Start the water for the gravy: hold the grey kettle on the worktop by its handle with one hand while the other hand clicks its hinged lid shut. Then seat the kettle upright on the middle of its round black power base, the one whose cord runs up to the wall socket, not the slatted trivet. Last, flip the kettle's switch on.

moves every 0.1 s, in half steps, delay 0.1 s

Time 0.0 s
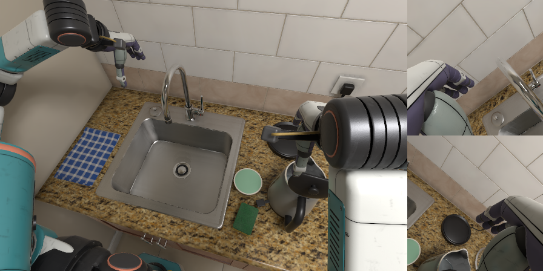C556 R541592306500600500528500596093t515490622i521603619m504605623r487605619l472601598e531599222 L445599378500600500472500404093t515510622i521397619m504395623r487394619l472398598e362585354

hold
Rt507504501i500503499m500501500
Rt534523501i501509496m500510498r500504498
Rt556553489i503523487m500522492r498514493l497504497
Rt550577469i505529479m500531486r497523486l494509493
Rt513585455i504525479m501533477r496528479l491515487
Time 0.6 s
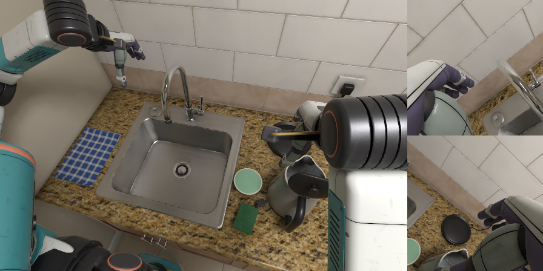C556 R541592306500600500528500596080t564526619i523621611m504622618r486615615l470604597e531599222 L445599378500600500472500404093t515510622i521397619m504395623r487394619l472398598e362585354

Rt486562463l492514485
Rt478532482i501503497m500508492l496505494
Rt489510495i500497503r499505494l498502497
Rt495503499i499484512m500490509r500499500l499500501
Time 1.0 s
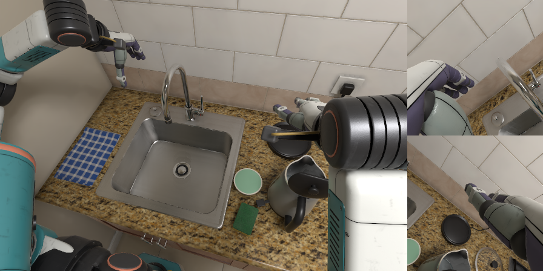C556 R541592306500600500528500596028t561600576i527638595m504648599r483639596l461618584e531599222 L445599378500600500472500404093t515510622i521397619m504395623r487394619l472398598e362585354

Rt501498501i498467515m500473516r501484511l501493506
Rt502497503i498459510m500458515r502464517l503478513
Rt505495502i498471504m500461508r503459513l505467512
Rt504497501i499486500r502467504l504471506
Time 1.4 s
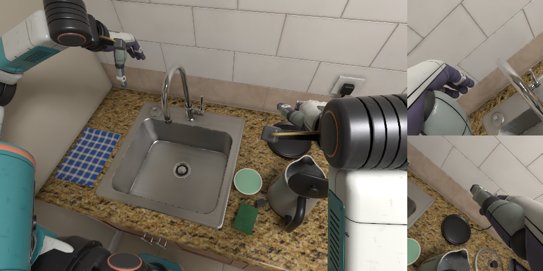C556 R541592306500600500528500596000t561599578i524599611m504612617r484614610l463603594e531599222 L445599378500600500472500404093t515510622i521397619m504395623r487394619l472398598e362585354

Ri499493499m500489499r501482500l503483501
Rt501499501m500493499r500491499
Rt500499501l501495499
Rt500499501 Lt507496501i500497499m500499500
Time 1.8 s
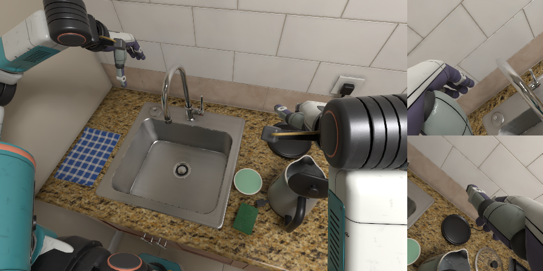C556 R541592306500600500528500596000t564596579i523589610m504594617r486588611l467580598e531599222 L445599378500600500472500404093t515510622i521397619m504395623r487394619l472398598e362585354

Lt534477501i501491496m500490498r500496499
Rl500499499 Lt556447489i503477487m500481494r498486493l497496497
Lt550423469i505471480m500466482r497476485l494491493
Lt513415455i504475479m501470481r496471477l491485487
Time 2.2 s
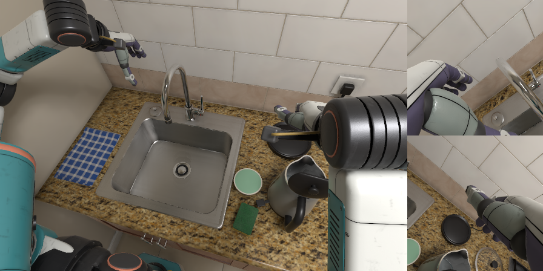C556 R541592306500600500528500596000t564596580i523589610m504592616r486587611l467576596e531599222 L445599378500600500472500404080t564475618i523379611m504380619r486385615l470396597e362585354

Lt485438463r497479481l492486485
Lt478468482i501497497m500491492r498494494l496495494
Lt490491495i500503503r499499499l498498497
Lt493502505i501509509m500521515r500507507l499502502
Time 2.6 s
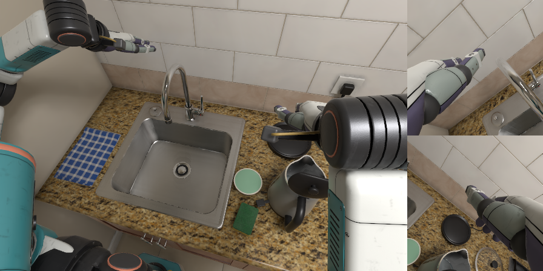C556 R541592306500600500528500596000t564596580i523589610m504592616r486587611l467576596e531599222 L445599378500600500472500404027t561400576i527362595m504354601r483362597l462382584e362585354

Lt491510513i502517514m500576521r503551523l501518514
Lt483517516i502521515m501607487r507596502l510560516
Lt479516511i502515510m501587456r508595471l518580489
Lt483512505m501541460r507557456l516564467
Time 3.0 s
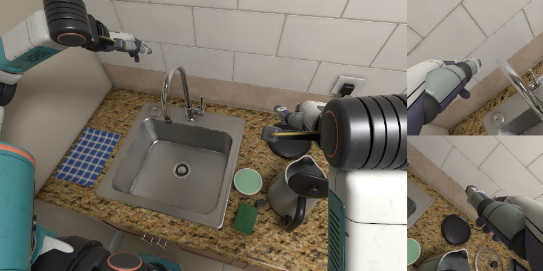C556 R541592306500600500528500596000t564596580i523589610m504592616r486587611l467576596e531599222 L445599378500600500472500404000t546412592i529382611m505449610r487439615l467424603e362585354

Lt490505502i500506503r503518468l512528469
Lt497503501m500503491r501505484l505507482
Lt500502501m500501493r500502491l502502493
R498492499 L499492497r500501497l501501497e509508505
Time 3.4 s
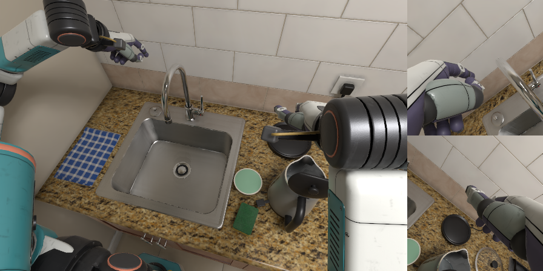C556 R541592306500600500528500596000t564596580i523589610m504592616r486587611l467576596e531599222 L445599378500600500472500404000t532420594i529389615m505471577r492473572l481471567e362585354

R499478497e496474494 L499478497t500502500r500500498l501500498e520520514
R499464497e495456492 L501464498r500500498e530518516
R499458497e495450492 L500458500e532510512
R500462500e498456495 L498464499e531510508
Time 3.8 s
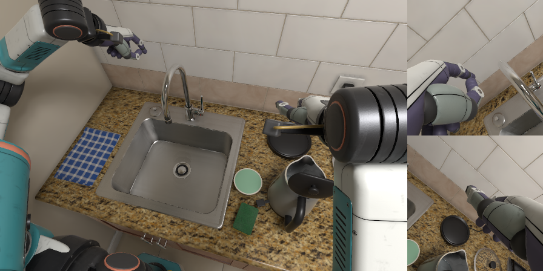C556 R540587306500600500528500596000t564596580i523589610m504592616r486587611l467576596e530590220 L445593377500600500472500404000t533422594i529390616m505471574r492474569l481471564e368588356

R501476503e499472497 L500478500e524510505
Re499488497 L502494501e512506502
hold
hold
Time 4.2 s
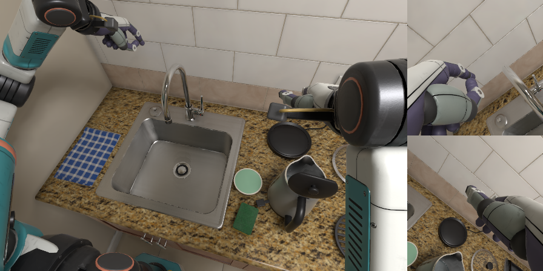C556 R541583306500600500528500596000t564596580i523589610m504592616r486587611l467576596e530587220 L445589378500600500472500404000t533422594i529390616m505471574r492474568l481471564e371590357

hold
hold
R511512487505502508500
R520526476512504520500
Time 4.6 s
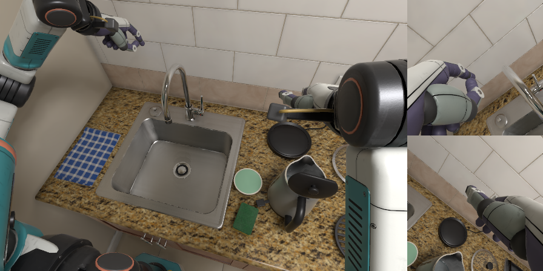C556 R541583306499600500528500596000t564596580i523589610m504592616r486587611l467576596e531590221 L445589378500600500472500404000t533422594i529390616m505471574r492474568l481471564e371590357

R523532474513504522500e541640578
R520530482512502520500e527626592
R515530482510502519500e510592564
R516532474511504521500e499570525
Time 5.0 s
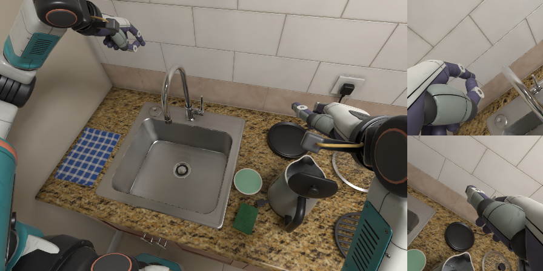C556 R545589302483598511531494595000t564596580i523589610m504592616r486587611l467576596e537617237 L445590378500600500472500404000t533422594i529390616m505471574r492474568l481471564e371590357

R525540462515506529500e491572501
R530550456519506533500e485578490
R530560454522506538500e477588487
R530570449524506543500e470592484 L497500501
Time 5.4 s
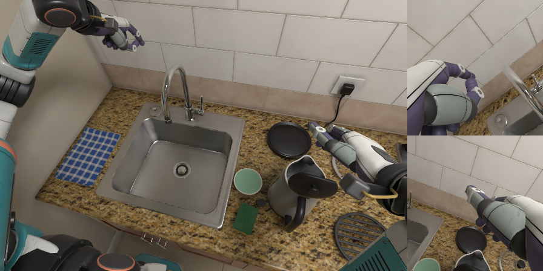C556 R550599294462589525537489592000t564596580i523589610m504592616r486587611l467576596e534635236 L445589378500600500472500404000t533422594i529390616m505471574r492474568l481471564e371590357

R531576446528508545500e461592472
R531582446527508547500e455586461
R529588451527508547500e449578455
R527592457527508547500e442570450
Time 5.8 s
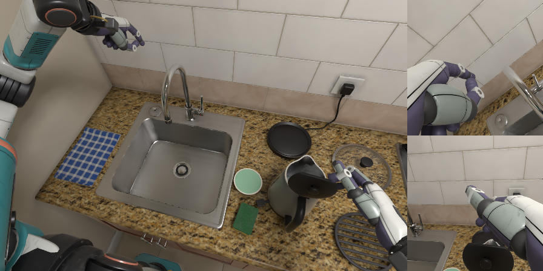C556 R556616283437563545547485587000t564596580i523589610m504592616r486587611l467576596e524655228 L445589378500600500472500404000t533422594i529390616m505471574r492474568l481471564e371590357

R526596461527508547500e440560449
R524602464528508545500e442552456
R526606471527508542500e449550483
R525608480525508542500
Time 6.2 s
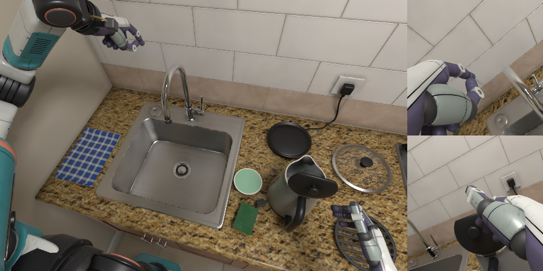C556 R561637275424526559558485580000t564596580i523589610m504592616r486587611l467576596e511668220 L445589378500600500472500404000t533422594i529390616m505471574r492474568l481471564e371590357

R524606488524506539500
R524602494521506536500
R520592497516506530500
R517578500514504525500
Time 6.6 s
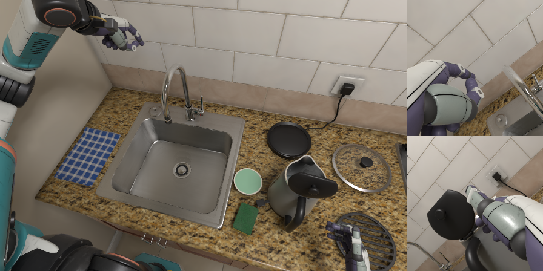C556 R567659273424492565565490575000t564596580i523589610m504592616r486587611l467576596e507675226 L445589378500600500472500404000t533422594i529390616m505471574r492474568l481471564e371590357

R513558501510504519500
R509542504506502513500
R506526502504502506500
R501508503
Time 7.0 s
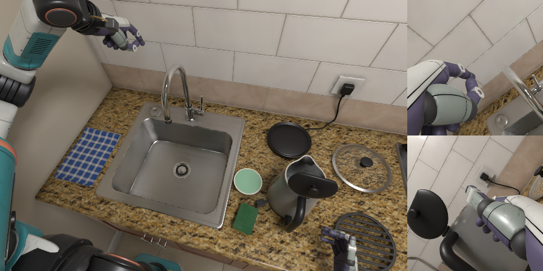C556 R570671273428478565568493573000t564596580i523589610m504592616r486587611l467576596e508675229 L445589378500600500472500404000t533422594i529390616m505471574r492474568l481471564e371590357

R499500502500500500500
hold
hold
R486498508
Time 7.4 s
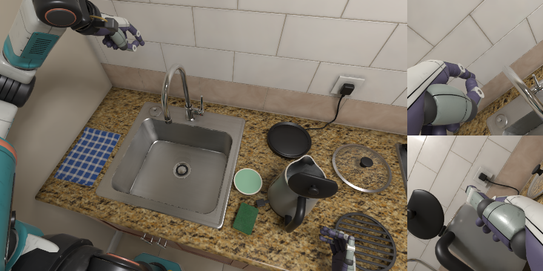C556 R570672274428477566568493573000t564596580i523589610m504592616r486587611l467576596e508675230 L445589378500600500472500404000t533422594i529390616m505471574r492474568l481471564e371590357

R466498521
R452500535
R449502545i500499500m500499499r501499500l500499500 L499500504
R451500544i500495500m500495499r501495499l500496500 L499500502
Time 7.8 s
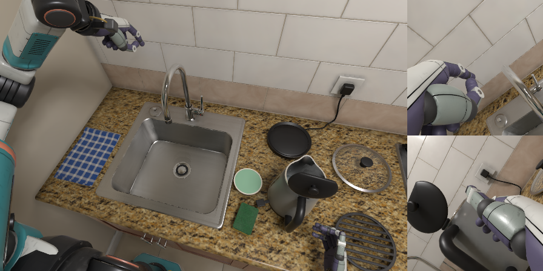C556 R562672279428477566568493573000t564596580i523589610m504592616r486587611l467576596e498683231 L445589378500600500472500404000t533422594i529390616m505471574r492474568l481471564e371590357

R457496533t499501500m500494499
R463492524t498501500i500495499m500494499r500495499l501496499 L507502492503504499500e498494499
R466492521t496502499i500494499m500494499r500494499l501496499 L519506484505512498500e492492499
R471494515t496502499i500494499m500494499r500494499l501496499 L532510472510518497500e493486497
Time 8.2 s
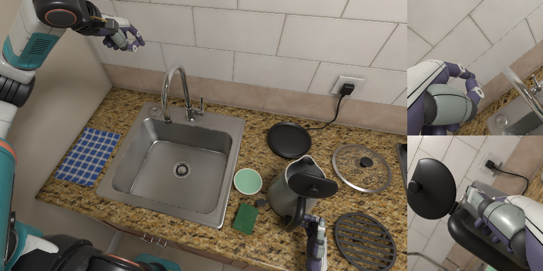C556 R553671287428477566568493573000t563596580i523583609m504586615r487581610l468572595e489688234 L446590377500600501470501405000t533422594i529390616m505471574r492474568l481471564e370589357

R477494510t495502499i500494499m500494499r500494499l500496499 L540514464512524496500e489480496
R485496507t495502499i500495499m500494498r500495499l500496499 L545516460512526496500e490476494
R491496507i500495498m500494498r501495498l500496499 L547518460512526496500e496480494
R493498506t497501500i499495498m500495498r501495498l501497499 L548520458512528496500e505496498
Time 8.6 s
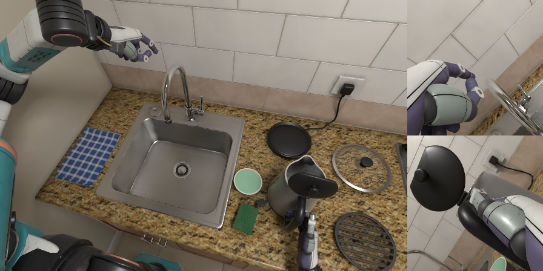C556 R549670289428477566568493573000t557599578i523575608m505578613r487574609l468566594e485690234 L455593369504599510453510412000t533422594i529390616m505471574r492474568l481471564e368584356

R493498506t498501500i499495498m500495498r500495498l501497499 L548518458513528494500e515510501
R494498504i500496498m500495498r500496498l501497499 L548518458513528494500e518516503
R497496503i500496498m500495498r500496498l500497499 L547518460515528495500e519512501
R497496503i500496498m500496498r500496498l500497499 L547518460514528497500
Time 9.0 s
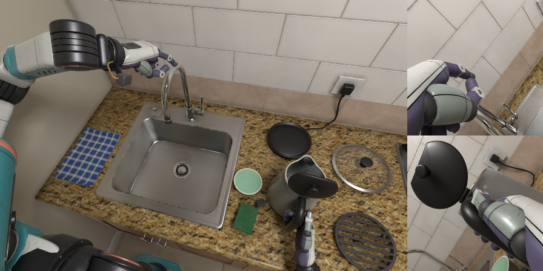C556 R547669291428477566568493573000t555600578i522570605m505571611r487568606l470562593e484690235 L466597360510598519436521426000t533422594i529390616m505471574r492474568l481471564e372586356

Ri500496498m500495498r500496498l500497499 L548520458512528496500
R499498504i500496498m500496498r500496498 L547520460512528496500
Ri500496498m500496497r501496498l501497499 L547518460513528494500
R497496501i500496498m500496498r501496498 L547518460513528494500
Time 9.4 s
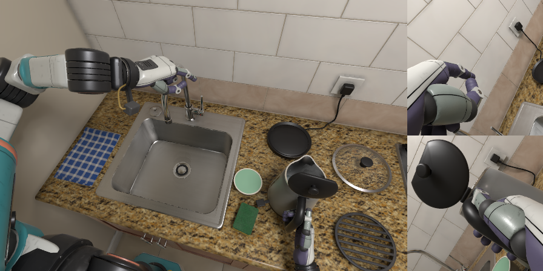C556 R547669292428477566568493573000t555600578i522564603m505566608r487563603l470559592e484691235 L478602352517595526423529444000t533422594i529390616m505471574r492474568l481471564e377590356

R497496501i500496497m500496497r500496498l500497499 L545518460514528497500
R497498501i500496498m500496497r500497498l500498499 L546518458514528497500
R497498503t502499500i500496497m500496497r500496497l500497498 L547520460513528494500
Rt504498501i500497497m500496497 L547520462513528494500
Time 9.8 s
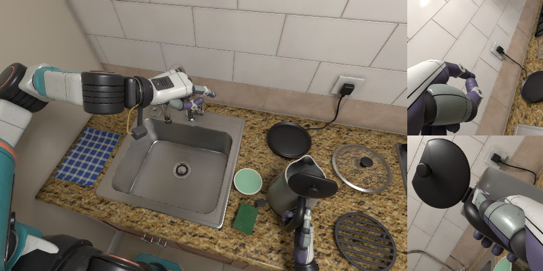C556 R547669292428477566569493573000t554600578i522559600m505561604r488558601l470556591e484691235 L489606343526591531414537465000t533422594i529390616m505471574r492474568l481471564e383594355

R496496500t506497501i499496497m500496497r500496497l500498498 L547518460512528496500e524510494
R497496503500502500500t508496502i499497497m500496497r500497497l500498498 L547518460512528496500
R499496504499508502500t507496502i500497497m500496497r500497497l500498498 L545518460515528495500
R500496506499512502500i500497497m500496496r500497497l501498498 L545518461515528495500e523502492
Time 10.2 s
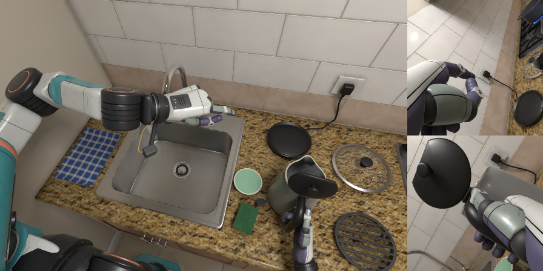C556 R547668293429477567570494571000t561597579i521555596m505555601r488553597l470553588e482692236 L500610334536587533410542489000t533422594i529390616m505471574r492474568l481471564e389597353

R500496506497512501500t501500500 L545518461513528494500e517480489
R500498504497512501500t498501500 L547518462513528494500e516464485
R500498504499514504500t495502499i500499498m501499498r500499499 L547520462512528496500e521458480
R502498505499514504500t495502499i500498498m501498498r500498498l500498499 L547518462512528496500e527476480
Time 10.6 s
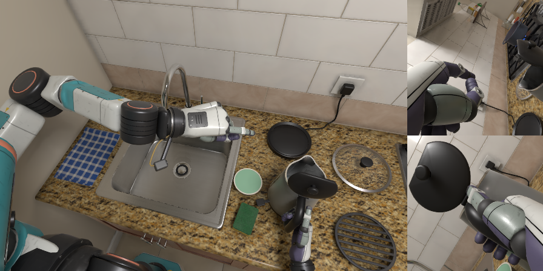C556 R547668294437477574576496564000t562597579i521553594m505552597r488551595l471552586e477693236 L511615326546582534411545513000t533422594i529390616m505471574r492474568l481471564e394590350

R502496505499512502500t495502499 L547518462512528496500e532496482
R502496505499512502500t496502499i500498498m500498498r501498498l500498499 L547522462512528496500e537508482
R503496503499512504500t496501499i500498498m500498497r501498498l500499499 L548524463513528494500e538508480
R501496503499512504500i500498497m500498497r500498498l500498499 L548532463513526494500e540514479
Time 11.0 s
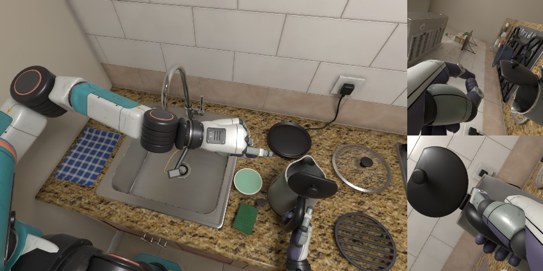C556 R548667296445476580582498557000t556599578i522550591m505550595r488549592l471549585e473694237 L522619317555577531418544536000t533422594i529390616m505471574r492474568l481471564e402590345

R501494503499512502500t498501500i500499498l500499499 L548540465512522496500e543522478
R502494501499512502500i500498498m500498498r500498498l500499499 L544550470507516498500e542536480
R504494501499514502500i500498497m500498497r500498498l500499499 L541556477505510498500e538560485
R502494501499510502500m500498497r500498497l500499498 L532554484503506499500e528566489
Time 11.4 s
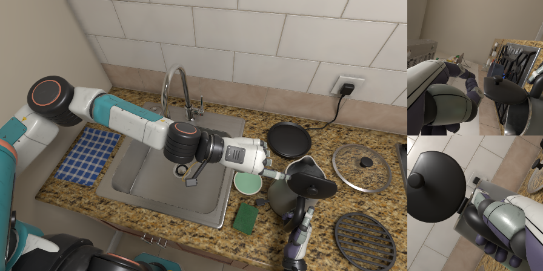C556 R549666297453476585587500549000t554600578i522548589m505548591r488546590l471548584e469695239 L533629311561574527425543551000t533422594i529390616m505471574r492474568l481471564e411598341

R501492498i500498497m500498496r500498497l500498498e497504501 L523548485e523560490
R501490498i500498496m500498496r500498497e501500492 L516538491e516550491
R499490502i500498496m500498496r500498496l501498498 L511528498501500498500e511542494
R497492501i500497495m500498495r500498496 L504516500
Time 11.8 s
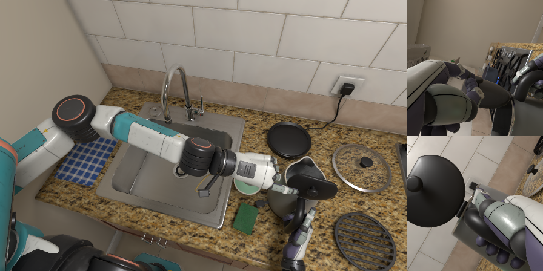C556 R550666297455476586589501546000t554600578i522546587m505545587r488544586l471546582e469695238 L538639308562574527427543553000t533422594i529390616m505471574r492474568l481471564e415610339

Rm500498495r500498496l500499498 L500504500
R498494499i500498495m500498495r500498496l500499498
Ri500498495m500498495r500498496l500499498
R499496497m500499495r500498496l500499498
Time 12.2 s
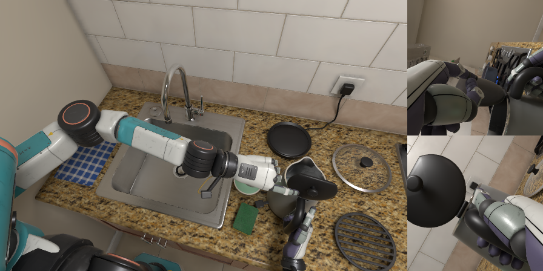C556 R549665297455476586589501546000t554600578i522544584m505542582r488541581l472544579e469695238 L539641308563573527427543553000t533422594i529390616m505471574r492474568l481471564e416611339

Ri500498495m500499495r500499496l500499498
Rm500499495r500499496l500499498
Ri500498495m500499495r500499496l500499498 L497498497
Rm500499495r500499496l500499498
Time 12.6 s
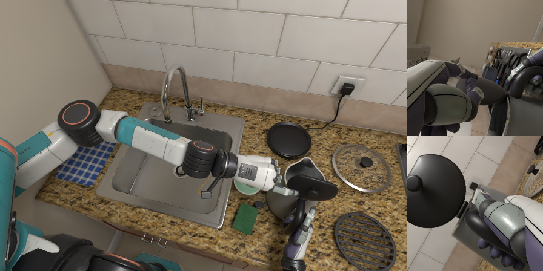C556 R550665297456476586589501546000t554600578i521543583m505540579r488539578l472543577e469695238 L539641308563573527427543553000t533422594i529390616m505471574r492474568l481471564e416611339

Ri500498495m500499495r500499496l500499498
Rm500499495r500499496l500499498
Ri500498495m500499495r500499496l500499498
Rm500499494r500499496l500499498
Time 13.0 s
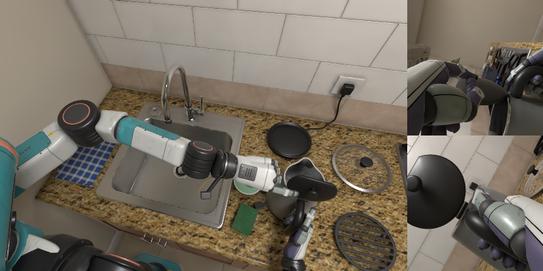C556 R550665297456477587589501546000t554600578i521541581m505538577r489537576l472542574e469695237 L539641307563573527427543553000t533422594i529390616m505471574r492474568l481471564e415611339

Rr500499496l500499498
Ri500498495m500499494r500499496l500499498
Rr500499496l500499498
Rr500499496l500499498
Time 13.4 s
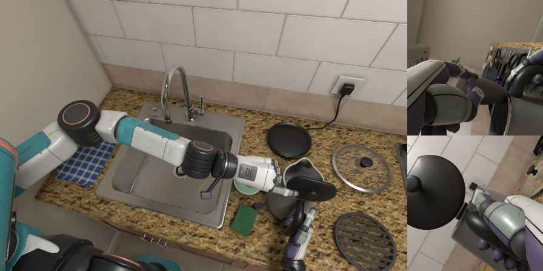C556 R550665296456477587589501546000t554600578i521540580m505536574r489535573l472540572e469695237 L539641307563573527427543553000t533422594i529390616m505471574r492474568l481471564e415611339

Rt503499501i500499495m500500494r500499496l500499498
Rt506498501r500499496
Rt507497501r500500496l500499498
Rt507496501i500499495m500500494r500500496
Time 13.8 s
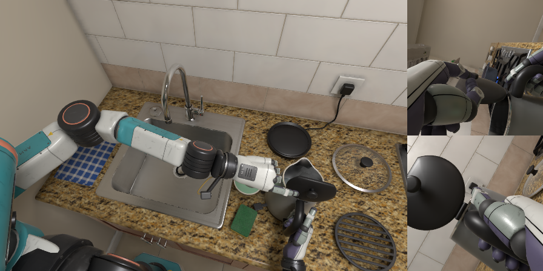C556 R550665296456477587589502546000t559598579i521540580m505535574r489533570l472539571e469695237 L539641307563573527427543553000t533422594i529390616m505471574r492474568l481471564e415611339

R496496494502500501500r500500496 L497500501
R492496482r500500496l500499498 L498504506497498501500
R490494470502502501500i500499495r500500496 L498510512489498502500
R488494465m500500494r500500496 L499518515480500503500
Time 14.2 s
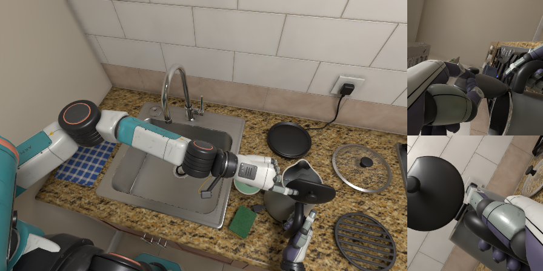C556 R549665293456477587589502545000t564596579i521539580m505535573r489532569l472538569e467695236 L539642309562575524426544551000t533422594i529390615m505471574r492474568l481471564e415611339

R486494465502502501500i500499495r500500496l500499498 L500526511473502503500e499526502
R486492463502504501500r500500496 L501532503469502503500e500538500
R488494465499504502500i500499495m500500494r500500496 L500536496466502506500e499538497
R490496466499504502500r500500496l501500498 L497540492467502507500e497538497
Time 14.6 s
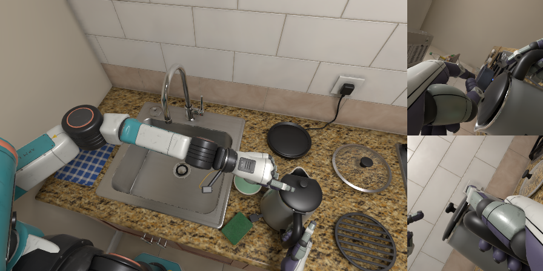C556 R546665286458477588590502544000t564595579i521538579m505534572r489531567l472537568e464695232 L539650310559581505425552540000t533422594i529390616m505471574r492474568l481471564e414618339

R490496470i500499495r500500496 L494538487470500506500e500542496
R490496475501504503500r500500496l500500498 L495534485474500507500e497552492
R493496480m500500494r500500496 L494526487478500507500e499548491
R494496487499504502500i501499495r500500496 L495520490483500504500e497538492
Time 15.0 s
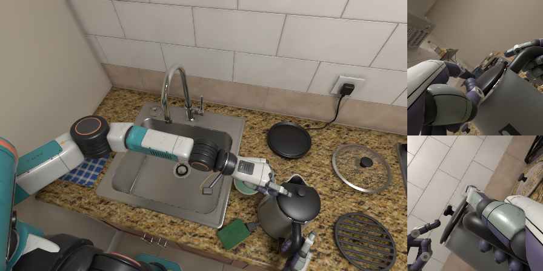C556 R545665281459477588591502542000t564595579i521538578m505533571r489530566l473537568e462695230 L538657307555583488422556529000t533422594i529390616m505471574r492474568l481471564e414628338

R498498493499504502500r500500496l500500498 L496518494e496528494
R501498498501504503500r500500496 L497516497497500501500e498516495
R501498498501504503500i500499495r500500496 L497518497
R502498501r500500495l500500498 L498522499
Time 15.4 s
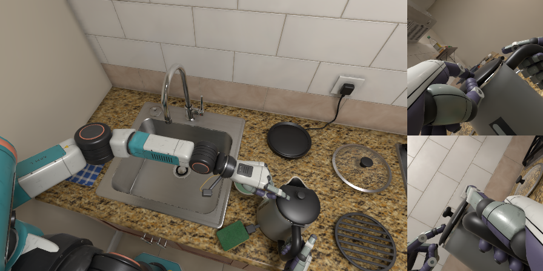C556 R545665280462477589592502540000t564595579i522537577m505533571r489530565l473536567e461695230 L538661305554583484422556527000t533422594i529387614m505471574r492474568l481471564e414633336

R501498503499504502500i500499495m500500494 L499524502
R502500505 L501526503i500507503
R503500503501502503500i500499495l500500498 L502522501i500510505
Li499513506
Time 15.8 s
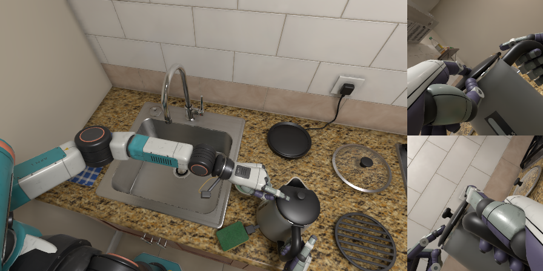C556 R545665280464478590593502538000t564595579i521537577m505532570r489529564l473536567e460695230 L537663306556581484423558526000t533422594i530380610m505471574r492474568l481471564e413635336

R503500503i500499494 Li499515507
Rl500500498 Li499516508
Li499517508
L505518498i499518508
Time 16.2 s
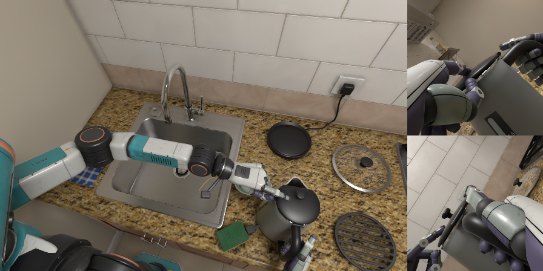C556 R545665281464478591593502538000t565595579i521536577m505532570r489529564l473536567e460695230 L537663306556581484423559526000t533422594i529381611m505471574r492474568l481471564e413636336

Rl500500498 L505522498i500518508
L503524499i500519508
L504526500i500520509
Rl500500498 L504526500i499522509
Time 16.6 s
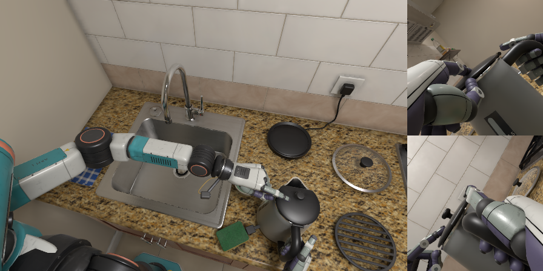C556 R545665280464478591593502537000t565595579i521536577m505532570r489529564l473535566e460695230 L537664306557580483424560525000t533422594i530380611m505471574r492474568l481471564e412637336

hold
Li499524510
Rl500500498 Li498525510
Li498527510
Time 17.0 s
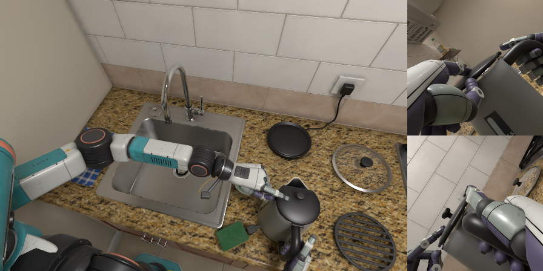C556 R545665280464478591593502538000t565595579i521536577m505532570r489529564l473535566e460695230 L537664306557580483424560525000t533422594i530381611m505471574r492474568l481471564e412637336

L504524501i499525510
Rl500500498 L504530500i498529510
L504532500i498528510
L504532500i498529510
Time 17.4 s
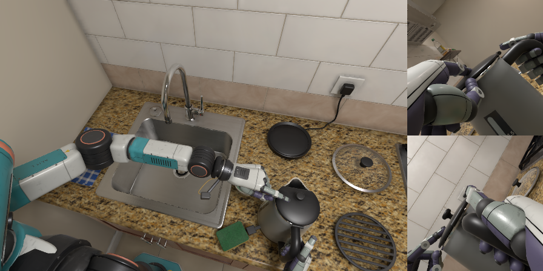C556 R545665280464479591593502537000t565595579i521536577m505532570r489529564l473534565e460695230 L537665305558580483424560525000t533422594i530381611m505471574r492474568l481471564e412638336

Rl500500498 L504532501i498530510
Li497531510
Li497532510
Rl500500498 Li497534510
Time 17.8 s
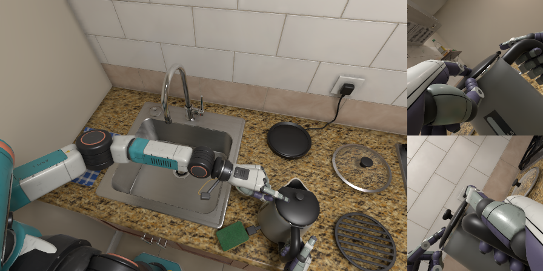C556 R545665280464479591593502537000t565595579i521536577m505532570r489529564l473534565e460695230 L537665305558579483425561525000t533422594i530382612m505471574r492474568l481471564e412638336

Li497534510
Rm500501494 L500518504i497535510
Rl500500498 L495498507i497536510
R502492507504502500500 L491476507i496536509
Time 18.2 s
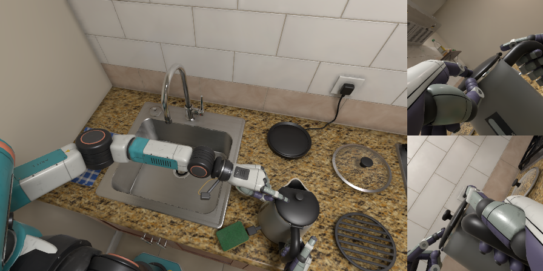C556 R545666280464479591593502537000t565595579i521535577m505532570r489529564l473534564e460695230 L537663305557580483424560525000t533422594i530389615m505471574r492474568l481471564e412636337

R497490501503510493500r500501495 L486454510i496533506e494452521
R496486499504514489500i501499493l500500498 L481442510i497528503e491448524
R499482502507518488500 L481432505i498514500
R502474505507518488500m500500494 L484434502i501489499
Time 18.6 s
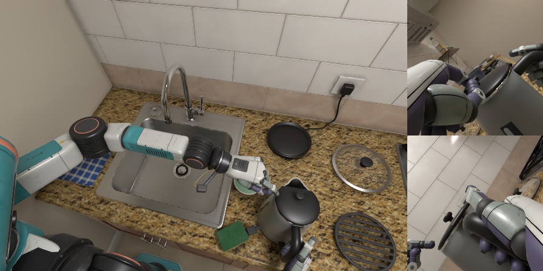C556 R546665280472480594596494528000t564595579i521536577m505532569r489529563l473533563e456696234 L534651307554583485422556526000t533425597i526416622m505471574r492474568l481471564e410627341

R503464508508518486500l500500498e488502525 L484440502i502482497
R503456510509514488500r499501495e492500505 L486450503i502483496e491464512
R502452511507508492500m500500494e500500496 L489462502i501489497e494456510
R502450511507504494500l500500498e508500501 L491472501i501490497e495462509
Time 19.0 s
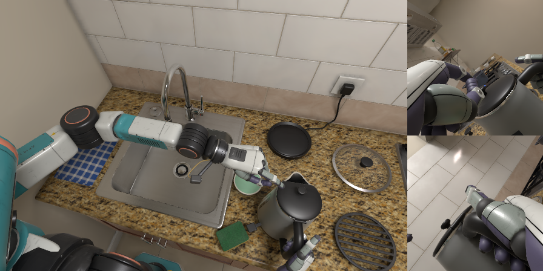C556 R547657283480480596598488518000t565595579i522536577m505531568r489528563l473533563e455696234 L531641308554583485421556527000t533423595i528397618m505471574r492474568l481471564e408618344

R502452511r500501495e512500507 L493480497
R501460515e512502509 L496488499
R500470517l500500498 L497494503i500499499
R499478513 Li500499499
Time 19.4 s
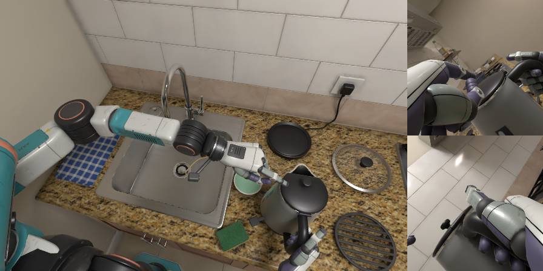C556 R548650286480480596598487517000t565595579i522536577m506531568r489528562l473532562e458696234 L531638308554583485421556527000t533423594i529390616m505471574r492474568l481471564e408616345

Li500500499
Rl500500498
Li500501500
R497494497506502496500
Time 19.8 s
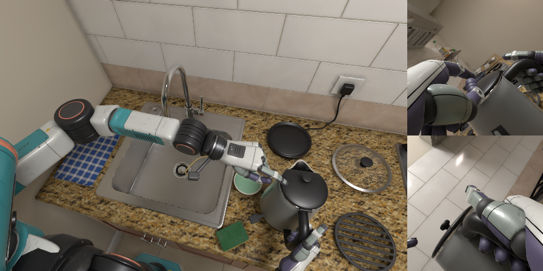C556 R548649286480479596598487517000t565595579i522536577m506531567r489528562l473532562e459696234 L531638308554583485421556527000t533423594i529390615m505471574r492474568l481471564e408616345

hold
R498492499506500496500
hold
hold
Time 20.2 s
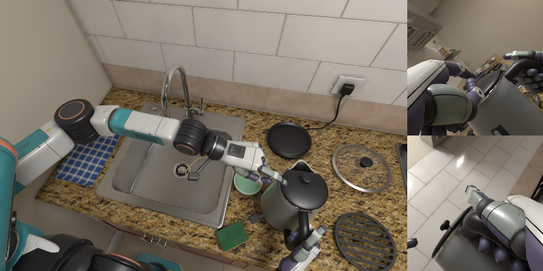C556 R548649286481479596598486516000t565595579i522536577m506531567r489528562l473532562e458696235 L531638308554583485421556527000t533423594i529390615m505471574r492474568l481471564e408616345

hold
R496494499506500496500
R496488499e498494493 L497492497e501518498
R497472501505500498500e501476475 L497476497e502538490
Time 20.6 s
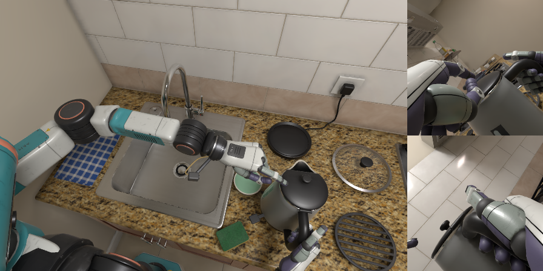C556 R548649286481478596598485516000t565595579i522536577m506531567r489528562l473532562e458696233 L531637308554583485421556527000t533423594i529390615m505471574r492474568l481471564e408617344

R496456500e502460473 L497462497e505538482
R496448499e502454479 L496454499e507526477
R496452499e501456485 L496458500e507518475
R497462501e498462493 L497470501e507516475
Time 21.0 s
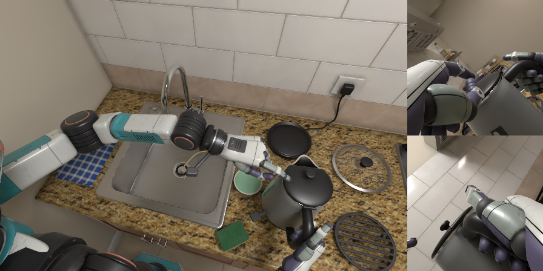C556 R548639286481478596598485516000t565595579i522536577m506531567r489528562l473532562e459686226 L531628308554583485421556527000t533423594i529390615m505471574r492474568l481471564e409623340

Ri500499494m500501494l500500498e496480499 L498486499e507524477
R496490499 Le505518487
L498498499
Rr499501495 L498496499
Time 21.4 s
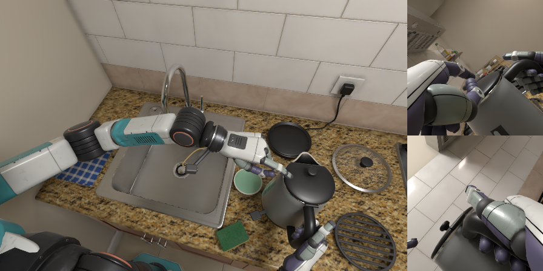C556 R548638286481478596598486516000t565595579i521536577m506531567r489528562l473532562e458683225 L531627308554583485421556527000t533422594i529390615m505471574r492474568l481471564e410626337

hold
L494496498
R499496513505502498500e500504517 L480492503e483492515
R502500533505504498500e499506530 L460486510e466482534
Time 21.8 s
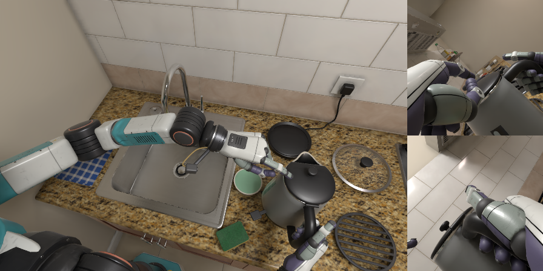C556 R549638287481478596598486516000t565595579i521536577m506531567r489527562l473532562e458683225 L529626308554583485421556527000t533423594i529390615m505471574r492474568l481471564e409626338

R505504553504508495500e499508542 L442480516e447468548
R507506565504510495500r500501495e500510551 L431476518e434454556
R511510577503512497500e498510561 L424474520e425440557
R514512587503514497500e498510572 L419472521e421442549
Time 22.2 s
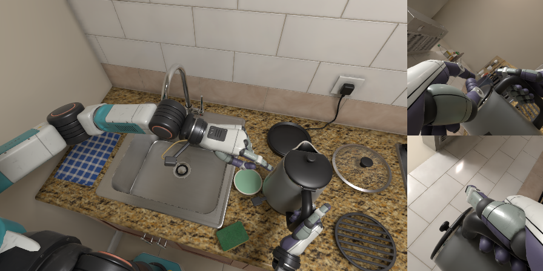C556 R552642301488479597598485509000t565595579i521536577m506531567r489527562l473532562e459685234 L515622312554583485421556527000t533423594i529390615m505471574r492474568l481471564e395616350

R514512593503516497500e499508575 L417472522e423466539
R513512595503516497500e506504552 L417474522e425486529
R513510595503516497500e520498525 L417476520e425494523
R516510594501518496500e525498529 L417480520
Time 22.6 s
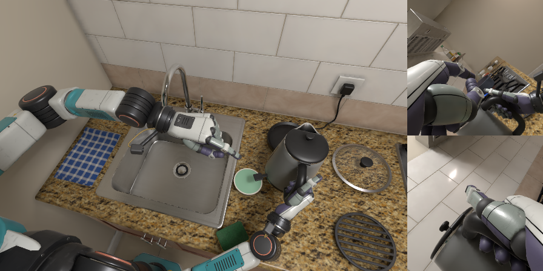C556 R556646322499479598599485498000t565595579i521536577m506531567r490527562l473532562e461686244 L497616318554583485421556526000t533422594i529390615m505471574r492474568l481471564e378611357

R516508594501518496500l500500498e512498564 L415484521e425512512
R515502596503518497500e499494592 L414486523
R512498599503520497500e497488597 L415490525
R512496597503520497500e502484589 L416492524
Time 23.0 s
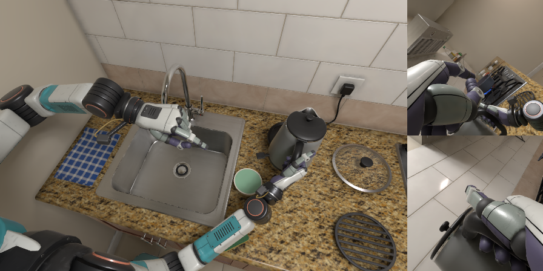C556 R561650344513479597597484484000t565595579i521536577m506531567r490527562l473532562e463684261 L479613323554583485421556526000t533423594i529390615m505471574r492474568l481471564e360613359

R513498589503516497500e523484558 L415494521
R513500578503514497500r499501495e549486517 L417494522
R513504561e564488495 L426494519
R497492497505500498500e500500500 L495498496
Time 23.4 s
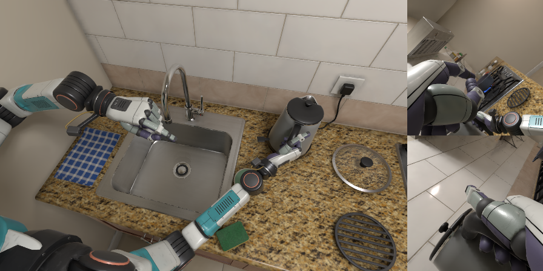C556 R565655360522481596596486475000t565595579i521536577m506531567r489527561l473532562e469681270 L466613327554583485421556527000t533422594i529390615m505471574r492474568l481471564e346614358

R485478473r499501494e481504493
R485482466l500500497e478506491 L494496493
R489472479e491504490
R492472493e485498516 L495498496501500498500
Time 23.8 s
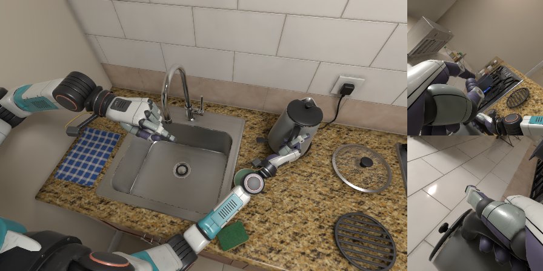C556 R564654356521480596596486476000t565595579i521536576m506531567r489527561l473531561e469682266 L466613326554583485421556527000t533422594i529390615m505471574r492474568l481471564e346614358

R497484501504500495500 L497498501
hold
hold
R497486503502500494500m499501494 L499492491
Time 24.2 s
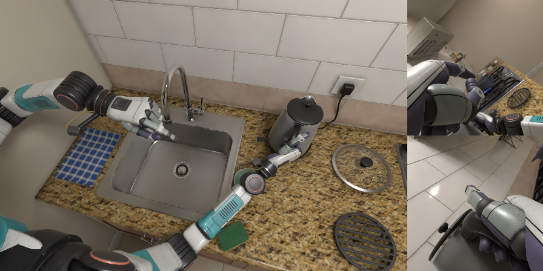C556 R564654358520480596596485477000t565595579i521536576m506531567r489527561l473531561e468682268 L466613327554583485422556527000t533422594i529390615m505471574r492474568l481471564e346614358

R501488513503504493500 L506480490
R509496527503506493500 L521470491
R512502537501506492500 L531466493
R509498531501506492500e488472564 L532464489
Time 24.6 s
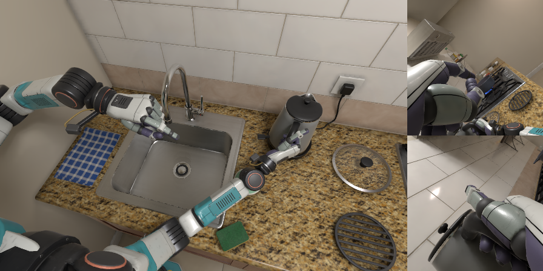C556 R566656363523481595595482473000t565595579i521536576m505531566r489527561l473531561e462677284 L470607326554583485422556527000t533422594i529390615m505471574r492474568l481471564e352610359

R502492522503504493500e498478540 L527464485
R500490511505502493500e494482532 L520468486
Re495490519 L514476491
R496488499m500501494e496496509 L507484494
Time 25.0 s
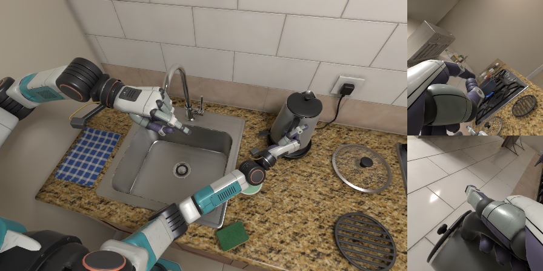C556 R567656366525480595594480471000t565595579i521536576m505531566r489527561l474531561e462675289 L476601323554583485422556527000t533422594i529390615m505471574r492474568l481471564e359606360

R496488500e495494509
Re496494509
R495490502e496494509
Re496494509
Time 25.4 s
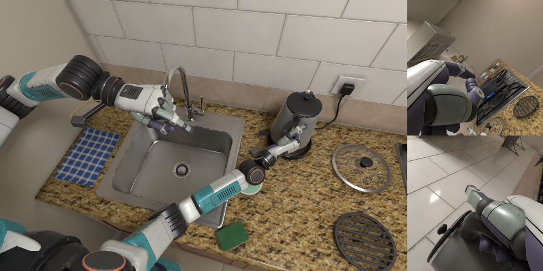C556 R566656367525480595594480471000t565595579i521536576m506531566r489527561l474531561e462675289 L476600324554583485422556527000t533422594i529390615m505471574r492474568l481471564e359605360

R500490496e497494507
Re496496505
Re495496507
R499492497502500494500e498496506
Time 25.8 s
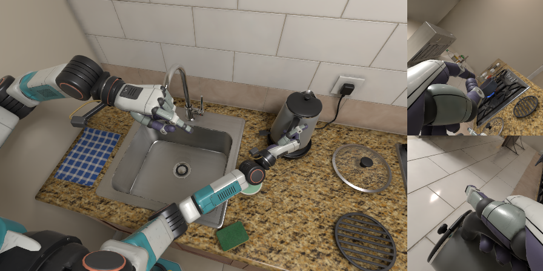C556 R567656367525480595594480471000t565595579i521536576m506531566r489527561l474531561e462675289 L476600323554583485422556527000t533422594i529390615m505471574r492474568l481471564e359605360

R500496496e499498502
R500500494e500498500
R500500494502498494500e500498500
R498500495e499498502
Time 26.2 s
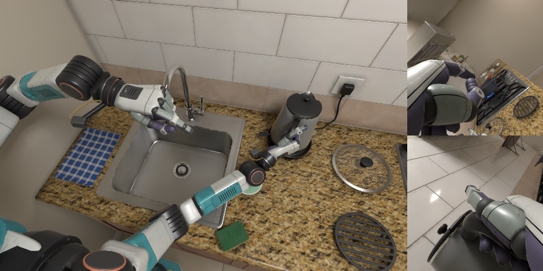C556 R567658366524481595594479472000t565595579i521536576m506531566r489527561l474531561e463675288 L476600323554583485422556527000t533422594i529390615m505471574r492474568l481471564e359605360

R497500497e497496503
R497500497e498496506
R499500497e498496506
R498500499e499496504
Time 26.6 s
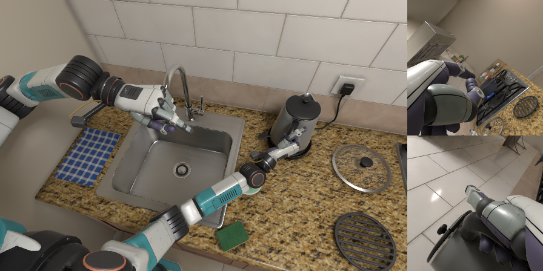C556 R567661366524481595594479472000t565595579i521536576m506531566r489527561l474531561e463675288 L476600323554583485422556527000t533422594i529390615m505471574r492474568l481471564e359605360

R498498499e499496502
R497496497e499498502
R497498497e498498499
Re499498502
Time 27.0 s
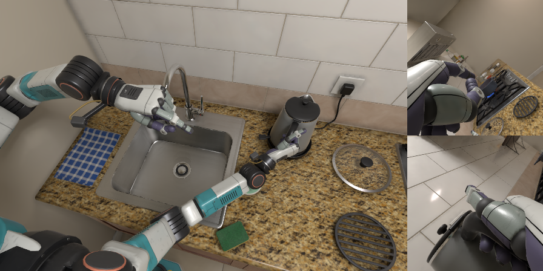C556 R567662366524481595594479472000t565595579i521536576m506531566r489527561l474531561e464676287 L476600323554583485422556527000t533422594i529390615m505471574r492474568l481471564e359605360

hold
hold
hold
R496496499500496500500i500500496m500501498r500502498l500501499
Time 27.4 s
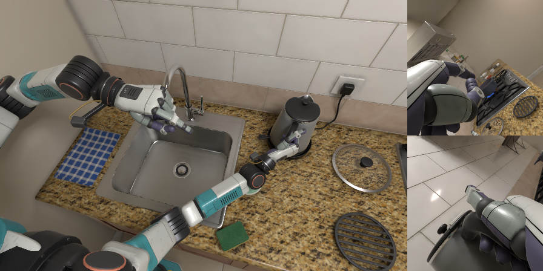C556 R567662366524481595594479472000t565595579i521536576m506531566r489527561l474531561e464676286 L476600323554583485422556527000t533422594i529390615m505471574r492474568l481471564e359605360

R494498498499492502500i500501501m500503507r500503506l500502505
R493498497499484502500i500508511m499512521r500513523l499506512
R489496500499478502500i500503505m499507515r500509517l499503507
R490498498499476504500i500511512m500515520r499513519l499510513
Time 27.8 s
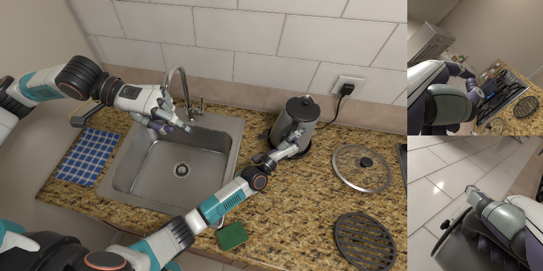C556 R565662366514482597597481483000t565595579i521540583m505539583r489536579l473536571e470679276 L476600323554583485422556527000t533422594i529390615m505471574r492474568l481471564e359605360

R490502498499476504500i500504504m500503505r499503505l500502504
R488500498499474504500t499501500i502511510m500510510r500507508l499506507
R485500499497474503500m500504504
R489500496497474503500i501512510m500508507r500508507l499505505
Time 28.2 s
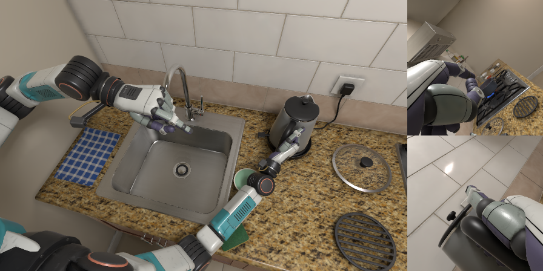C556 R562662366495483598599485502000t564596579i522549591m505548595r489544589l472542579e482679263 L476600323554583485422556527000t533422594i529390615m505471574r492474568l481471564e359605360

R491500496498474506500i500510507m500504503l500504503
R491500496498476506500i499510506m500504504r500505504l500504503
R490500494499476504500i499508505m500503504r500503503l500503503
R490500494501474503500i499504503l500502502
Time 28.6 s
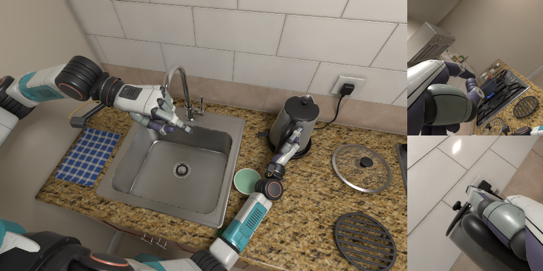C556 R559663365477483596597489521000t564596579i521561599m505554600r489550595l472547583e492676254 L476600323554583485422556527000t533422594i529390615m505471574r492474568l481471564e359605360

R490500494501474503500i499502503m500503502r500503502l500502502
R492500493500474504500i500500501r500502502
R493500491500474504500m500503502r500503502l499502502
R494498489501476503500i501498500
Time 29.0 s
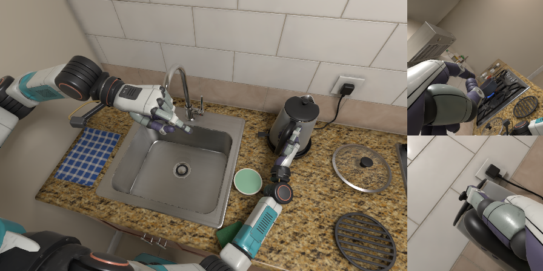C556 R557663363459481589591491540000t564596579i521563601m505557602r489553597l472549585e499672251 L476600323554583485422556527000t533422594i529390615m505471574r492474568l481471564e359605360

R493500491503476503500i501497499m500503502r500503502l499502502e517486506
R493500491503476503500i501497499e515486512
R494500489503478503500i501501501m500505504r499505504l500504503e518486509
R496500488502486501500i501510505m500513508r499512507l499509505
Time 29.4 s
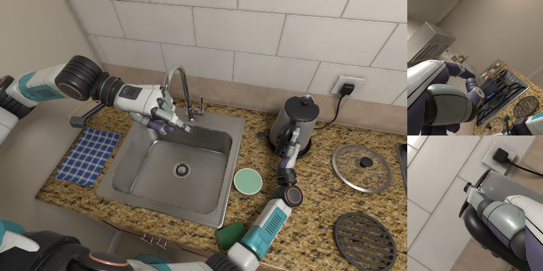C556 R555663361444477580583493556000t564596579i522562602m505560605r488557600l471552588e503669253 L476600323554583485422556527000t533422594i529390615m505471574r492474568l481471564e359605360

R500502489i501504502m500504503r500504503l500504502
R500502489i501512505m500511505r500510505l499509504
R501504487500500500500i501508503m500505502r500505502l499505502
R506504485i502518504m500516505r499515505l498510504
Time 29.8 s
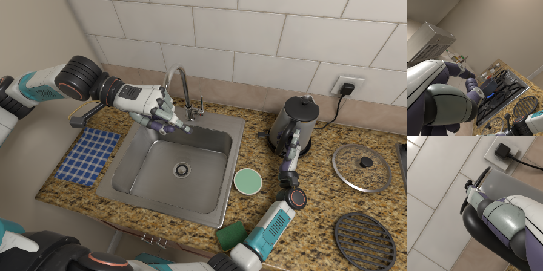C556 R555664358442477579581493558000t564596579i523574607m505572612r488568606l470561593e504669252 L476600323554583485422556527000t533422594i529390615m505471574r492474568l481471564e359605360

R508504484i501518502m500520504r499515504l498512504
R513504482i500512501m500517503r499516503l499510502
R517504479i499503500l499509501
R522504476l499505500
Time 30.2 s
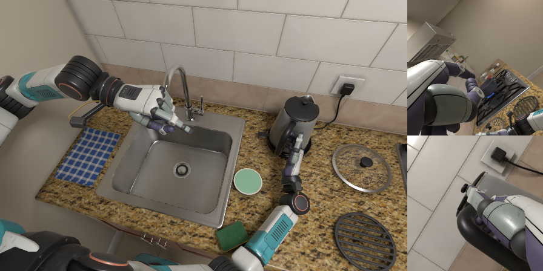C556 R557665354443477579581493557000t564596579i524590610m505592616r487585610l468574596e504668250 L476600323554583485422556527000t533422594i529390615m505471574r492474568l481471564e359605360

R527506474i500499500
R529504468
R527502463e505498498
R520494454
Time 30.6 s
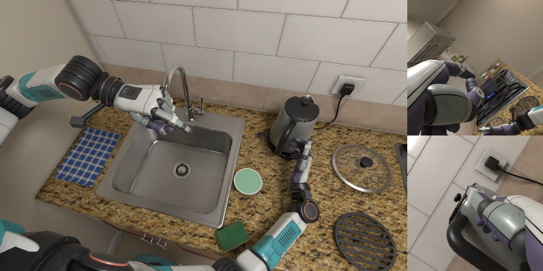C556 R564666347442477579581493557000t564596579i523589610m505592616r487587610l467577596e506667249 L476600323554583485422556527000t533422594i529390615m505471574r492474568l481471564e359605360

R512488447
R499480446
R491476451
R487480461
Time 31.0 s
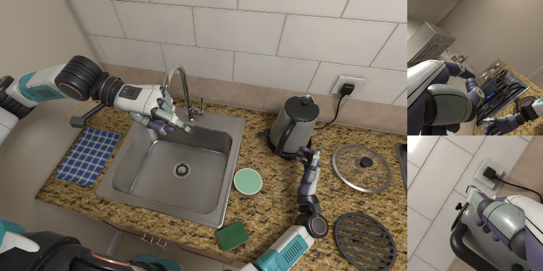C556 R564662336443478579582493557000t564596579i524589610m505592616r487587610l467577596e505668239 L476600323554583485422556527000t533422594i529390615m505471574r492474568l481471564e359605360

R489486472
R495492485
hold
hold
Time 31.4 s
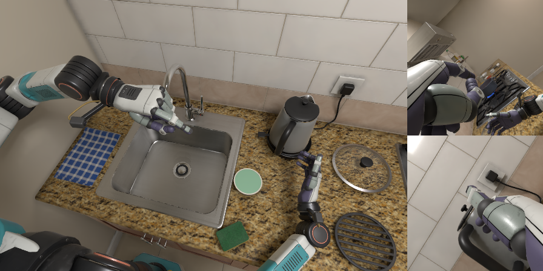C556 R563661332443477579582493557000t564596579i524589610m505592616r487587610l467577596e504668235 L476600323554583485422556527000t533422594i529390615m505471574r492474568l481471564e359605360

hold
Rt503497502i500501501
Rt512478515i499504506m500502502r500501502
Rt506448532i498510509m500504504r500506506l501505503
Rt478423540i498515506m499509506r500513508l503513505
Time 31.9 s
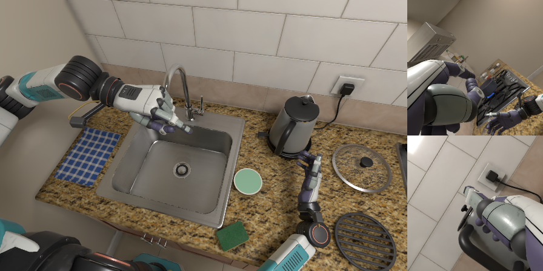C556 R563660332442477579581493557000t572583589i523592614m505594617r487588612l467577596e504668235 L476600323554583485422556527000t533422594i529390615m505471574r492474568l481471564e359605360

Rt444418526i499509503r501513507l503523501
Rt451445511r501511503l504517500
Rt468475499m500504501r501503501l502510498
Rt489490497r500503500
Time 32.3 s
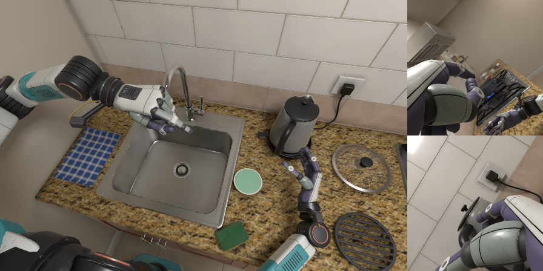C556 R563660332443477579581493557092t524496624i522604619m504602622r488604620l471599599e504668235 L476600323554583485422556527000t533422594i529390615m505471574r492474568l481471564e359605360

hold
R496502494500498496500t497500498i500497501m500494500r500497499l501499501
R488506487497494486500t498503499i500496501m500494500l501497502
R480508480492488476500t498505500m500495500
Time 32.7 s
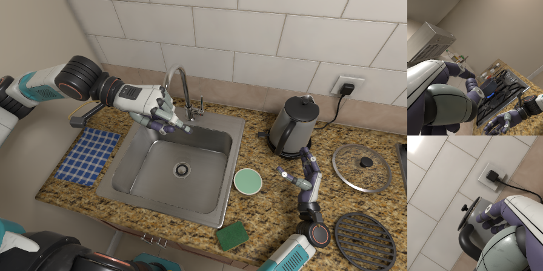C556 R562661331441479578581491558093t516492622i521602619m504601623r488603620l471600599e504668234 L476600323554583485422556527000t533422594i529390615m505471574r492474568l481471564e359605360

R474510473489484468500t499505500i500498501m500497500r500496500l500497502
R468514466487482461500t500503500i500498501
R463516462487480455500t500502500i500497501e516476463
R459516461486478452500
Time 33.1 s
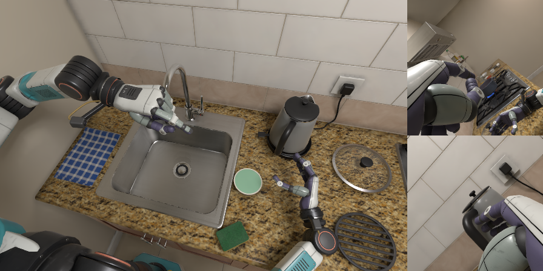C556 R555665325430503571568476569085t515498622i521598621m504597623r488598619l472597601e507664228 L476600323554583485422556527000t533422594i529390615m505471574r492474568l481471564e359605360

R457516460486476452500
R457516460486476452500
R457516460484476451500
R456514459484476453500
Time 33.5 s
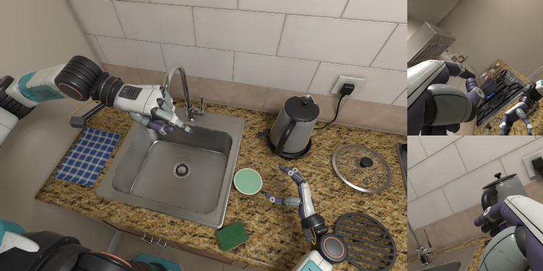C556 R546670315426538556543463582083t515498622i521597621m504597623r488598620l472596601e508659219 L476600323554583485422556527000t533422594i529390615m505471574r492474568l481471564e359605360

R456514459486478454500
R453514461486476452500e500470449
R453514461484476451500
R453514461484478451500
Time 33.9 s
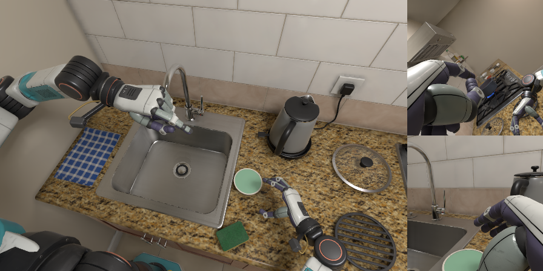C556 R536675306438570537513463592083t515498622i521597621m504597623r488598620l472596601e508652207 L476600323554583485422556527000t533422594i529390615m505471574r492474568l481471564e359605360

R452514462486478454500
R452514462486476454500
R453516461486476452500
R452516462486478454500
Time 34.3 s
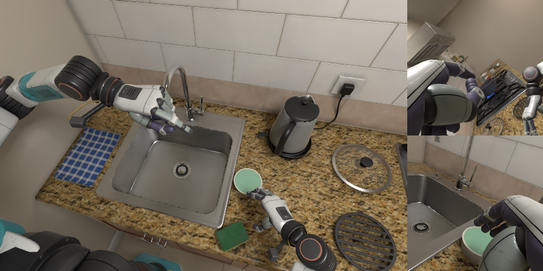C556 R527679297464591519485474595083t515498622i521597621m504597623r488598620l472596601e505647197 L476600323554583485422556527000t533422594i529390615m505471574r492474568l481471564e359605360

R452514464485478456500
R454514463489482462500e479472460
R456516464492486471500e469488464
R462514466494492483500e455516477
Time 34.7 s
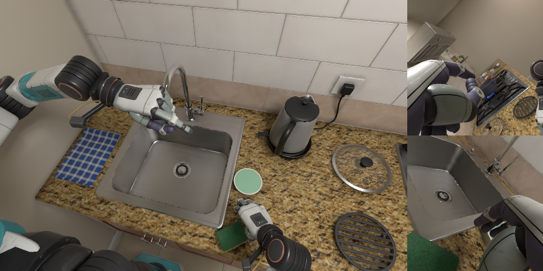C556 R517683288493600506465492593083t515498622i521597621m504597623r488598620l472596601e499642188 L476600323554583485422556527000t533422594i529390615m505471574r492474568l481471564e359605360

R470512473e454526485
R480508484e470514489
R492504493e489504496
hold
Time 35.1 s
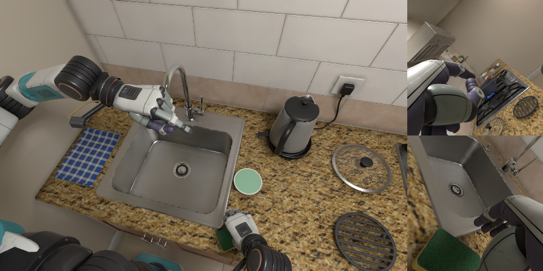C556 R512686283499600504463495593083t515498622i521597621m504597623r488598620l472596601e492646186 L476600323554583485422556527000t533422594i529390615m505471574r492474568l481471564e359605360

hold
hold
R498518499
R498538499
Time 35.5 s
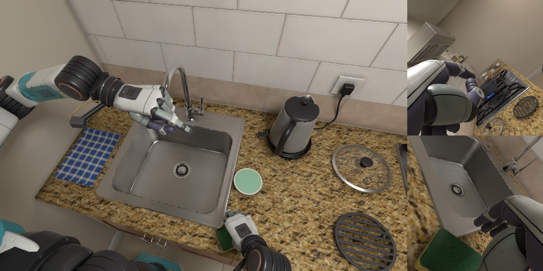C556 R512687283498600504463495593083t515498622i521597621m504597623r488598620l472596601e492646186 L476600323554583485422556527000t533422594i529390615m505471574r492474568l481471564e359605360

R500546500
R500542500t500502500i500502499m500498500r500499500l500499501
R500532500i500499500r500498500
R498522499i500499500
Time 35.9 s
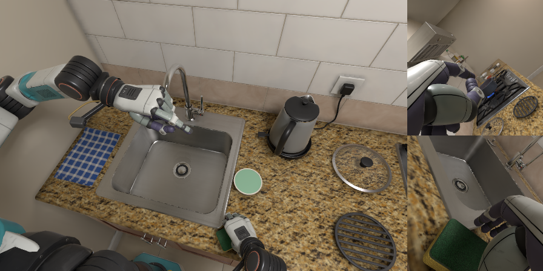C556 R512696283498600504463495593082t515500622i521597621m504596623r488597620l472596602e490649187 L476600323554583485422556527000t533422594i529390615m505471574r492474568l481471564e359605360

R499512497i500496501m500499500r500498500l500499501
Rr500499500
R500500500
Rt500501500i500489501m500498500r500499500l501499500
Rt500505500i500489501m500494500r500495500l501496502
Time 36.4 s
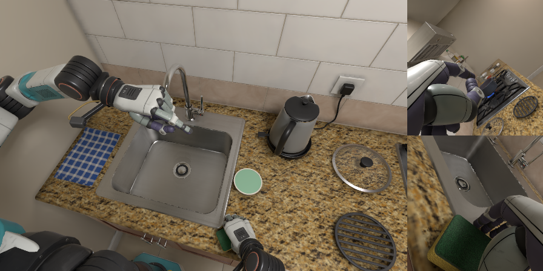C556 R512698283498600504463495593079t515500622i521593622m504595623r488595620l472594602e490649187 L476600323554583485422556527000t533422594i529390615m505471574r492474568l481471564e359605360

R500498500t500508500m500491500r500492500l500494502
Rt500510500m500490500r500490500l500493502
Rt500508500m500495500r500496500l500493502
Rt500502500m500496500r500496500
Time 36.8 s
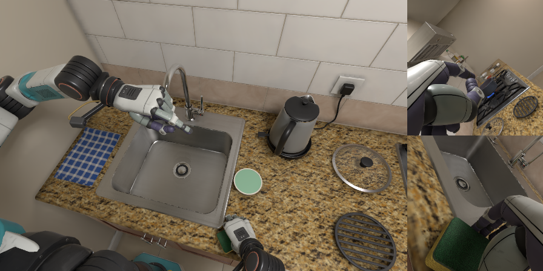C556 R512698283498600504463495593061t515508622i521583623m504585623r488586620l472587605e490649187 L476600323554583485422556527000t533422594i529390615m505471574r492474568l481471564e359605360

Rt500501500
Rt500503500l500502500
Rt500502500i500496500m500499500r500497500l500501500
Rt500507500i500493501m500498500r500494500l500497501
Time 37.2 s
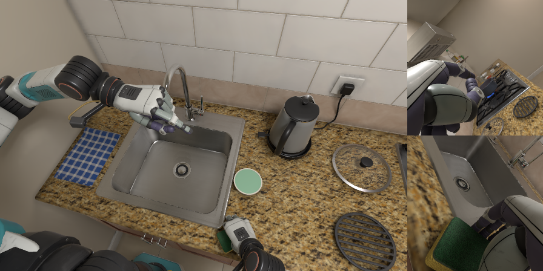C556 R512698283498600504463495593059t515509622i521583623m504583623r488584620l472585605e490649187 L476600323554583485422556527000t533422594i529390615m505471574r492474568l481471564e359605360

Rt500512499i499491500m500496500r500492500l500493502
Rt500512499i499492500m500496500l500493502
Rr500495500
Rt500506499m500497500r500495500l501496501
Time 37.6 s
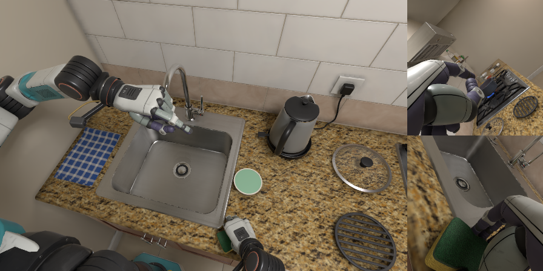C556 R512698283498600504463495593049t516515622i521577623m504580623r488578620l472578607e490649187 L476600323554583485422556527000t533422594i529390615m505471574r492474568l481471564e359605360

Rt500504500r500495500l501496500
Rt499503500r500495500
Rm500498500r500495499l500497500
R500498500500498500500t499503499m500498500r500495499
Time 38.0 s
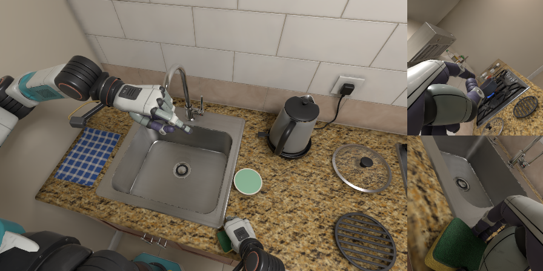C556 R512698283498600504463495593048t516514622i520576623m504579623r488575620l473574607e490649187 L476600323554583485422556527000t533422594i529390615m505471574r492474568l481471564e359605360

R502488501
R503480503500494500500m500498500r500496500
R509484510502484501500l500499500
R517492517502474501500
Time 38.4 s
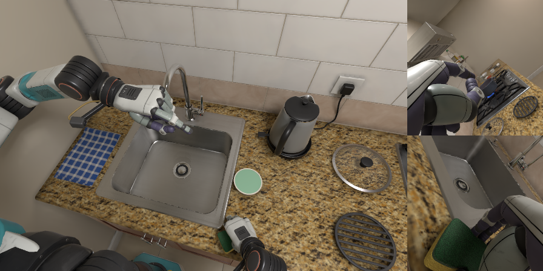C556 R512695283498600504459495591047t516514622i520576623m504577623r488573620l473572608e493648188 L476600323554583485422556527000t533422594i529390615m505471574r492474568l481471564e359605360

R519498522500470500500
R519500522498468499500
R520500520500466500500
R520498520500466500500
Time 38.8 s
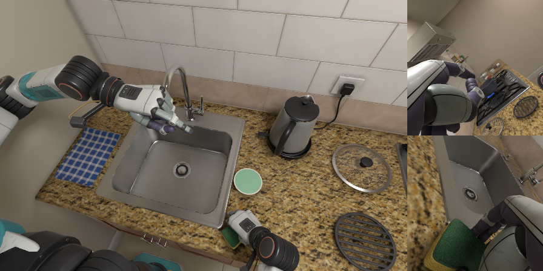C556 R517695288497600504438495579047t516514622i520576623m504577623r487572620l472571608e505646197 L476600323554583485422556527000t533422594i529390615m505471574r492474568l481471564e359605360

R519498522500468500500
R521500523500468500500
R519500522500468500500
R518498520500470500500
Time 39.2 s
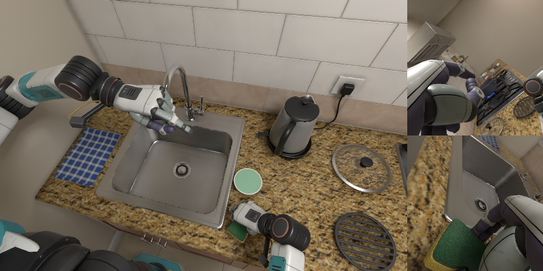C556 R521695293496600503420495560047t516514622i520576623m504577623r487572620l472571608e516643207 L476600323554583485422556527000t533422594i529390615m505471574r492474568l481471564e359605360

R517502517500474500500
R514508514500478500500
R507512509
R501514503501496498500
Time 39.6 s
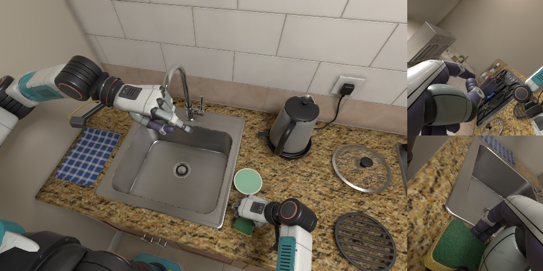C556 R525696297495600502411495544047t516514622i520576623m504577623r487572620l472571608e521641215 L476600323554583485422556527000t533422594i529390615m505471574r492474568l481471564e359605360

R498512499
hold
hold
hold
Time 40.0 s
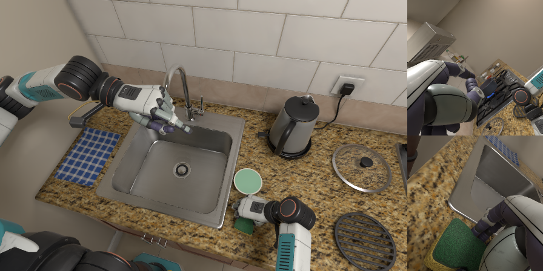C556 R525698297496600502410495544047t516514622i520576623m504577623r487572620l472571608e521641215 L476600323554583485422556527000t533422594i529390615m505471574r492474568l481471564e359605360

Rt499501500i501499500m500501500r500499500l500502500
Rt499494500i501508500m500508500r500509501l500510499
Rt499488500i500517499m500516500r500518500l500517497
Rt499488499i500517498m500516499r500518500l500520495
Rt499491499r500516498l500514495
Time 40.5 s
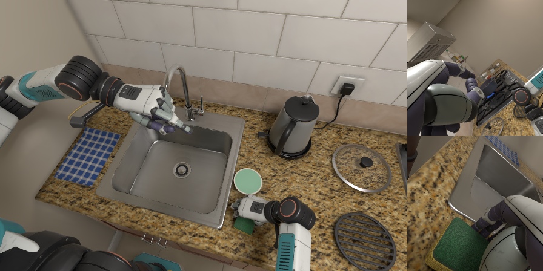C556 R525698297496600502410495544073t515503622i521591622m504591623r487589621l472588605e521641215 L476600323554583485422556527000t533422594i529390615m505471574r492474568l481471564e359605360

R500498500t500496500m500505500r500508499
hold
hold
R500492500t500499500i500501500m500501500r500501500l500501500
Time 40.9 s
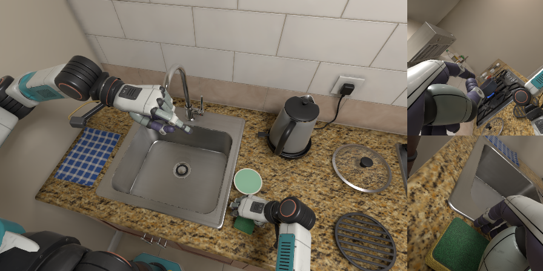C556 R525698297496600502410495544082t515499622i521595622m504596623r487597619l472595602e521641215 L476600323554583485422556527000t533422594i529390615m505471574r492474568l481471564e359605360

R500478500
R500462500499506502500
R500444504499516502500
R505436515500526500500
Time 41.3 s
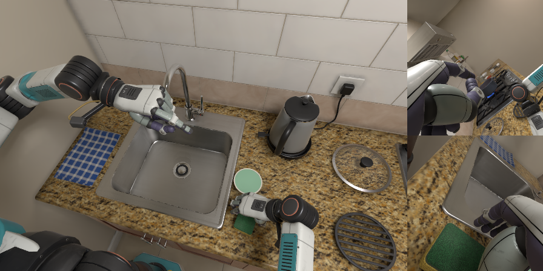C556 R525690298495600502413495549083t515498622i521596621m504597623r487598619l472596601e521639214 L476600323554583485422556527000t533422594i529390615m505471574r492474568l481471564e359605360

R512436526500532500500e505486493
R512452524500528500500e507486498
R508478512
hold
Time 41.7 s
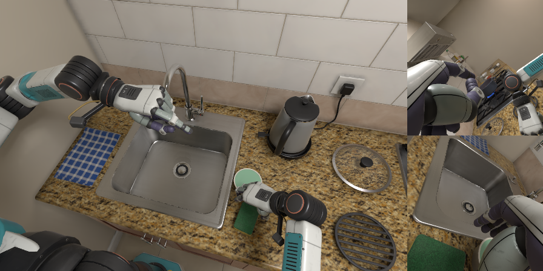C556 R527680302496600503423495564083t515498622i521596621m504597623r487598619l472596601e522637213 L476600323554583485422556527000t533422594i529390615m505471574r492474568l481471564e359605360

hold
R498498499
Rt505503501i500503499
Rt530519501i501516494m500509499r500503499l500501500
Rt553546490i503530485m500520496r499512497l497505498
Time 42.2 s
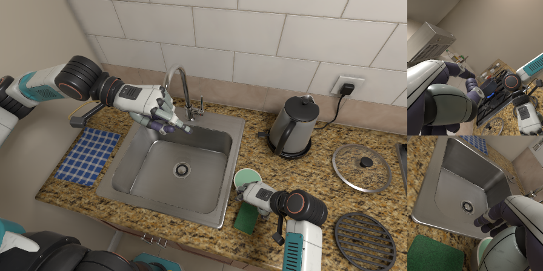C556 R527680302496600503423495564083t519500623i521598621m504598623r487598619l472596601e522637213 L476600323554583485422556527000t533422594i529390615m505471574r492474568l481471564e359605360

R500500500t550570471i505534478m501540484r497527488l493514491
Rt518579456i504526479m501537482r496531483l491519485
Rt487563461i502513487m501525484r496529479l492517485
Rt479535477m500510491r498517485
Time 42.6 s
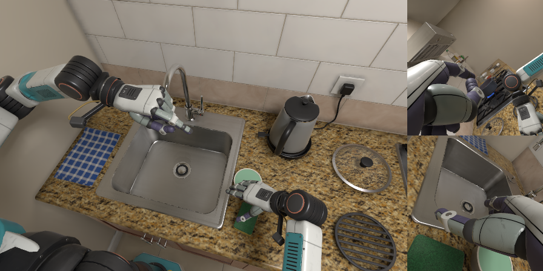C556 R527680302496600503423495564042t575581588i526636597m504640607r484628605l464613590e522637213 L476600323554583485422556527000t533422594i529390615m505471574r492474568l481471564e359605360

Rt489511493i499498502m500502497r499507493
Rt496495505i494478518m499484511r500496504l499500500
Rt494480512i491447528m499439521r502459523l501484512
Rt484466512i493424519m500410501r506414511l509446518
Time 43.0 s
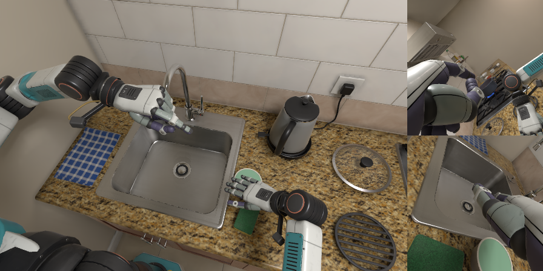C556 R527680302496600503423495564015t557599579i522624608m504634610r483636600l461618585e522637213 L476600323554583485422556527000t533422594i529390615m505471574r492474568l481471564e359605360

Rt473458502i498440506m502418476r508408481l516425498
Rt472463496i500468498r506437461l516436477
Rt481478494l516471473
Rt491491496i500496499m501494492l508492485
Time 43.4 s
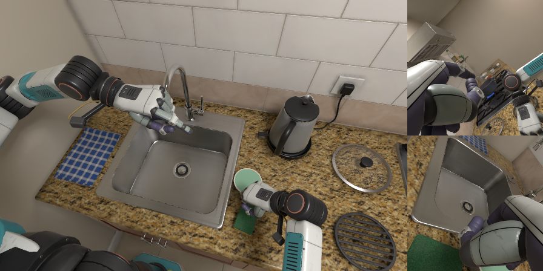C556 R527680302496600503423495564000t528552584i517556621m506541596r491535586l477537583e522637213 L476600323554583485422556527000t533422594i529390615m505471574r492474568l481471564e359605360

Rt496497496i500499500m501496493r500498495l503497493
R500500506496506499500t498498498i500498500m500497494l500498497
R501502520491514496500i501496499l501499498
R502502535485522494500t499498500l501500498
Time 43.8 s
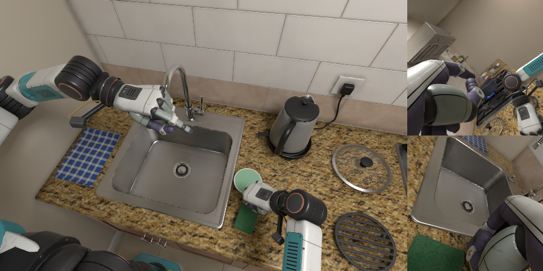C556 R527680303497600501425497567000t522546580i517554620m506537589r491531578l480532573e523636214 L476600323554583485422556527000t533422594i529390615m505471574r492474568l481471564e359605360

R503500548481530493500l501500498
R502500556480536490500
R502500561481542488500
R506498562485548488500
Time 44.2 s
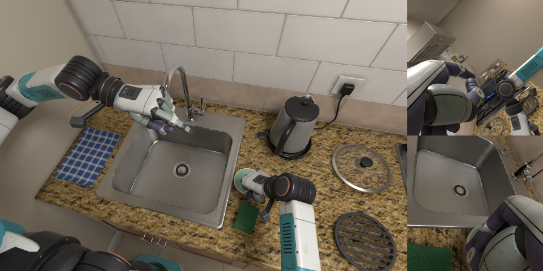C556 R528681314502599486444512582000t522545580i518550619m506536588r491531578l480532571e531626224 L476600323554583485422556527000t533422594i529390615m505471574r492474568l481471564e359605360

R508498563488552487500
R506498562490554486500
R506496562495554485500
R504494562499552485500
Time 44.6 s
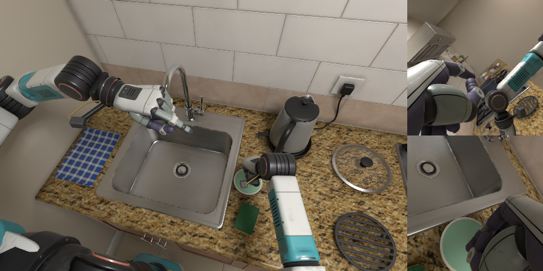C556 R530681327504597475482525595000t522545580i518550619m506536588r491531578l480532571e532629237 L476600323554583485422556527000t533422594i529390615m505471574r492474568l481471564e359605360

R507492560505552482500
R508494559507552481500
R506494556512550481500
R510494553516548480500
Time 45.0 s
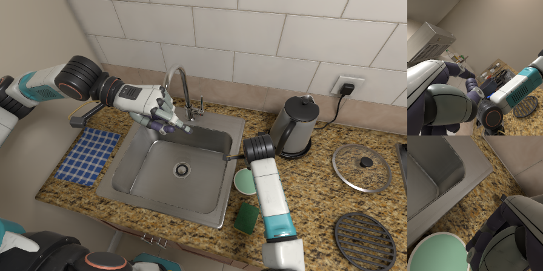C556 R532679340507597476524522595000t522545580i518550619m506536588r491531578l480532571e529639249 L476600323554583485422556527000t533422594i529390615m505471574r492474568l481471564e359605360

R510496551520546480500
R511498549525544480500
R512498547528542478500
R513500545530540477500
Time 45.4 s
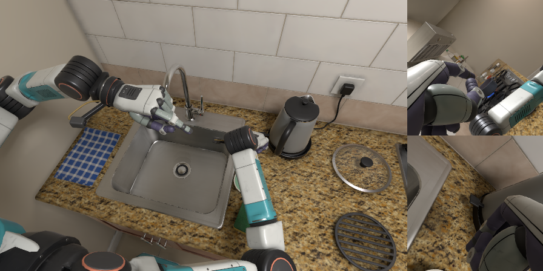C556 R535679352515598489557501582000t522545580i518550619m506536588r491531578l480532571e523647258 L476600323554583485422556527000t533422594i529390615m505471574r492474568l481471564e359605360

R513504544535536477500
R513508544538532474500
R515512544539530472500
R521520551536528473500
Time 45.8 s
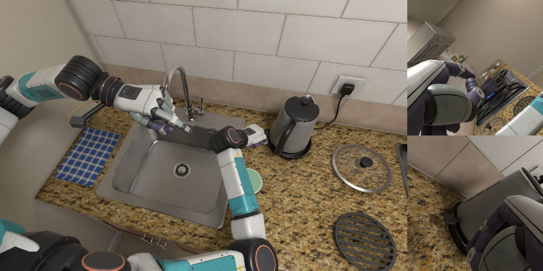C556 R538680363532594509574469560000t522545580i518550619m506536588r491531578l480532571e515656264 L476600323554583485422556527000t533422594i529390615m505471574r492474568l481471564e359605360

R529532558528524477500
R534536558520516482500
R531540548510508491500
R527536536
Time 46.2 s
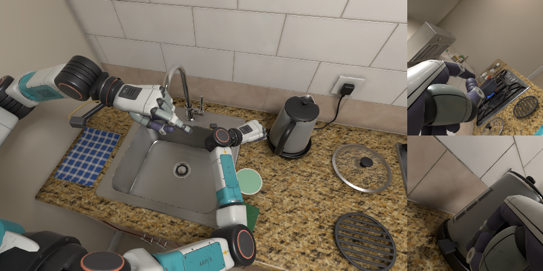C556 R545686376548586519576448540000t522545580i518550619m506536588r491531578l480532571e506661275 L476600323554583485422556527000t533422594i529390615m505471574r492474568l481471564e359605360

R520528525
R514522514
R505518504
R501518498
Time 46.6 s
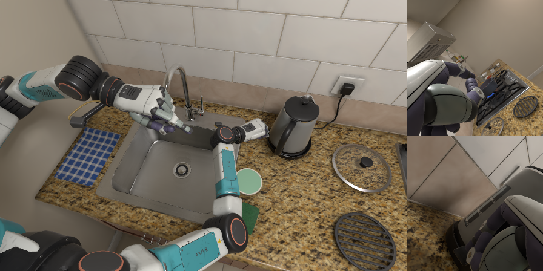C556 R549692381548585520576448540000t522545580i518550619m506536588r491531578l480532571e504661279 L476600323554583485422556527000t533422594i529390615m505471574r492474568l481471564e359605360

R501516498
R501514498
R501518498
R501516498i500499500
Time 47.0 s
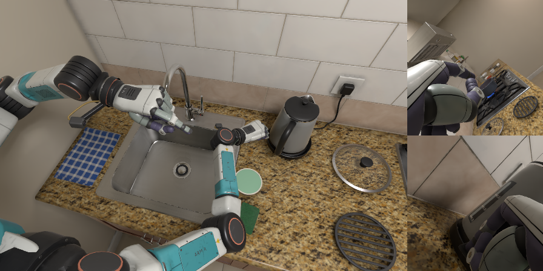C556 R549695381549585520576448540000t522545580i518550619m506536588r491531578l480532571e503662279 L476600323554583485422556527000t533422594i529390615m505471574r492474568l481471564e359605360

R500504500
hold
hold
R498480499
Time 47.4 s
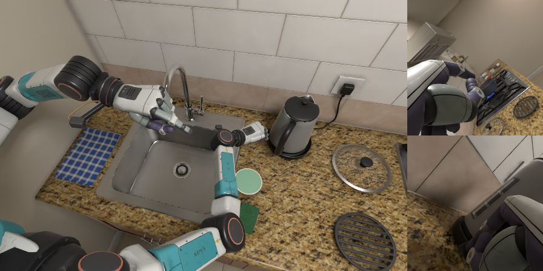C556 R549696381549585520575448540000t522545580i518550619m506536588r491531578l480532571e503662279 L476600323554583485422556527000t533422594i529390615m505471574r492474568l481471564e359605360

R492454499e516488498
R483432500
R470422495
R452422492
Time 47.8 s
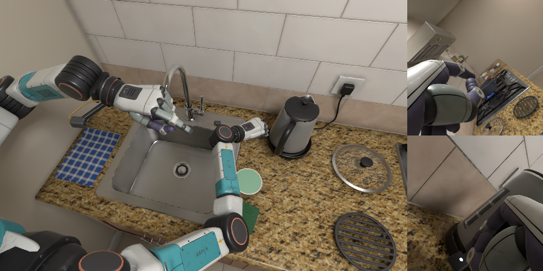C556 R546686381549585520576448540000t522545580i518550619m506536588r491531578l480532571e506660278 L476600323554583485422556527000t533422594i529390615m505471574r492474568l481471564e359605360

R439428492
R435434492
R437440491e495496513
R449452493e497494514
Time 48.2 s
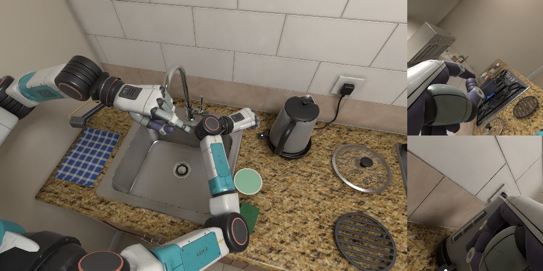C556 R533670379548585520576448540000t522545580i518550619m506536588r491531578l480532571e505659280 L476600323554583485422556527000t533422594i529390615m505471574r492474568l481471564e359605360

R465466495
R482484497
R494494498
hold
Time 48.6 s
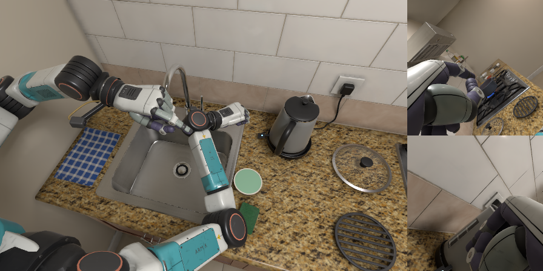C556 R526664378548585520576448540000t522545580i518550619m506536588r491531578l480532571e504659281 L476600323554583485422556527000t533422594i529390615m505471574r492474568l481471564e359605360

hold
hold
hold
hold
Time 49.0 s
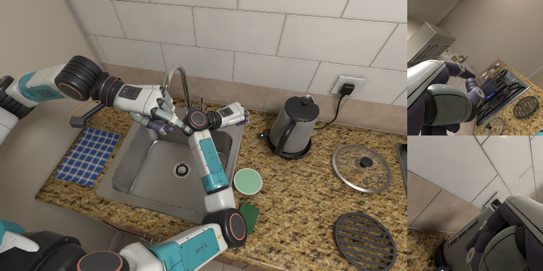C556 R526664378548585520576448540000t522545580i518550619m506536588r491531578l480532571e504659281 L476600323554583485422556527000t533422594i529390615m505471574r492474568l481471564e359605360

hold
hold
hold
hold
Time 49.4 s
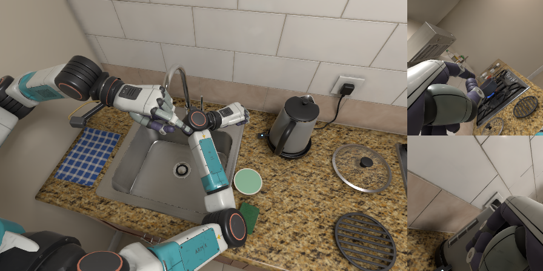C556 R527664378548585520576448540000t522545580i518550619m506536588r491531578l480532571e504659281 L476600323554583485422556527000t533422594i529390615m505471574r492474568l481471564e359605360

done
